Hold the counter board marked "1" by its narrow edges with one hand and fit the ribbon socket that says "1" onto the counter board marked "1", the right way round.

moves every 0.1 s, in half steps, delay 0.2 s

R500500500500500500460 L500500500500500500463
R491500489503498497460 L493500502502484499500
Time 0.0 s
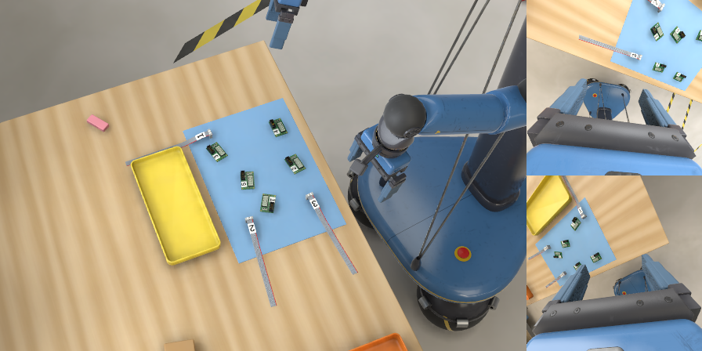C560 R506883557475593473492526596094e595853590 L554883465484599503445488583094e634851490

R473498471509492492460 L480500502507460498500
R454496453512488487500 L463500505509436497500
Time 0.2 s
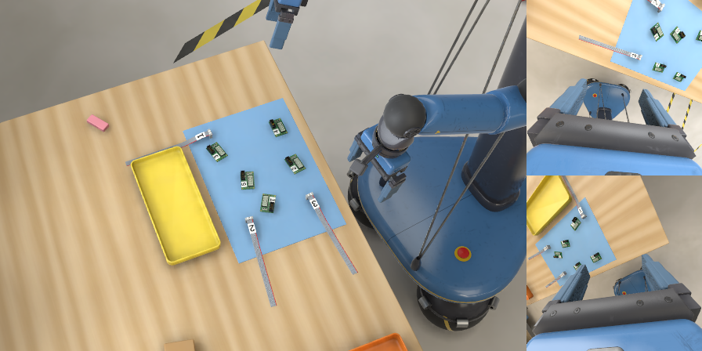C560 R506883557475593473492526596094e595853590 L554883465484599503444488582094e634851490

R437496437515486484460 L446500507512416495500
R428496428517484484460 L434500509514404494500
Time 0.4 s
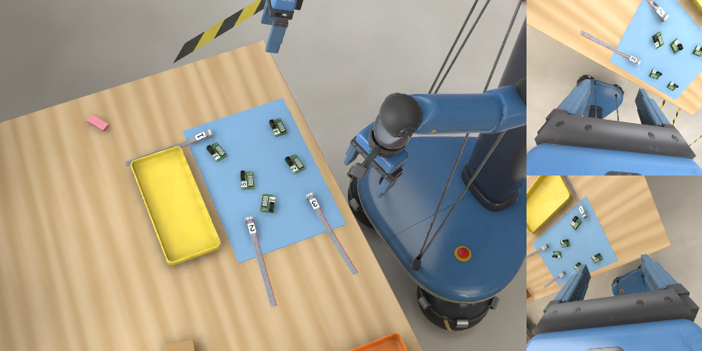C560 R503882553480595476489522597084e590853588 L551883466484599503429487569074e632850490

R427494424517484486467 L426498509514398494500
R428492422516486488500 L419496511514396494500
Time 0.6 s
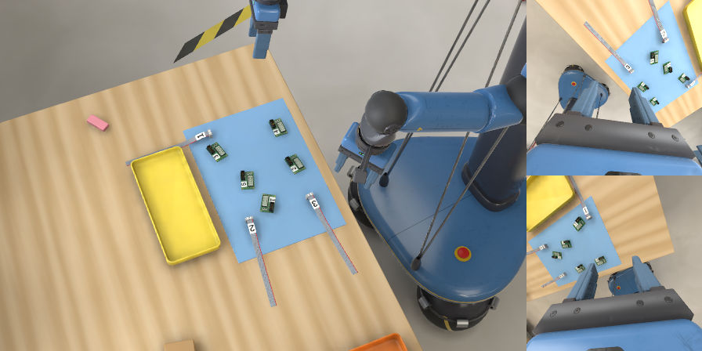C560 R495882545487597481485517597055e578850584 L545883467486599503409486540057e627849489

R428492422516486488500 L416494514514396496500
R433494430514486489500 L414494516512398495500
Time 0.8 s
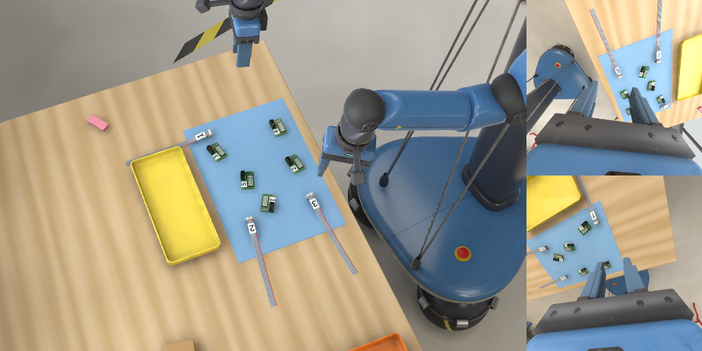C560 R487882537493599487480511597029e565845577 L536883468487599503401487501057e620846488

R439498438511486491500 L412496515510398495500
R449502447510488495500 L411498513509400497500
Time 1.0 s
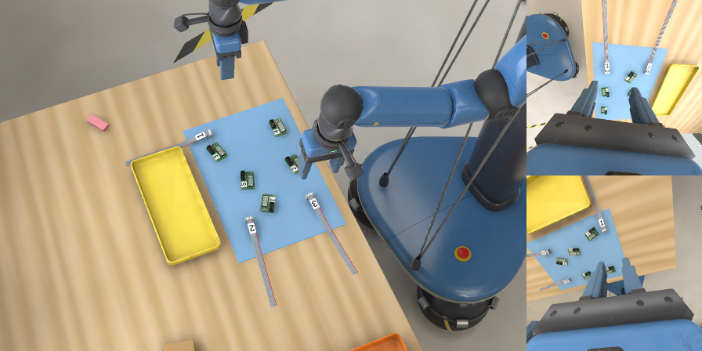C560 R479881528499600493475506597029e553837569 L526883470489599503408490462057e611842487

R460508461509490497500 L412500513509402497500
R476508476505494497500 L426504511507412498500
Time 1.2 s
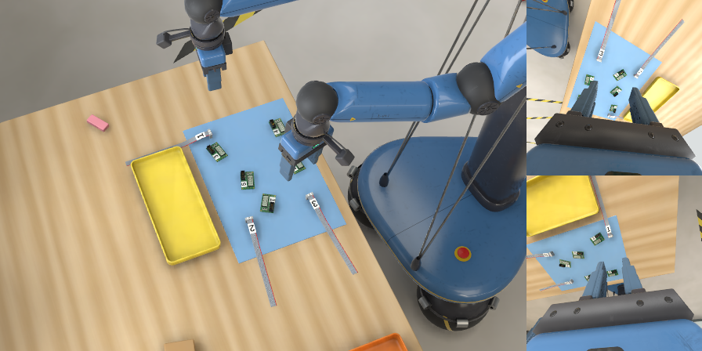C560 R472881521503600498470503595029e543827562 L516883471490599502429494429057e602836486

R490502491502498499500 L447508509504428499500
L471506506504454499500
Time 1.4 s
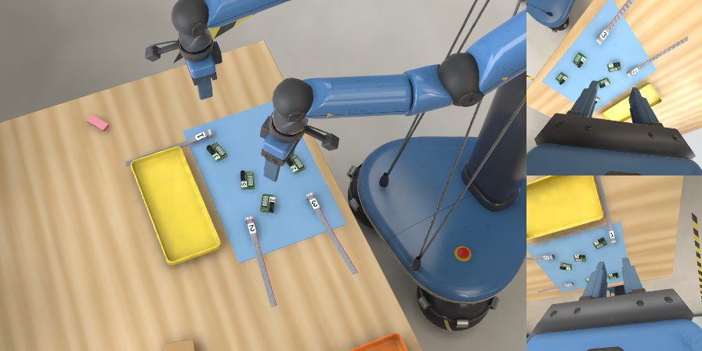C560 R468882517505600501467500594029e537818556 L507883473491600502459498409057e593829486

L491500503502480501500
hold
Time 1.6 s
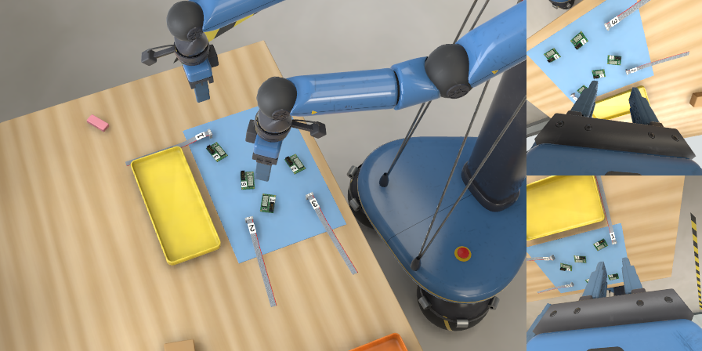C560 R468882517505600502466500594029e534813554 L501884474492600501485500401057e585821486

R502500501
L499500498
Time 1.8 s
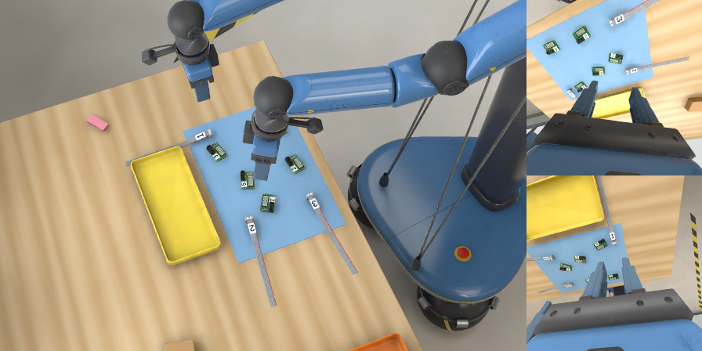C560 R468882517505600502467500594029e534814554 L501884474492600501487500401057e585821486

hold
hold
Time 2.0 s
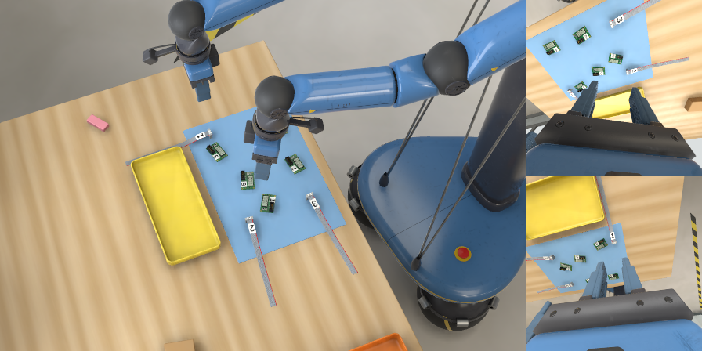C560 R468882517505600502467500594029e534814555 L501884474491600501487500401057e585820486

hold
hold
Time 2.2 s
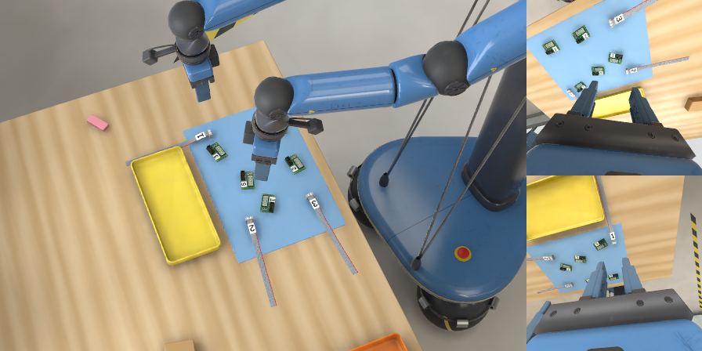C560 R468883517505600502467500594029e534814555 L501884474491600501487500401057e585820486

R502496501
hold
hold
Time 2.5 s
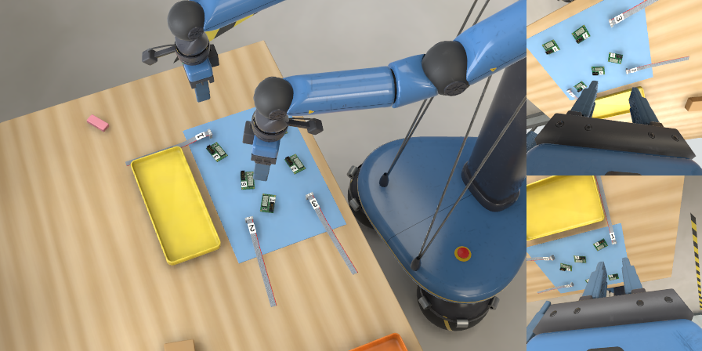C560 R468883517505600502467500594029e534814555 L501884474491600501487500401057e585820486

hold
R499504502 L500502500
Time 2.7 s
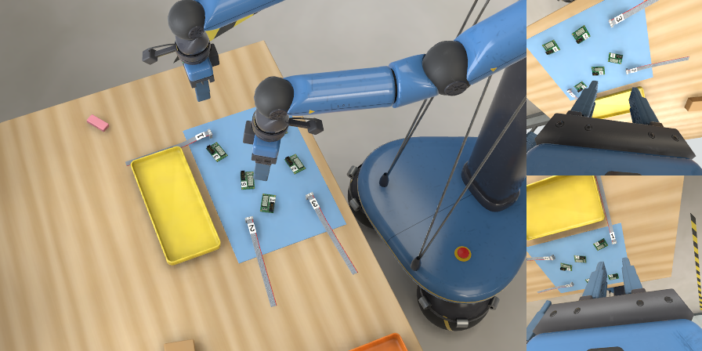C560 R468882517505600502467500594029e534814555 L501884474491600501487500401057e585820486

R499512502e502514501 L502512501e500514500
R500524500e502530501 L502526501e502530501
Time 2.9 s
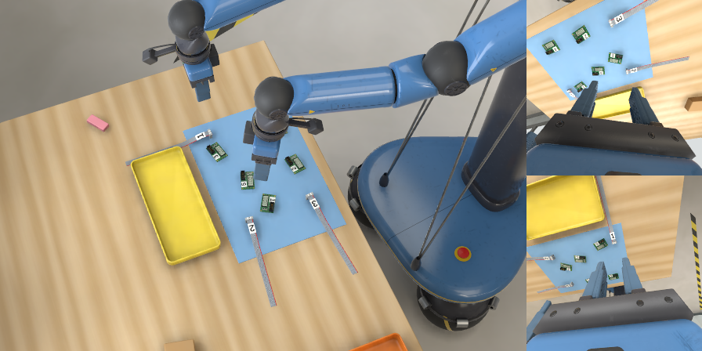C560 R468883517505600502467500594029e534814555 L501885474491600501487500401057e585820486

R502536501e502542501 L500538500e500540500
R500546500e500542500 L498546499e500540500
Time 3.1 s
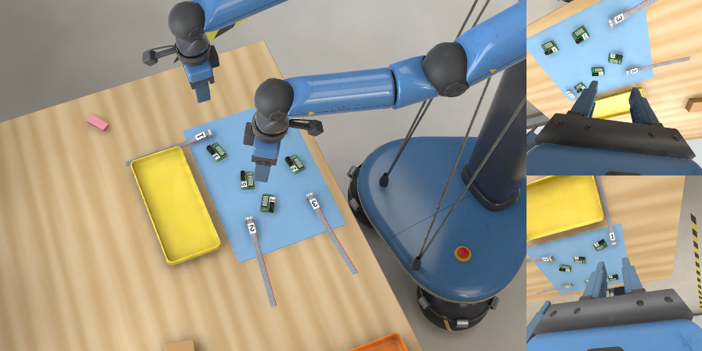C560 R468884517505600502467500594029e534815555 L501887474491600501487500401057e585821486

R500554500e498540499 L500552500e500540500
R500546500e500538500 L500546500e500540500
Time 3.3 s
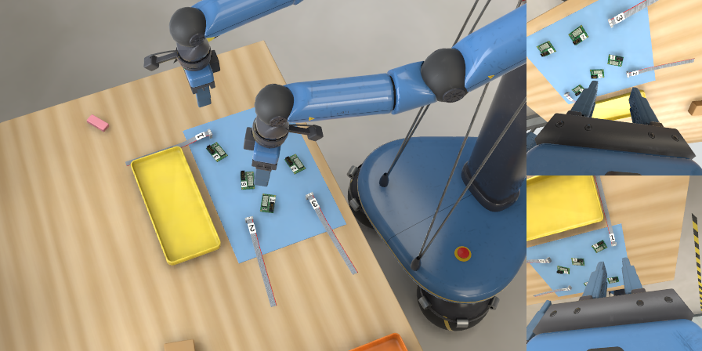C560 R468891517505600502467500594029e534822555 L501893474491600501487500401057e585828486

R500538500e500540500 L500538500e500540500
R500540500e500540500 L502538501e500542500
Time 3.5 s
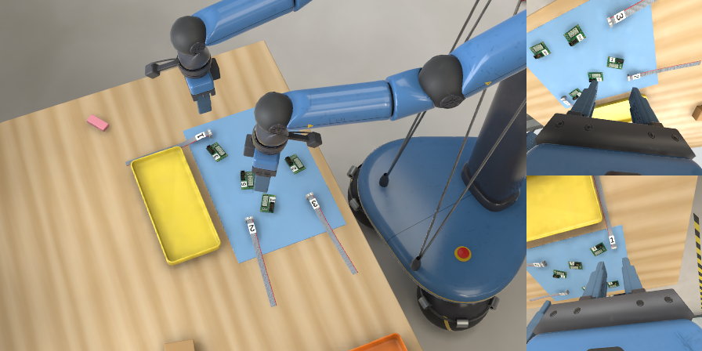C560 R468896517505600502467500594029e534826555 L501899474491600501487500401057e585833486

R502540501e500542500 L502540501e500542500
R502538501e502542501 L500540500e500540500
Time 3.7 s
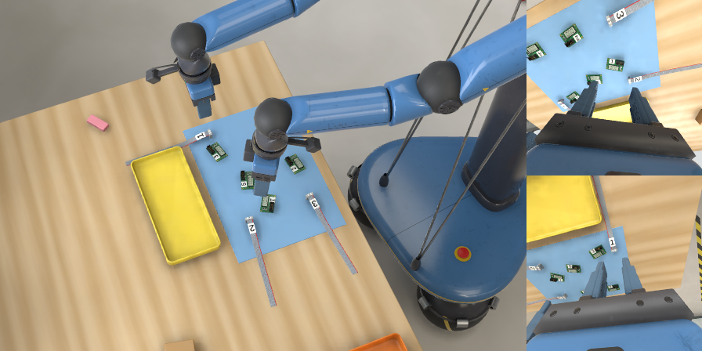C560 R468901517505600502467500594029e534831555 L501903474491600501487500401057e585837486

R500540500e500540500 L500540500e500540500
R500540500e500540500 L500538500e500542500
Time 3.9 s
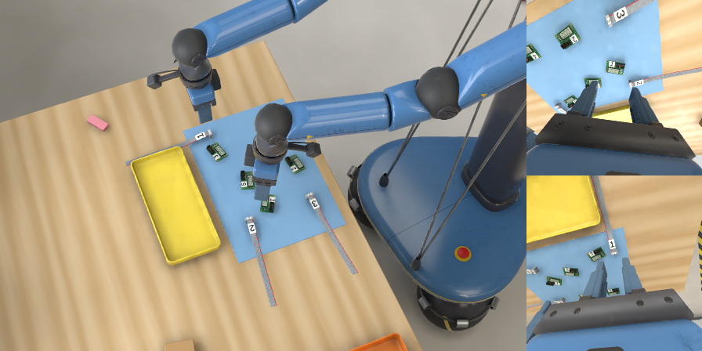C560 R468905517505600502467500594029e534835555 L501908474491600501487500401057e585842486

R500538500e500542500 L500538500e500542500
R500538500e502544501 L500538500e500542500
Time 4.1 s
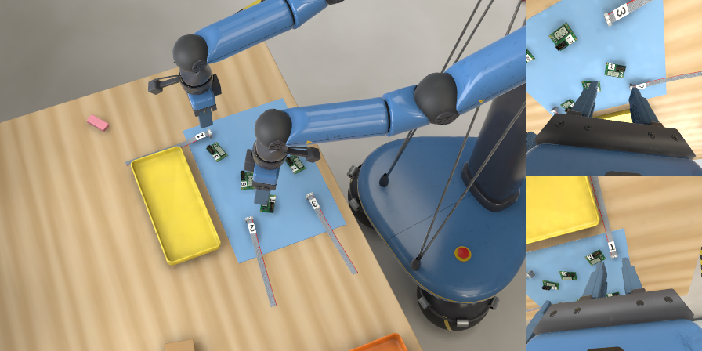C560 R468909517505600502467500594029e534837555 L501911474491600501487500401057e585844486

R500532500e502546501 L502532501e502544501
R500522500e502536501 L500520500e502534501
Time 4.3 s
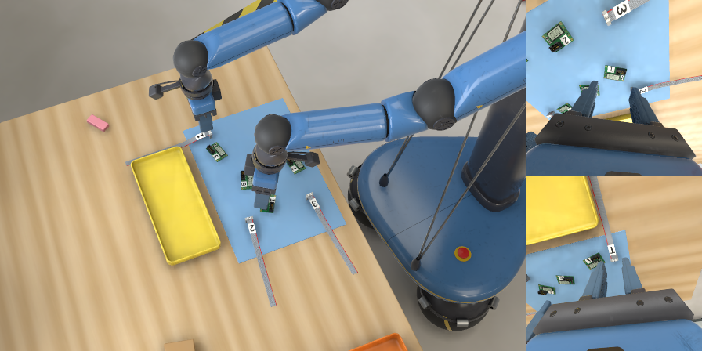C560 R468913517505600502467500594029e534842555 L501915474491600501487500401057e585849486

hold
R502500501 L500500500
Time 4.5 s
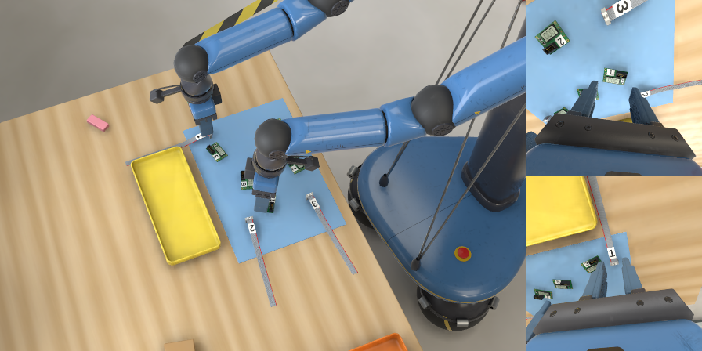C560 R468917517505600502467500594029e534849555 L501919474491600501487500401057e585856486

hold
hold
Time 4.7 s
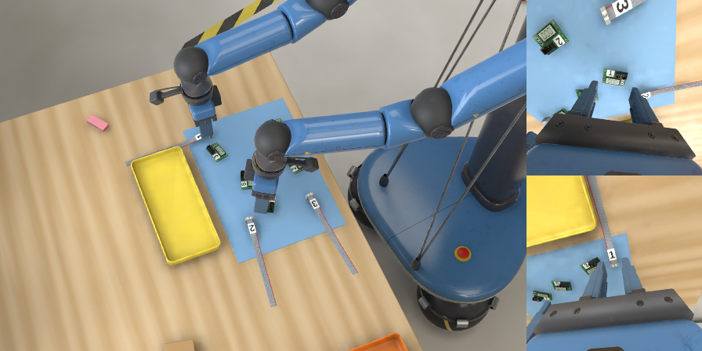C560 R468917517505600502467500594029e534849555 L501919473491600501487500401057e585856486

hold
L501510502500498500500
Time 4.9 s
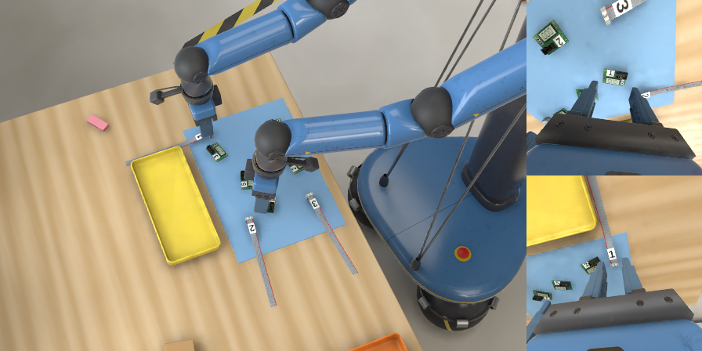C560 R468917517505600502467500594029e534849555 L501919474491600501487500401057e585855486

L501520504
L501524504
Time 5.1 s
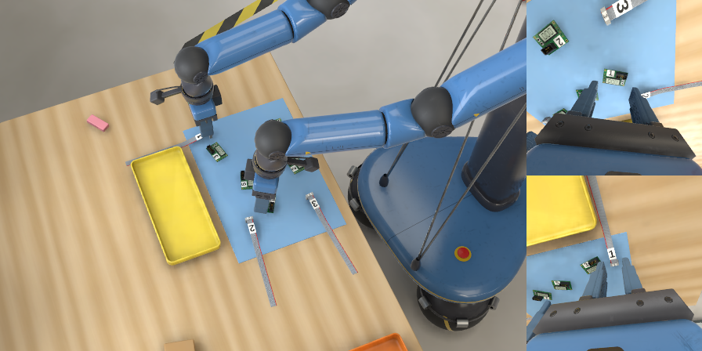C560 R468917517505600502467500594029e534849555 L501919474491600501487500401057e585855486

L499522502
L502520501
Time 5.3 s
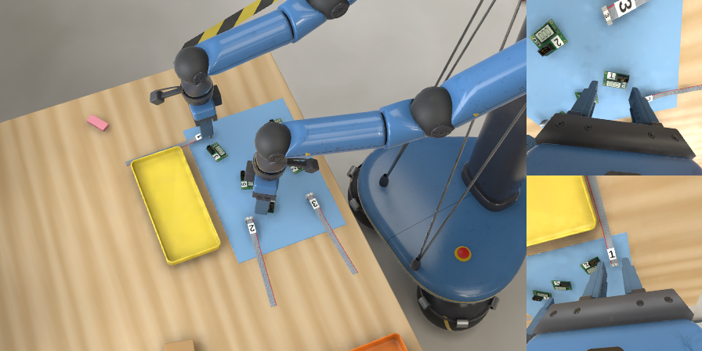C560 R468917517505600502467500594029e534849555 L501923474491600501487500401057e585855486

L502516501
L500510500
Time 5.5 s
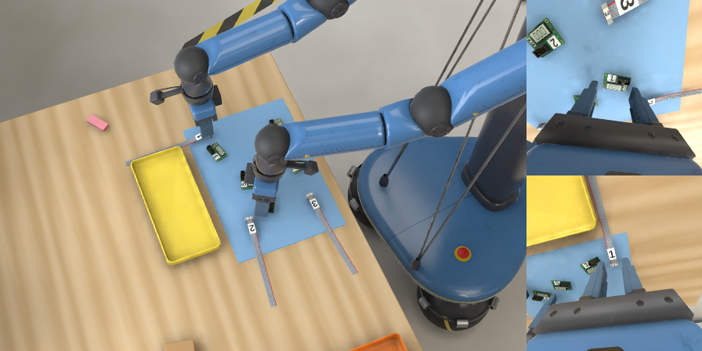C560 R468917517505600502467500594029e534849555 L501925474491600501487500401057e584855486

L500502500
hold
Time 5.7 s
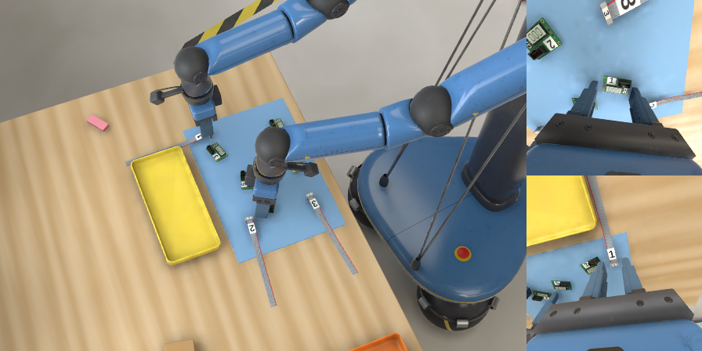C560 R468917517505600502467500594029e534849555 L501926474491600501488500401057e584855486

hold
L500502500500500500483
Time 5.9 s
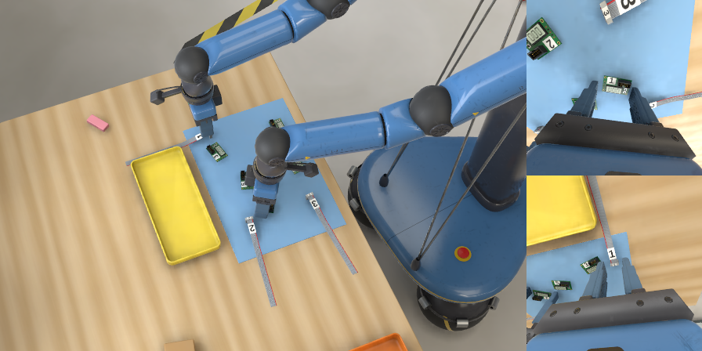C560 R468917517505600502467500594029e534849555 L501926474491600501487500401057e584855486

hold
hold
hold
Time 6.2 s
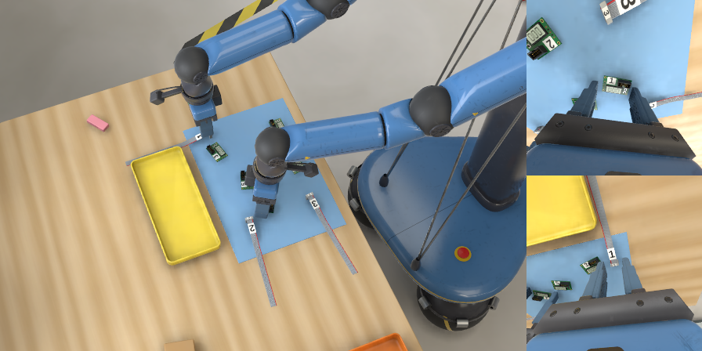C560 R468917517505600502467500594029e534849555 L501926474491600501487500401057e584855486

hold
hold
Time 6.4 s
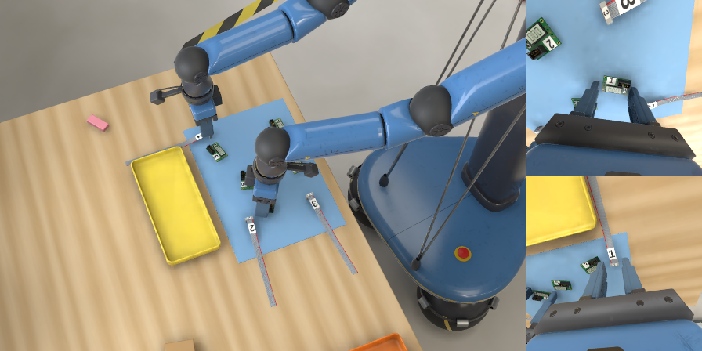C560 R468917517505600502467500594029e534849555 L501926474491600501487500401044e584855486

hold
hold
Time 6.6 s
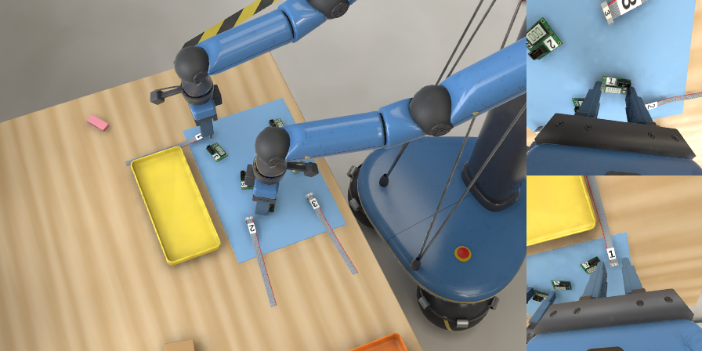C560 R468917517505600502467500594029e534849555 L501926474491600501487500401044e584855486

hold
R501510498 L501494498500486500500
R501520498 L499490496500470500500
R501522498500498500500 L499490496500454500500
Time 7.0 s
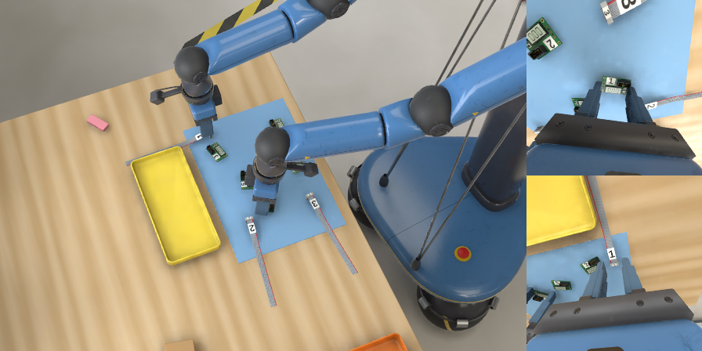C560 R468917517505600502467500594029e534849555 L501926474491600501488500401044e584855486

R500522500 L500492494500440500500
R500518500 L502494494500434500500
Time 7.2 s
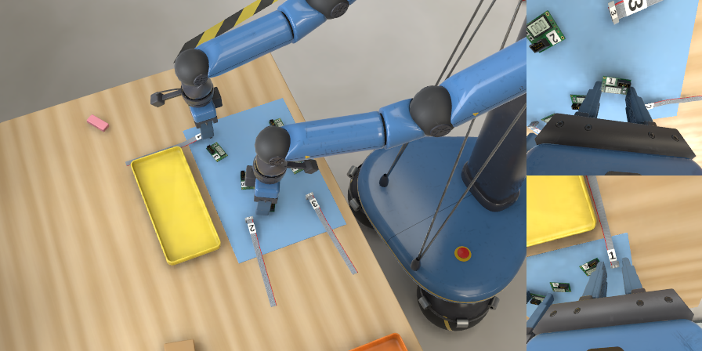C560 R468920517505600502467500594029e534849554 L501925474491600500499500400044e584855486

R500514500 L504496495500430500500
R500508500 L504498495500428500500
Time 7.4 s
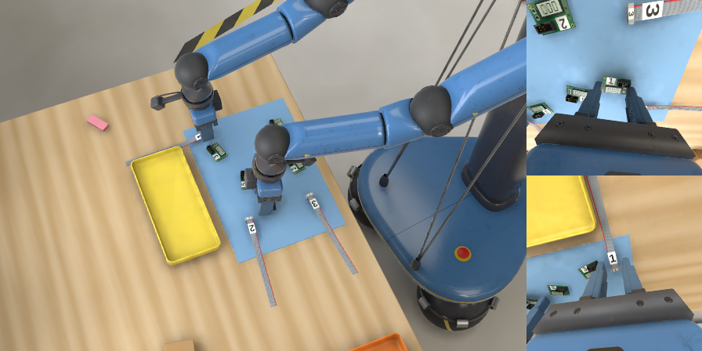C560 R468922517505600502466500594029e533847554 L501924473492600498522500402044e584855487

L504498495500428500500
L504498495500428500500
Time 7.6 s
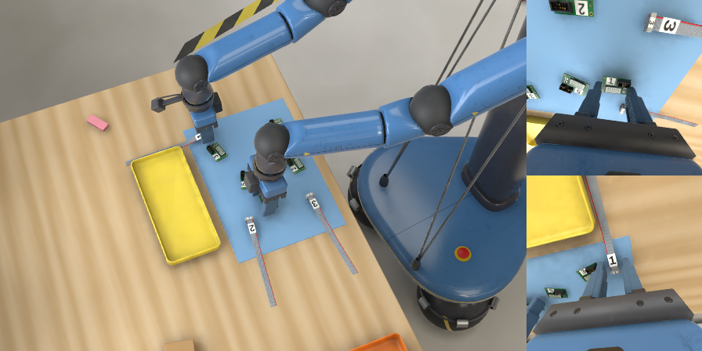C560 R468924517505600502466500594029e533846554 L501924472492600496547500412044e584855487

L506498495500430500500
L507500496500430500500
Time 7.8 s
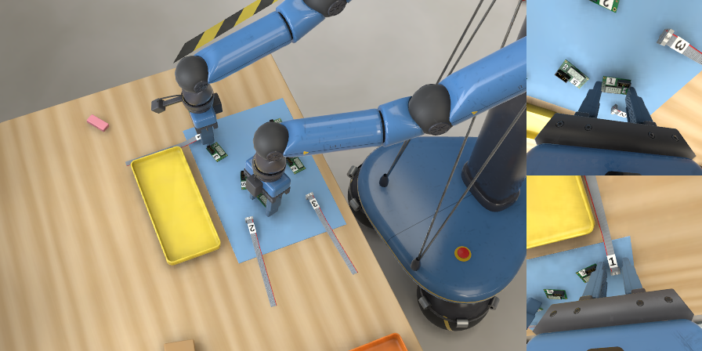C560 R468924517505600502466500594029e533846554 L502924472494600494569500428044e584854487

L507500496499428502500
L507500498499428502500
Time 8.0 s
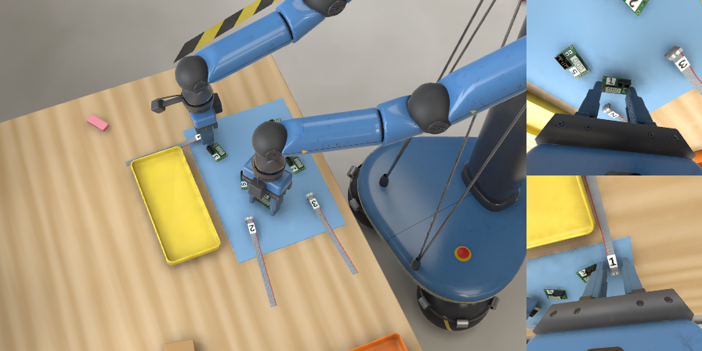C560 R468924517505600502466500594029e533846554 L502924471496600493586500449044e583854487

L506500500502428501500
L506500500502428501500
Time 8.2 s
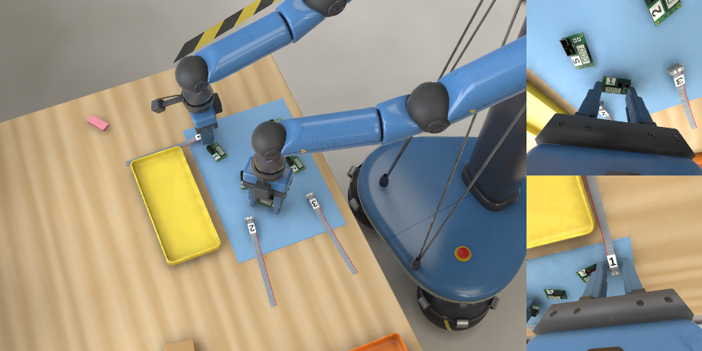C560 R468924517505600502466500594029e533846554 L503924471497600491597500475044e583853487

L508502500500430500500
L508504500500434500500
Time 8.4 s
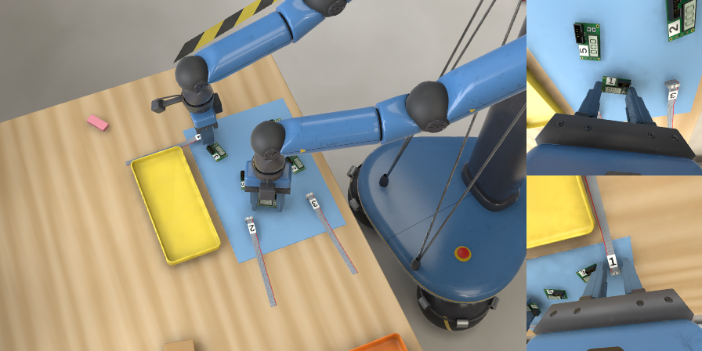C560 R468924517505600502466500594029e533846554 L504924471500600492600501509044e581852487

L506504502500440500500
L504506501500456500500
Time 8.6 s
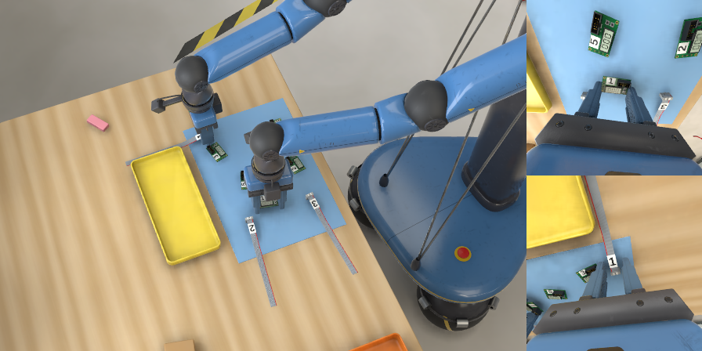C560 R468924517505600502466500594029e533846554 L505925471503600492594500535044e581851487

L501508502500474500500
L502506501500488500500
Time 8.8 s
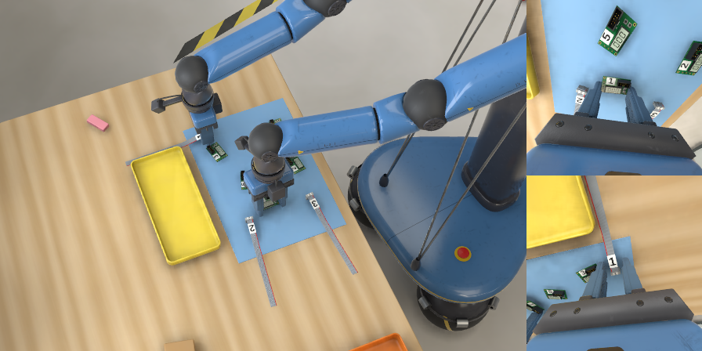C560 R468924517505600502466500594029e533846554 L505925471504600493584500554044e580849487

L502502501500496500500
hold
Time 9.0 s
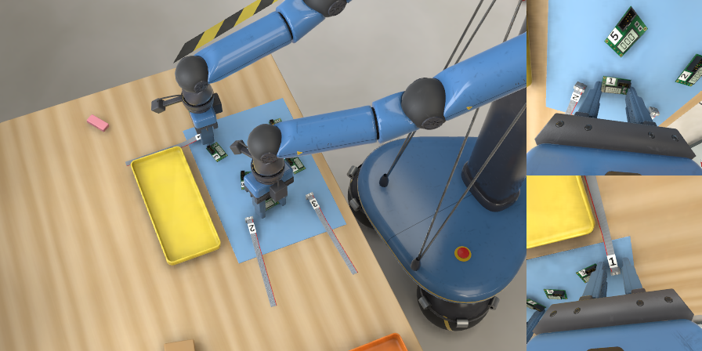C560 R468924517505600502466500594029e533846554 L505926471505600493580500560044e579849487

hold
R500500500500500500470 L500502500500500500511
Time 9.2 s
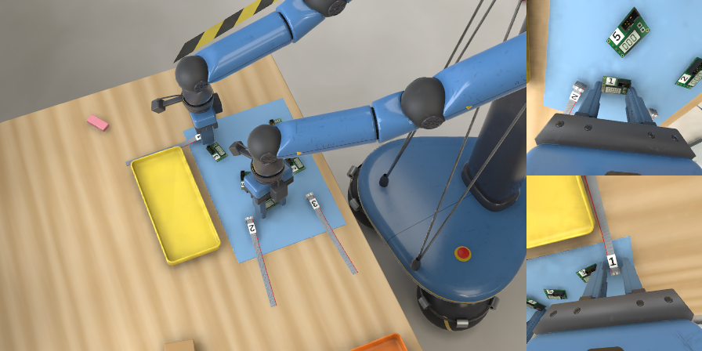C560 R468924517505600502466500594029e533846554 L505926471505600493579500562044e579848487

hold
hold
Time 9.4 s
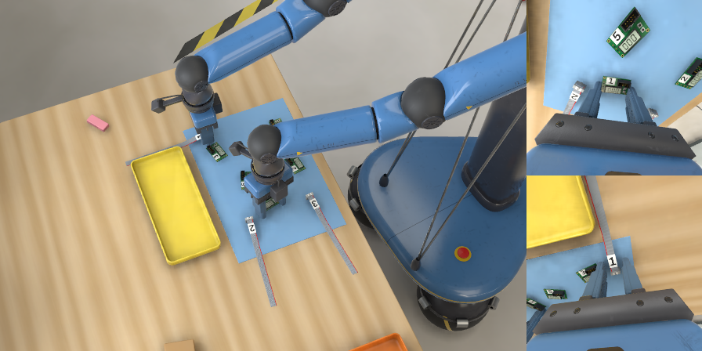C560 R468924517505600502466500594029e533846554 L505926471505600493579500562044e579848487

hold
hold
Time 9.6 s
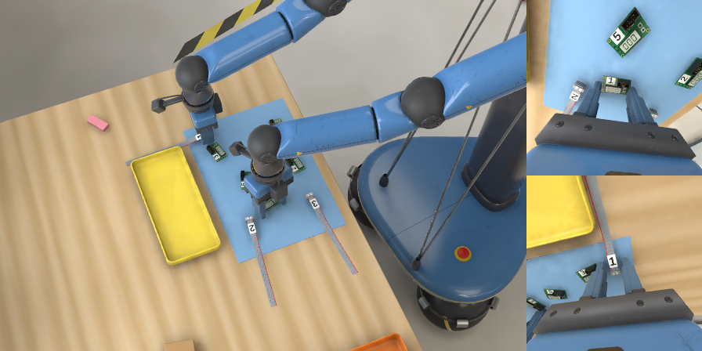C560 R468924517505600502466500594029e533846554 L505926471505600493579500562053e579848486

R502498501
L501502502505500504500
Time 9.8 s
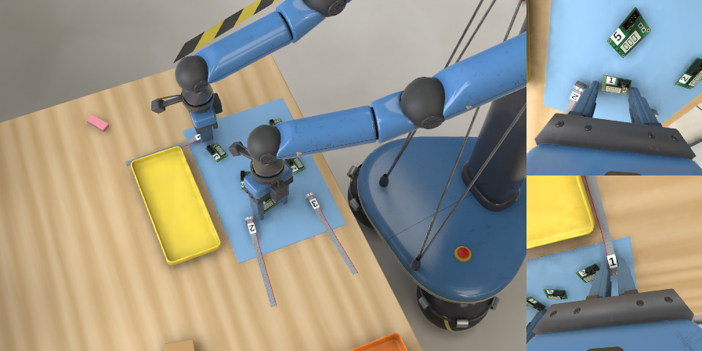C560 R468924517505600502466500594016e533846554 L505926471505600493579500562055e579848486

L501502502515500513500
R500500500 L499498502525500522500
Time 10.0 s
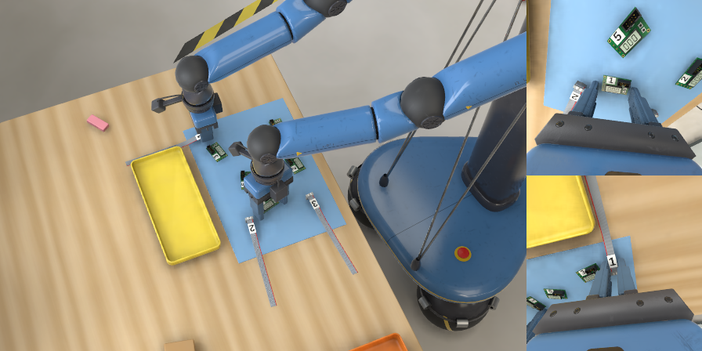C560 R468924517505600502466500594016e533847554 L505926471504600495579500562055e580849486

L499492502536500527500
L499490504541502531500
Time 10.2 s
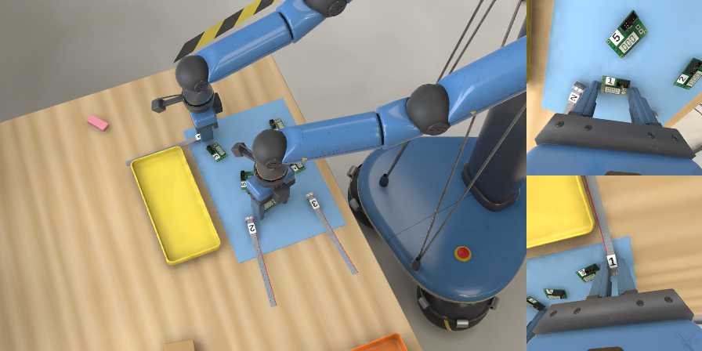C560 R468924517505600502466500594016e533847554 L505926472499600501579500562055e582852485

L497490503543502536500
L498492501545500537500
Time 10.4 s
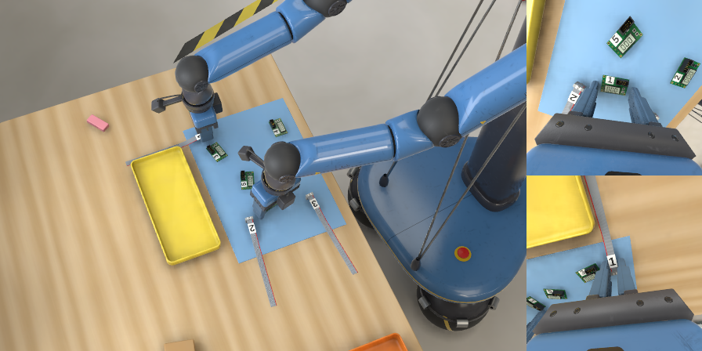C560 R468924517505600502466500594016e533846554 L505925472485597520579500561055e591861481

L499494502546500535500
L499496502544500534500
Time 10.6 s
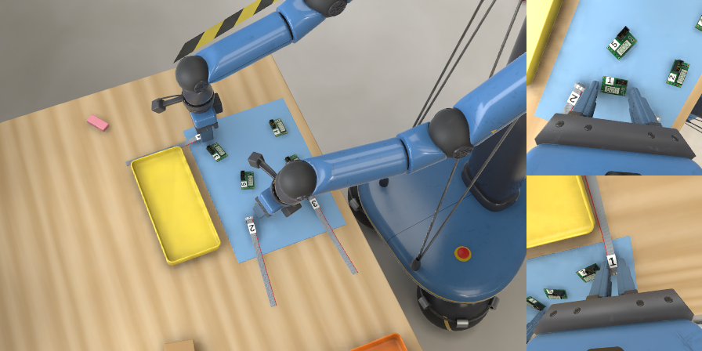C560 R468924517505600502466500594016e533846554 L505924472472589536579500561055e597865478

L499498502542500534500
L502500501539500531500
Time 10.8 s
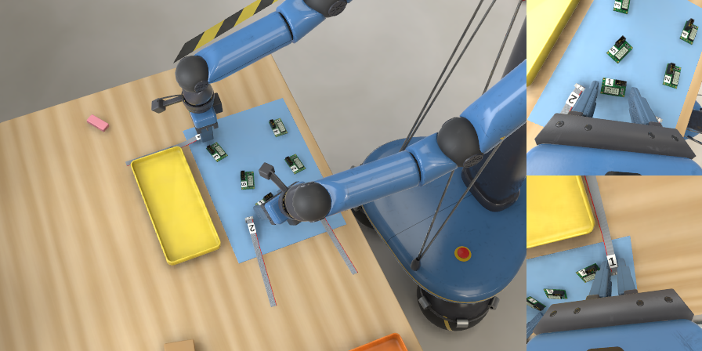C560 R468924517505600502466500594016e533846554 L505924472461577550579500561055e600867475

L500500500530500524500
L500500500520500517500
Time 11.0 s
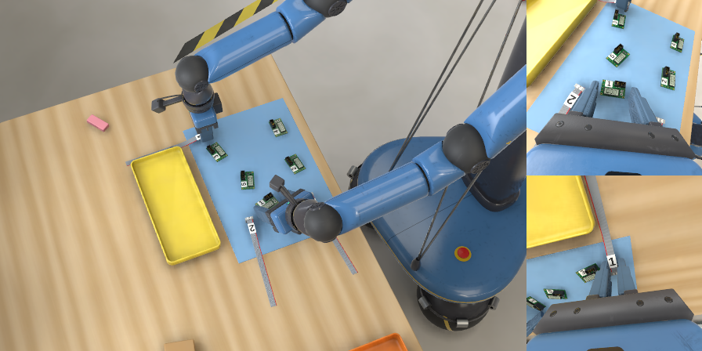C560 R468924517505600502466500594016e533846554 L505924473454567559579500561055e601867473

hold
hold
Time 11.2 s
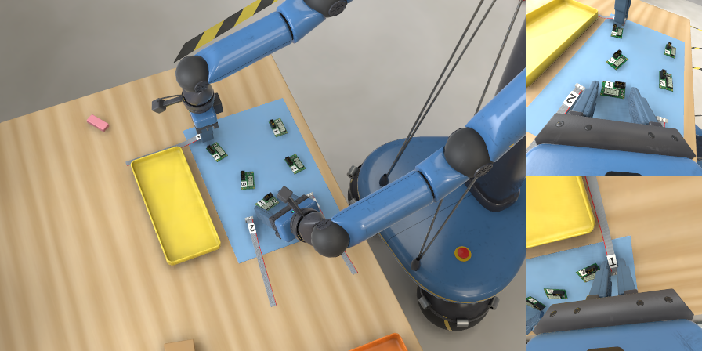C560 R468924517505600502466500594016e533846554 L505923472449556565579500561055e602867470

hold
hold
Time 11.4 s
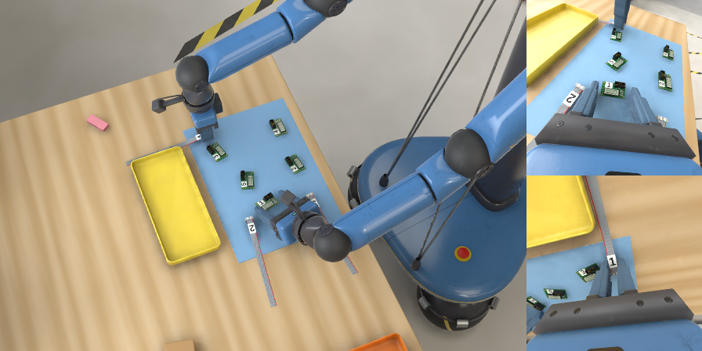C560 R468924517505600502466500594016e533846554 L505923472448554566579500561055e602866469

L499502502498500501500
L497500503496500501500
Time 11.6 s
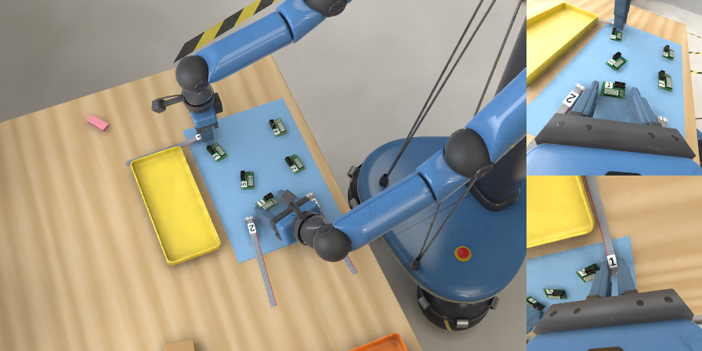C560 R468924517505600502466500594016e533846554 L505923472448554566579500561055e602866469

hold
L497502503
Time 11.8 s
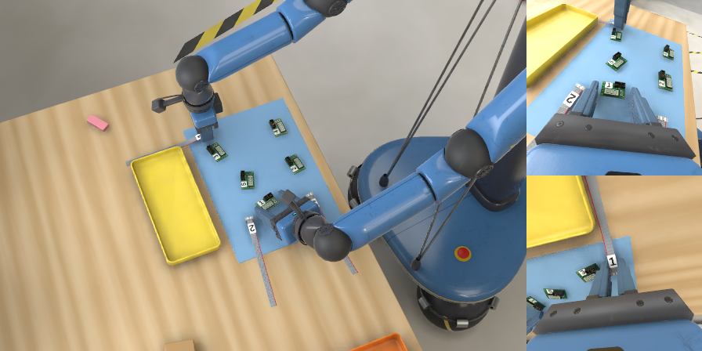C560 R468924517505600502466500594016e533846554 L505923472448554566579501561055e602867470

hold
hold
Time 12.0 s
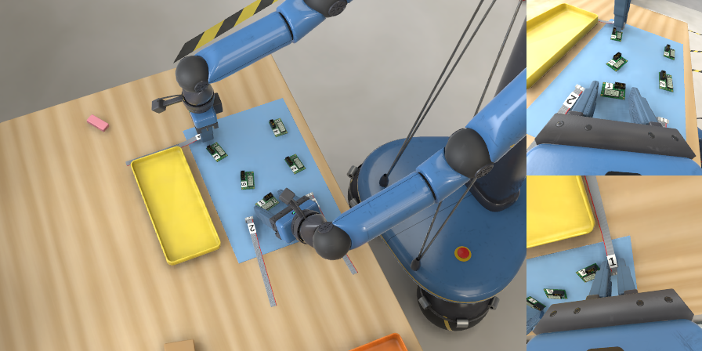C560 R468924517505600502466500594016e533846554 L504923472448555566579501561055e602867470

R498480499497500503500 L499502502500500500485
R501456498495500509500
R505440497492502512500
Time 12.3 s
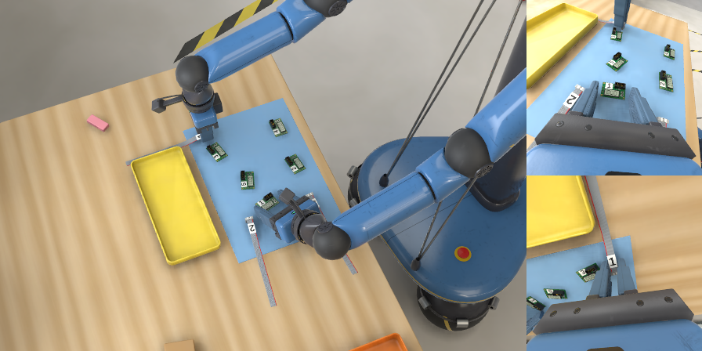C560 R468924517505600502466500594016e533846554 L504923473448555566579502561055e602867470

R508426494489504515500
R513412485486514519500
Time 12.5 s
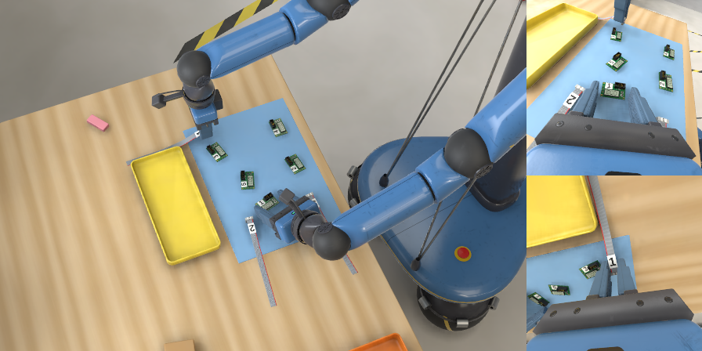C560 R468919516502600500466501594016e536852556 L505923473448555566579501561047e602867470

R525404474482528520500
R540410458475548513500
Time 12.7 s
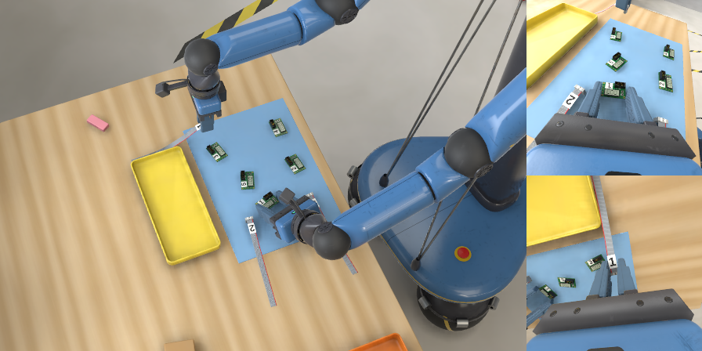C560 R469909516493600494468503595016e543861559 L504923473448555566579501561044e602867470

R555430443472564504500
R562464433473572494500
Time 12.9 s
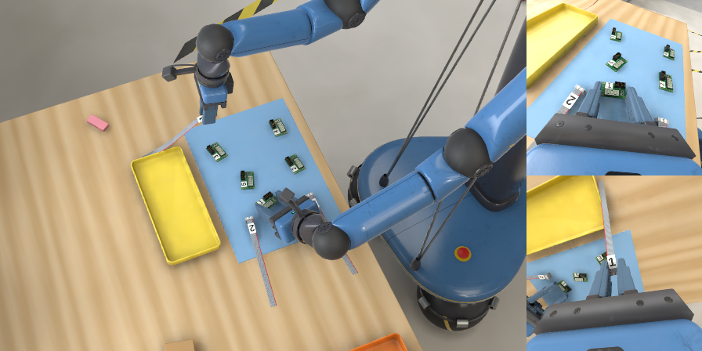C560 R471900513487599490476507597016e546863559 L504923473448555566579501561044e602867470

R568496428474574484500
R568526427477574478500
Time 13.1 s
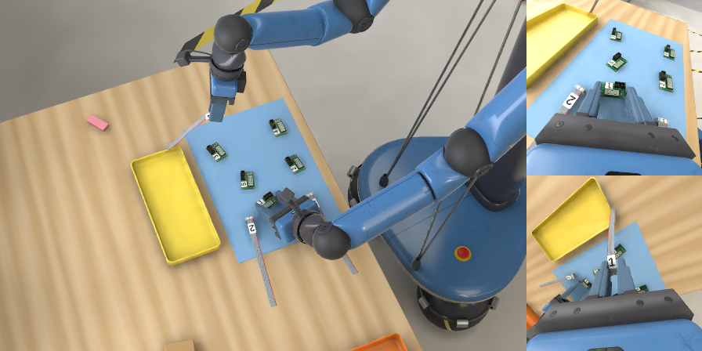C560 R477892507481597483500518598016e550866558 L504923473448555566579501561044e602867470

R566550428485572474500
R560568434495564474500
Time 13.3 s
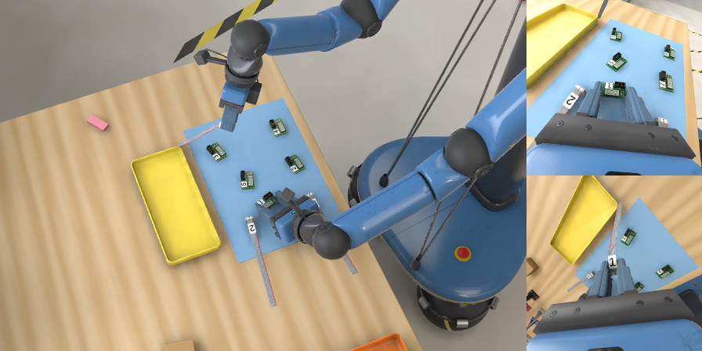C560 R486892497481596478536528589016e556868555 L504923473448555566579501561044e602867470

R552578445504552472500
R541574456511534476500
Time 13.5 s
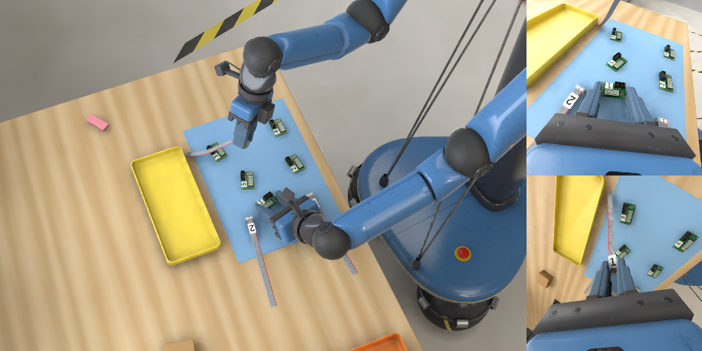C560 R492897491483596478555528579016e557869554 L504923473448555566579501561044e602867470

R527564464515516479500
R518550476515506484500
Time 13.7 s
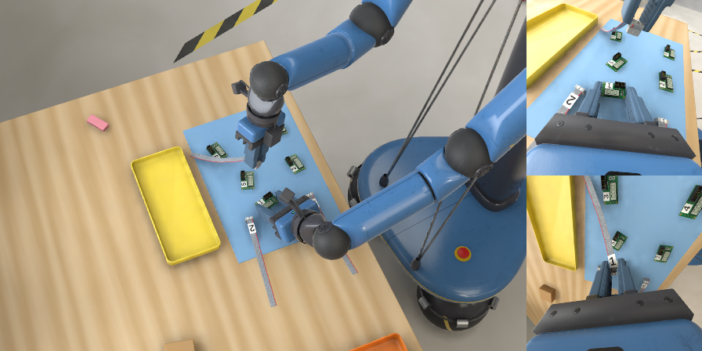C560 R498906485490598482573520566016e559867550 L504923473448555566579501561044e602867470

R513536485514502489500
R506518493506500493500
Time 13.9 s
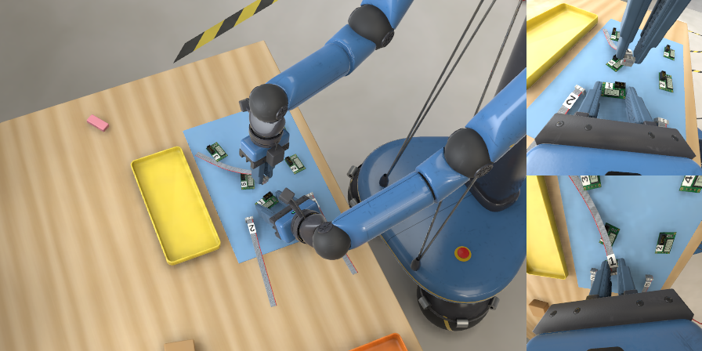C560 R501915480498599490579507561016e556861544 L504923473448555566579501561044e602867470

hold
R499500502500500500500
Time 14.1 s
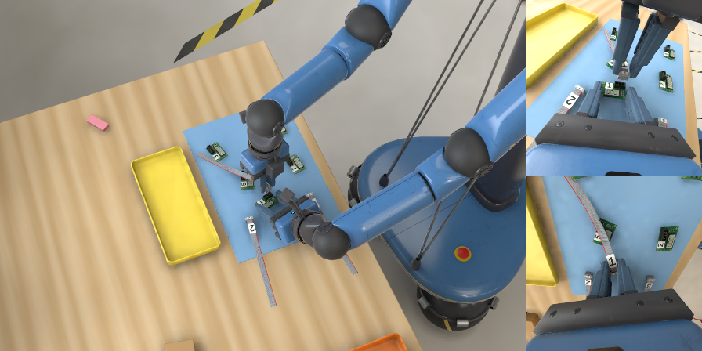C560 R502918479501600494579503561016e555860542 L504923473448554566579501561044e602867470

R500500500
hold
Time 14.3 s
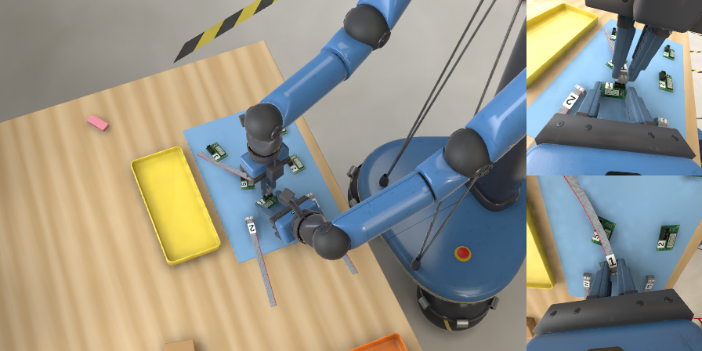C560 R503918479502600494579501561016e555859542 L504923473448554566579501561044e602867470

R500500500
R498506499501498496500
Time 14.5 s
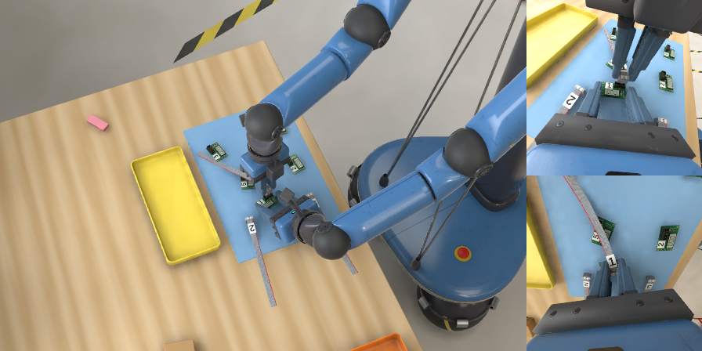C560 R503918479502600495579502561016e555859541 L504923473448555566579501561044e602867470

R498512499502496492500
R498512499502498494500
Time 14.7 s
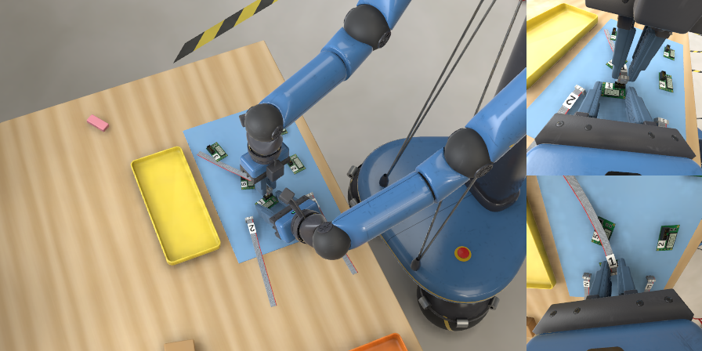C560 R503919479503600495579500562016e554858541 L504923473448555566579501561044e602867470

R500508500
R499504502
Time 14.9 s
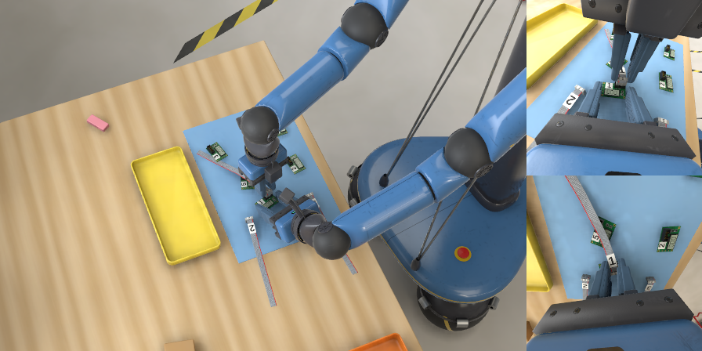C560 R502920479506600496578498562016e553857540 L504923473448555566579501561044e602867470

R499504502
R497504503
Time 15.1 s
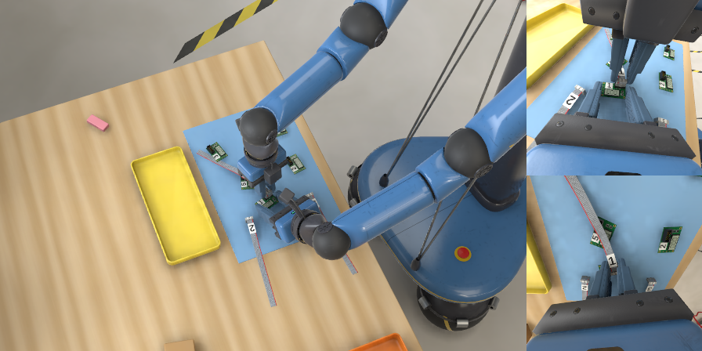C560 R502921479506600496578498562016e553856540 L504923473448555566579501561044e602867470

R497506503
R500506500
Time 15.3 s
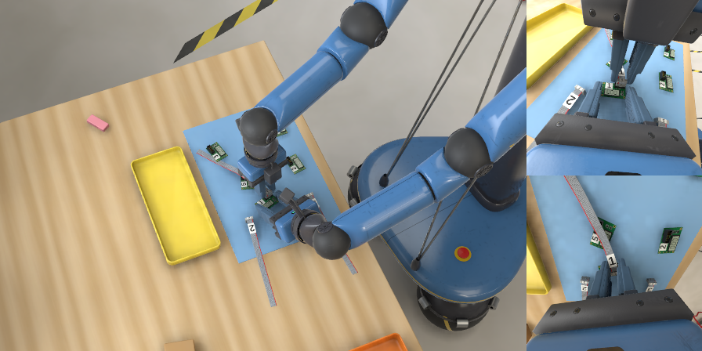C560 R502921479506600496578498562016e553856540 L504923473448555566579501561044e602867470

hold
hold
R500500500
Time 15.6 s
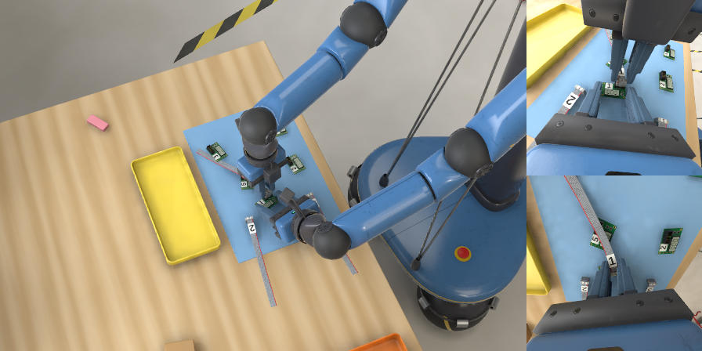C560 R502921479506600496578498562016e552856540 L504923473448555565579502561044e602867470

R500496500
R500494500
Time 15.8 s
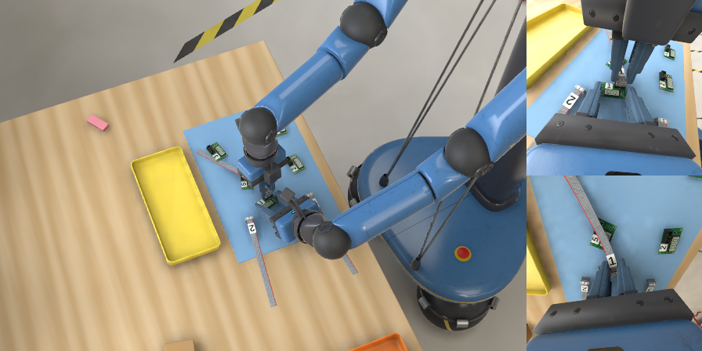C560 R502921479506600496578498562016e552856540 L504923473448555566579502561044e602867470

R498496501
R498504501
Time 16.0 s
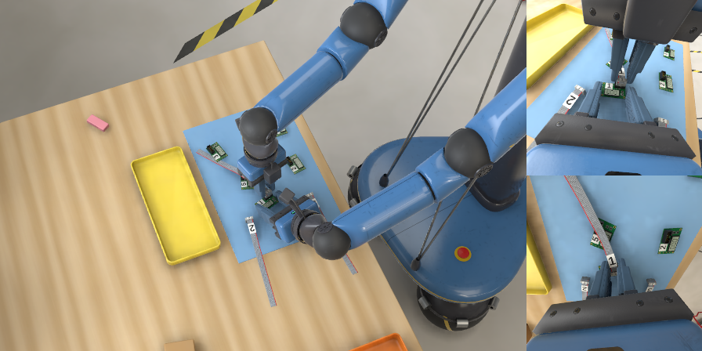C560 R502921479506600496578498562016e553856540 L504923473448554566579501561044e602867470

R500508500
hold
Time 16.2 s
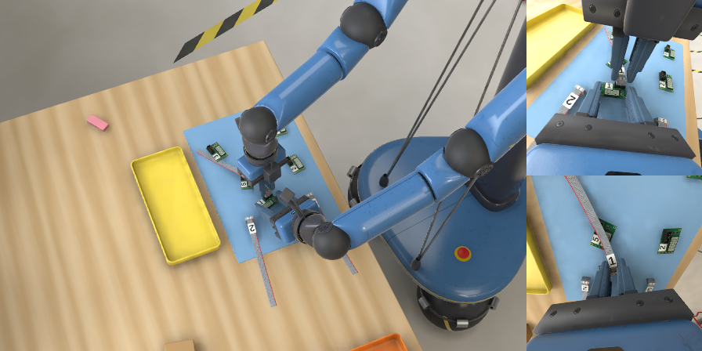C560 R502921479506600496578498562016e553856540 L504923473448554566579501561044e602867470

R500506500
hold
hold
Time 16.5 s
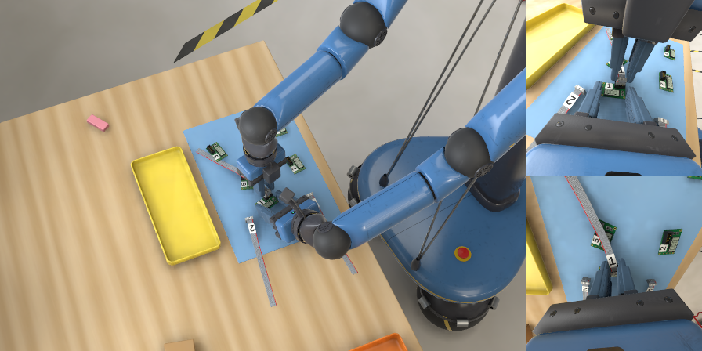C560 R502921479506600496578498562016e552856540 L504923473448555565579502562044e602867470

R500500500
R501496498
R503494497
hold
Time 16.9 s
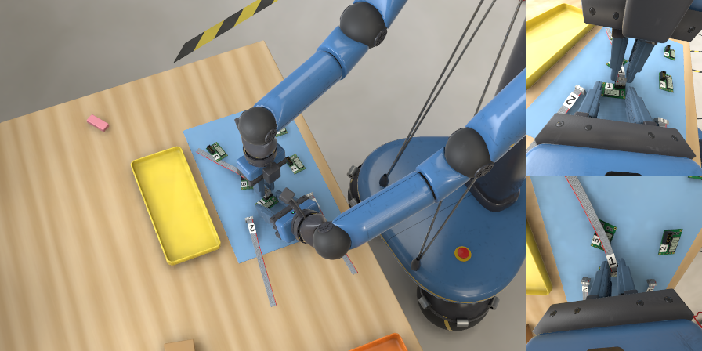C560 R502921479506600496578498562016e552856540 L504923473448555566579501562044e602867470

R503502497
R503508497
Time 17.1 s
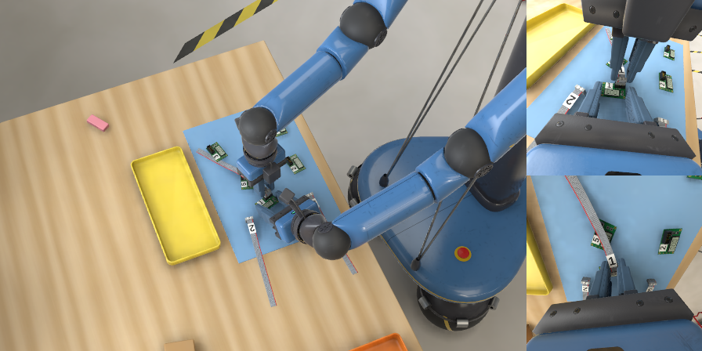C560 R502921479506600496578498562016e553856540 L504923473448554566579501561044e602867470

hold
R503506497
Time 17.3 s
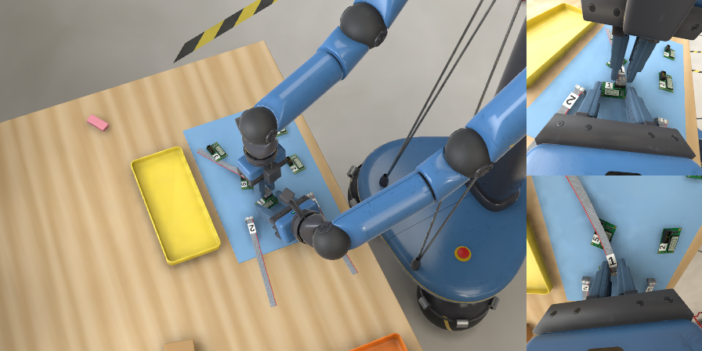C560 R502920479506600496578498562016e553856540 L504923473448555566579501562044e602867470

hold
hold
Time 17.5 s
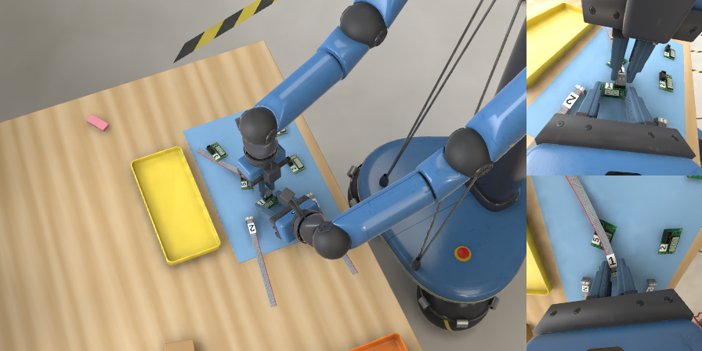C560 R502921479505600496578498562016e553856540 L504923473448555565579501562044e602867470

R502504499504500501500
R501504498507500504500
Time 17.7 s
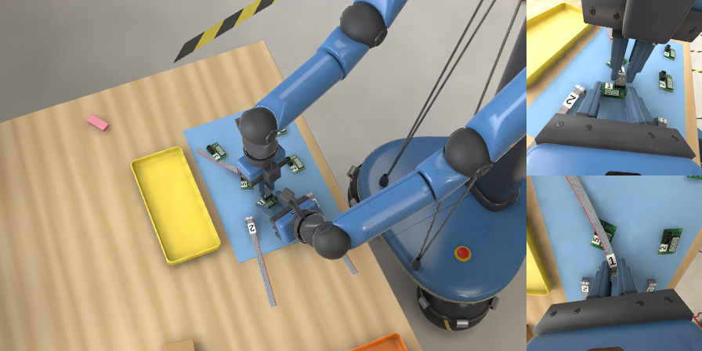C560 R502921479506600496578498562016e553856540 L504923473448555565579501562044e602867470

R501504498508498507500
R502504499508498507500
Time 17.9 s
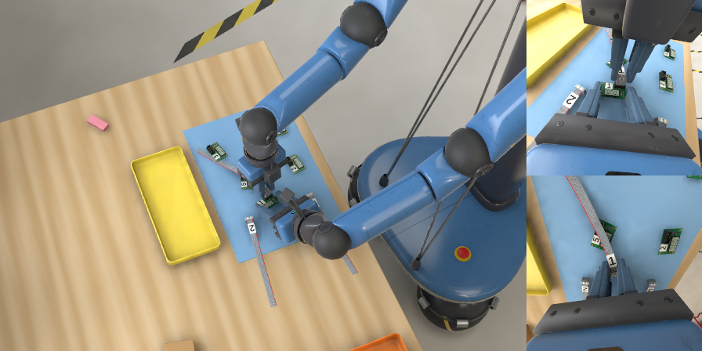C560 R502921479505600497578498562016e553855539 L504923473448555565579501562044e602867470

R502504499505500506500
R502504499503500503500
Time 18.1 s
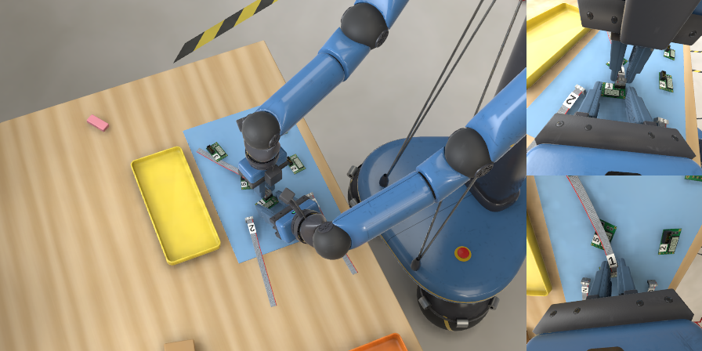C560 R502921479502600501578498562016e553855538 L504923473448555565579501562044e602867470

hold
hold
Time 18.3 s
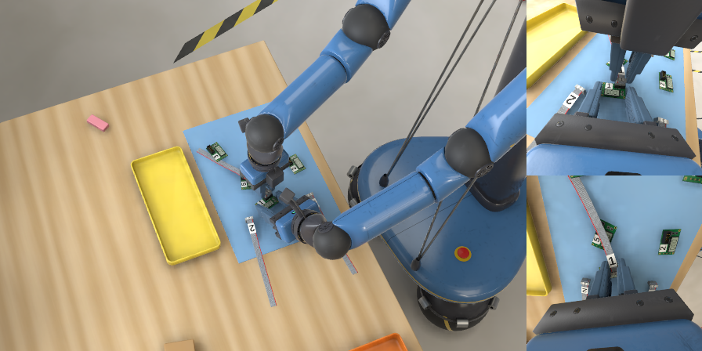C560 R502921479500600503578498562016e554855537 L504923473448555565579501562044e602867470

hold
R502510499
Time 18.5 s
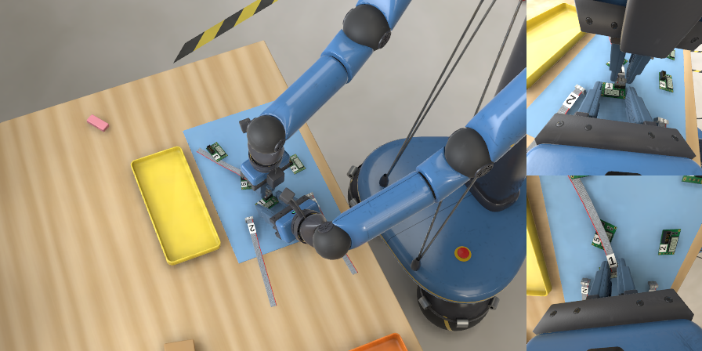C560 R502921479499600504578498562016e554854537 L504923473448555565579501562044e602867470

R502516501
R502520501
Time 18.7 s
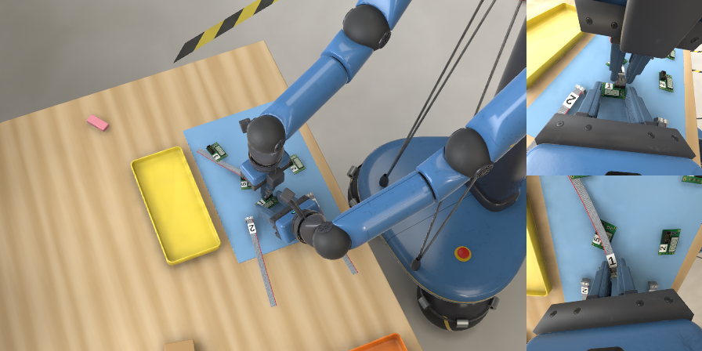C560 R502921479499600504578498562016e554854537 L504923473448555565579501562044e602867470

R502522501
R502524501 L500502500500502500500
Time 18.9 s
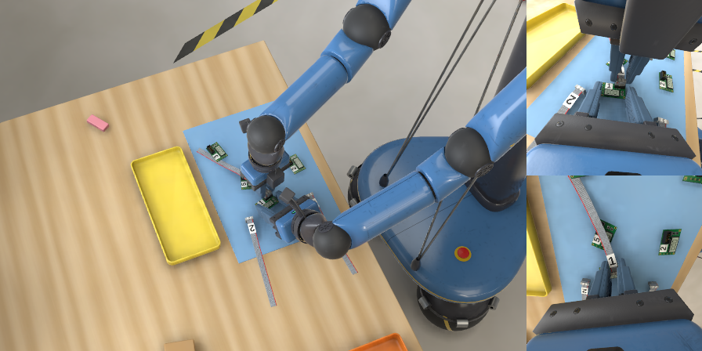C560 R502921479499600504578498562016e554854537 L504923473448555565579502562044e602867470

R502524501
R502522501
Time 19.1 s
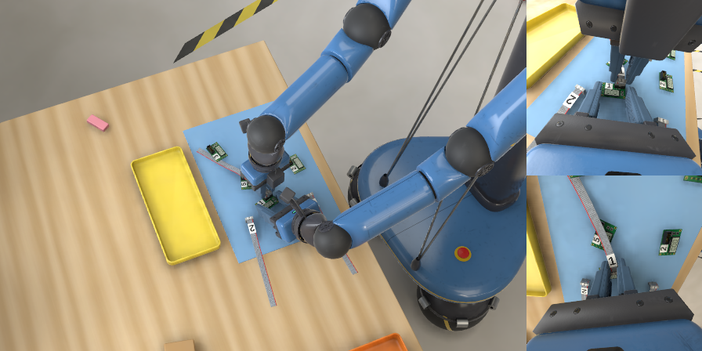C560 R502922479499600504578498562016e553854537 L504923473447555565579502562044e602867470

R502520501502500501500
R502520501
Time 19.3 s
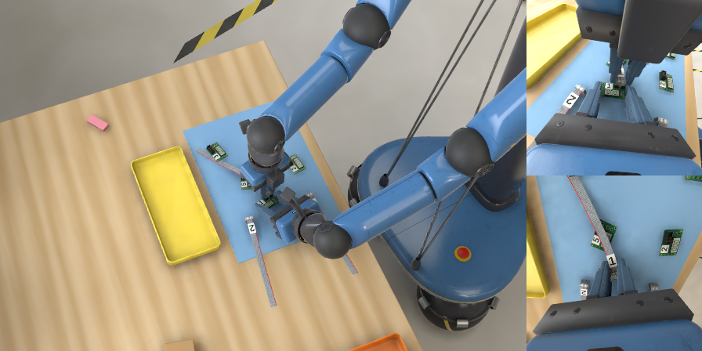C560 R502923479500600504578498562016e553854537 L504923473447555565579502562044e602867470

R502522501
R502524501
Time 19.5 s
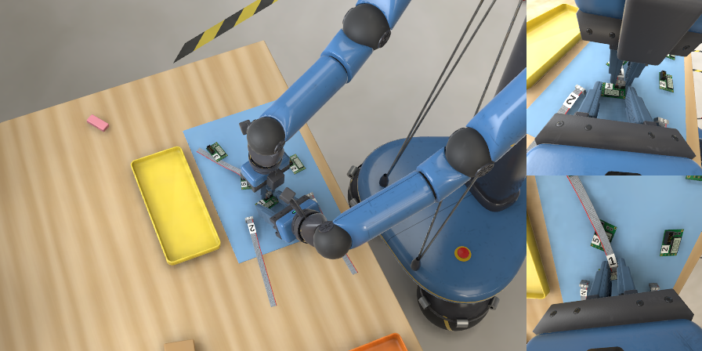C560 R502923479499600504578498562016e553854537 L504923473447555565579502562044e602867470

hold
R503526503
hold
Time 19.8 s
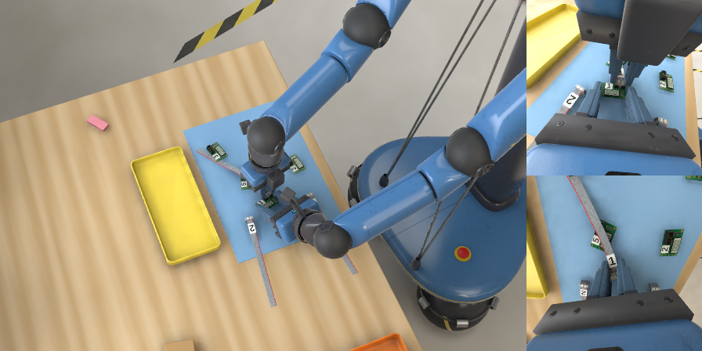C560 R502923479499600504578498562016e553854537 L504923473447555565579502562044e602867470

hold
R502514501
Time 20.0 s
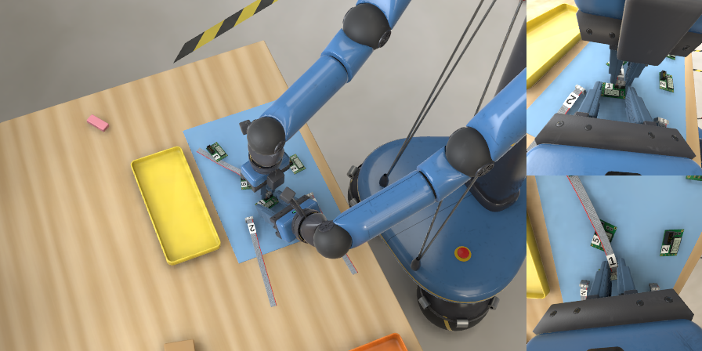C560 R502923479499600503578498562016e554854537 L504923473447555565579502562044e602867470

R502506501
R502498501
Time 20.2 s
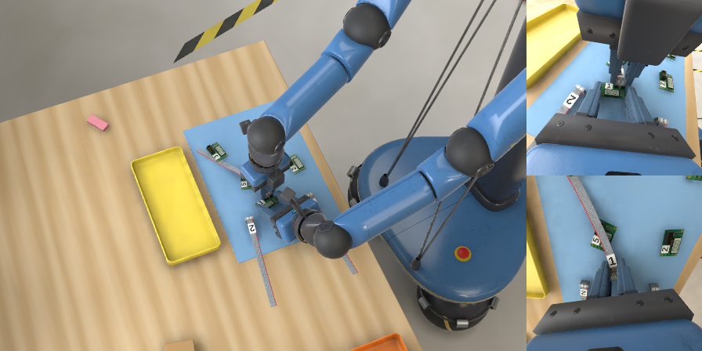C560 R502923479499600503578498562016e554854537 L504923473447555565579502562044e602867470

R502494501
R502492499
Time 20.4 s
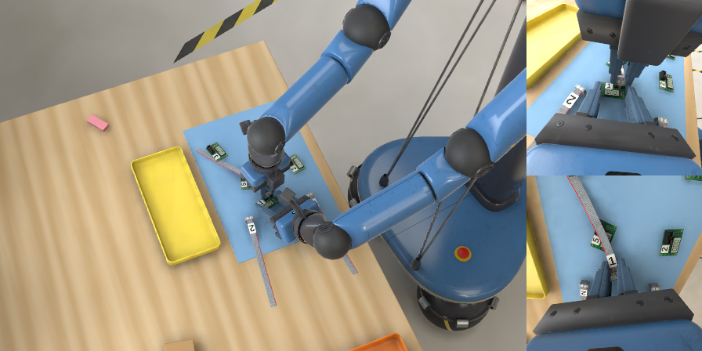C560 R502923479499600504578498562016e554854537 L504923473448555566579502561044e602867470

hold
R500496500
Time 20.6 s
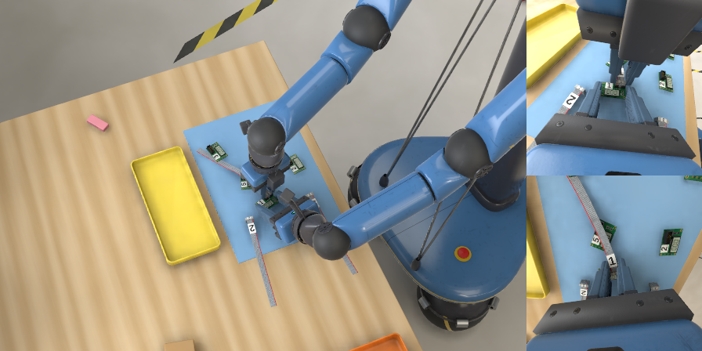C560 R502922479499600505579498562016e554855537 L504923473448554566579501561044e602867470

hold
L500500500500500500500
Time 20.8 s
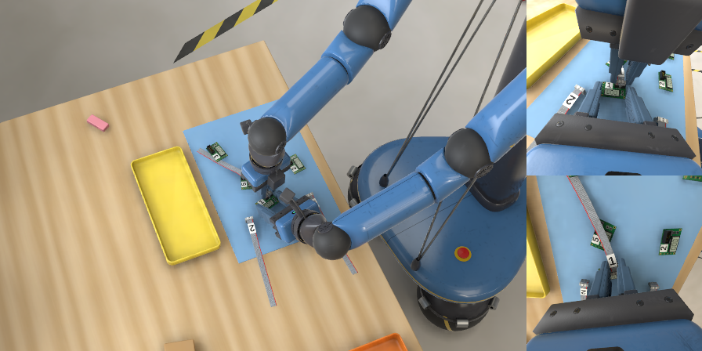C560 R502922479499600505579498562016e554855537 L505923473448555566579502561044e602867470

hold
hold
hold
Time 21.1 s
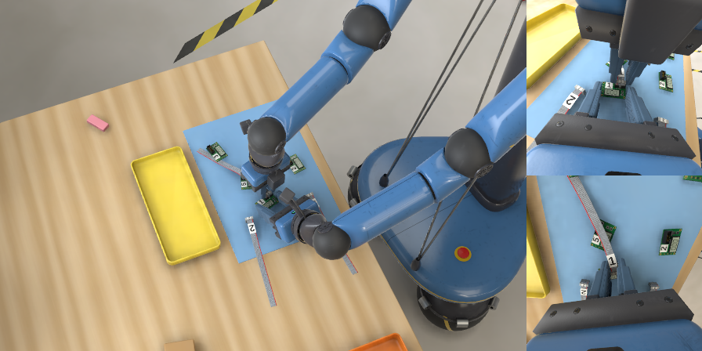C560 R502922479499600505578498562016e554854537 L504923473448554566579501561044e602867470

L500500500
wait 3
R500498500500500500510 L500500500500500500511
R500502500
R500506500
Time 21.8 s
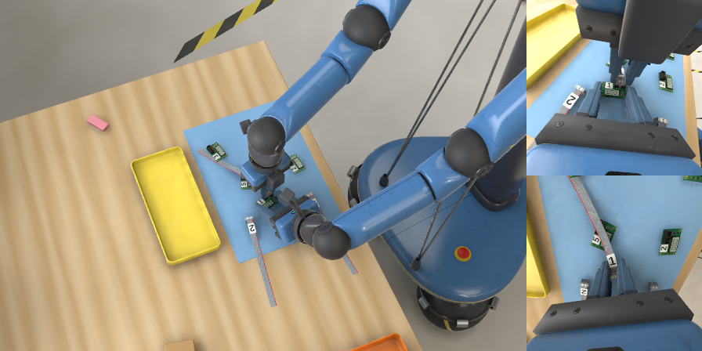C560 R502922479499600505579498562016e554854537 L504923473448554566579501561044e602867470

hold
R502500501 L502496501
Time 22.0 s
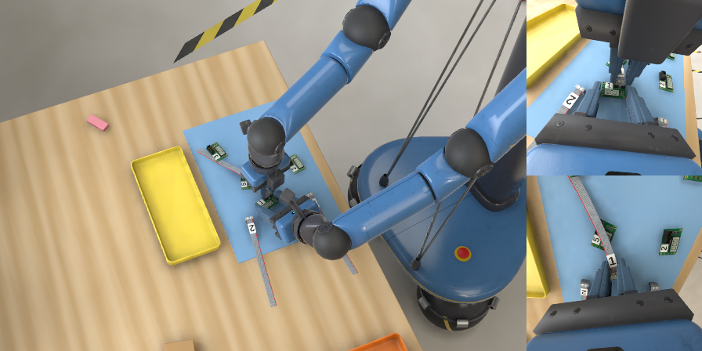C560 R502922479499600505579498562023e554854537 L504923473448554566579501561053e602867470

R502484501 L506482493
R502466501 L513466483498500499500
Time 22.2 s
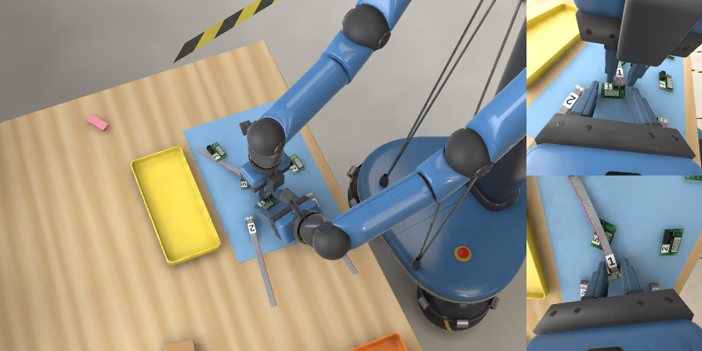C560 R502922479499600505578498562026e554854537 L504923473448554566579501561055e602867470

R502450501 L520450475
R502444499 L523440472
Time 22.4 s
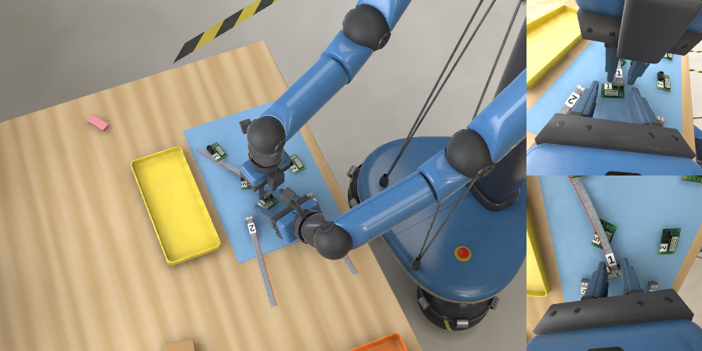C560 R502920479499600505578498562026e554854537 L505921472448555566579501561055e603868470

R501446498 L523444473
R501456498 L519454479
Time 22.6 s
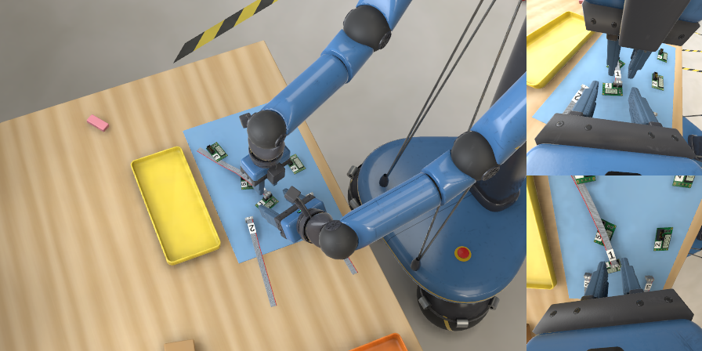C560 R502914479499600504578498562026e554855537 L508915468448555565579502561055e606869470

R500476500 L510474488
hold
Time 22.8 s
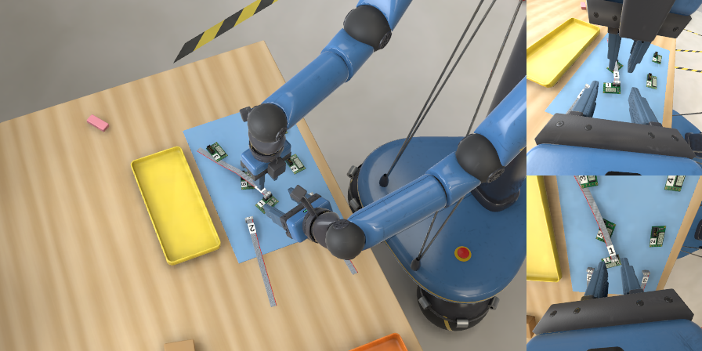C560 R502908479499600504578498562026e554855537 L510909466448555565579502561055e608871470

hold
hold
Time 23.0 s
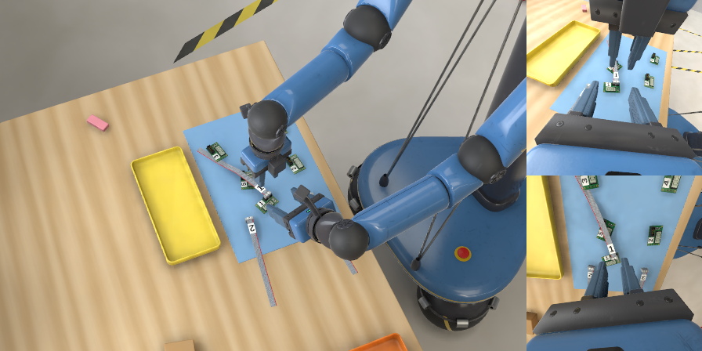C560 R502906479499600505578498562026e554854537 L511907465448555565579502561055e609871469

R500498500
hold
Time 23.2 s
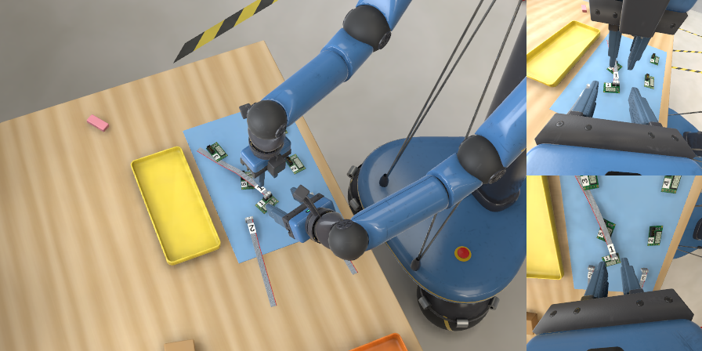C560 R502907479499600505578498562026e554854537 L511907465448555565579502561055e609871469

hold
hold
hold
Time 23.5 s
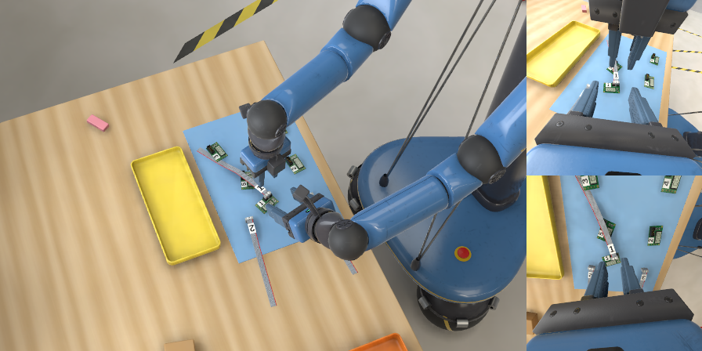C560 R502906479499600505578498562026e554854537 L511907465448555565579502561055e609871469

hold
hold
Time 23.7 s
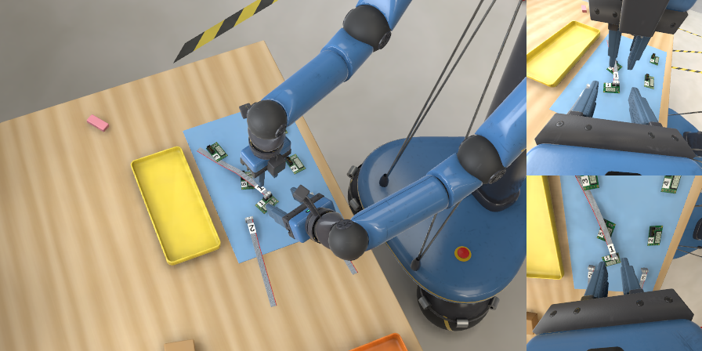C560 R502906479499600505578498562026e554854537 L511907465448555565579502561055e609871469

hold
hold
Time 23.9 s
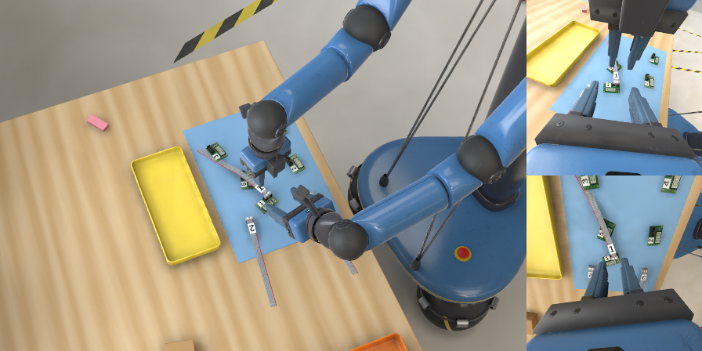C560 R502906479499600505578498562026e554854537 L511907465448555565579502561055e609871469

hold
hold
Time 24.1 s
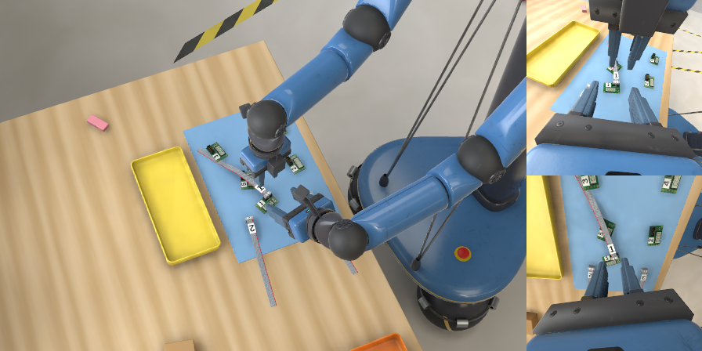C560 R502906479499600505578498562026e554854537 L511907465448555565579502561055e609871469

done
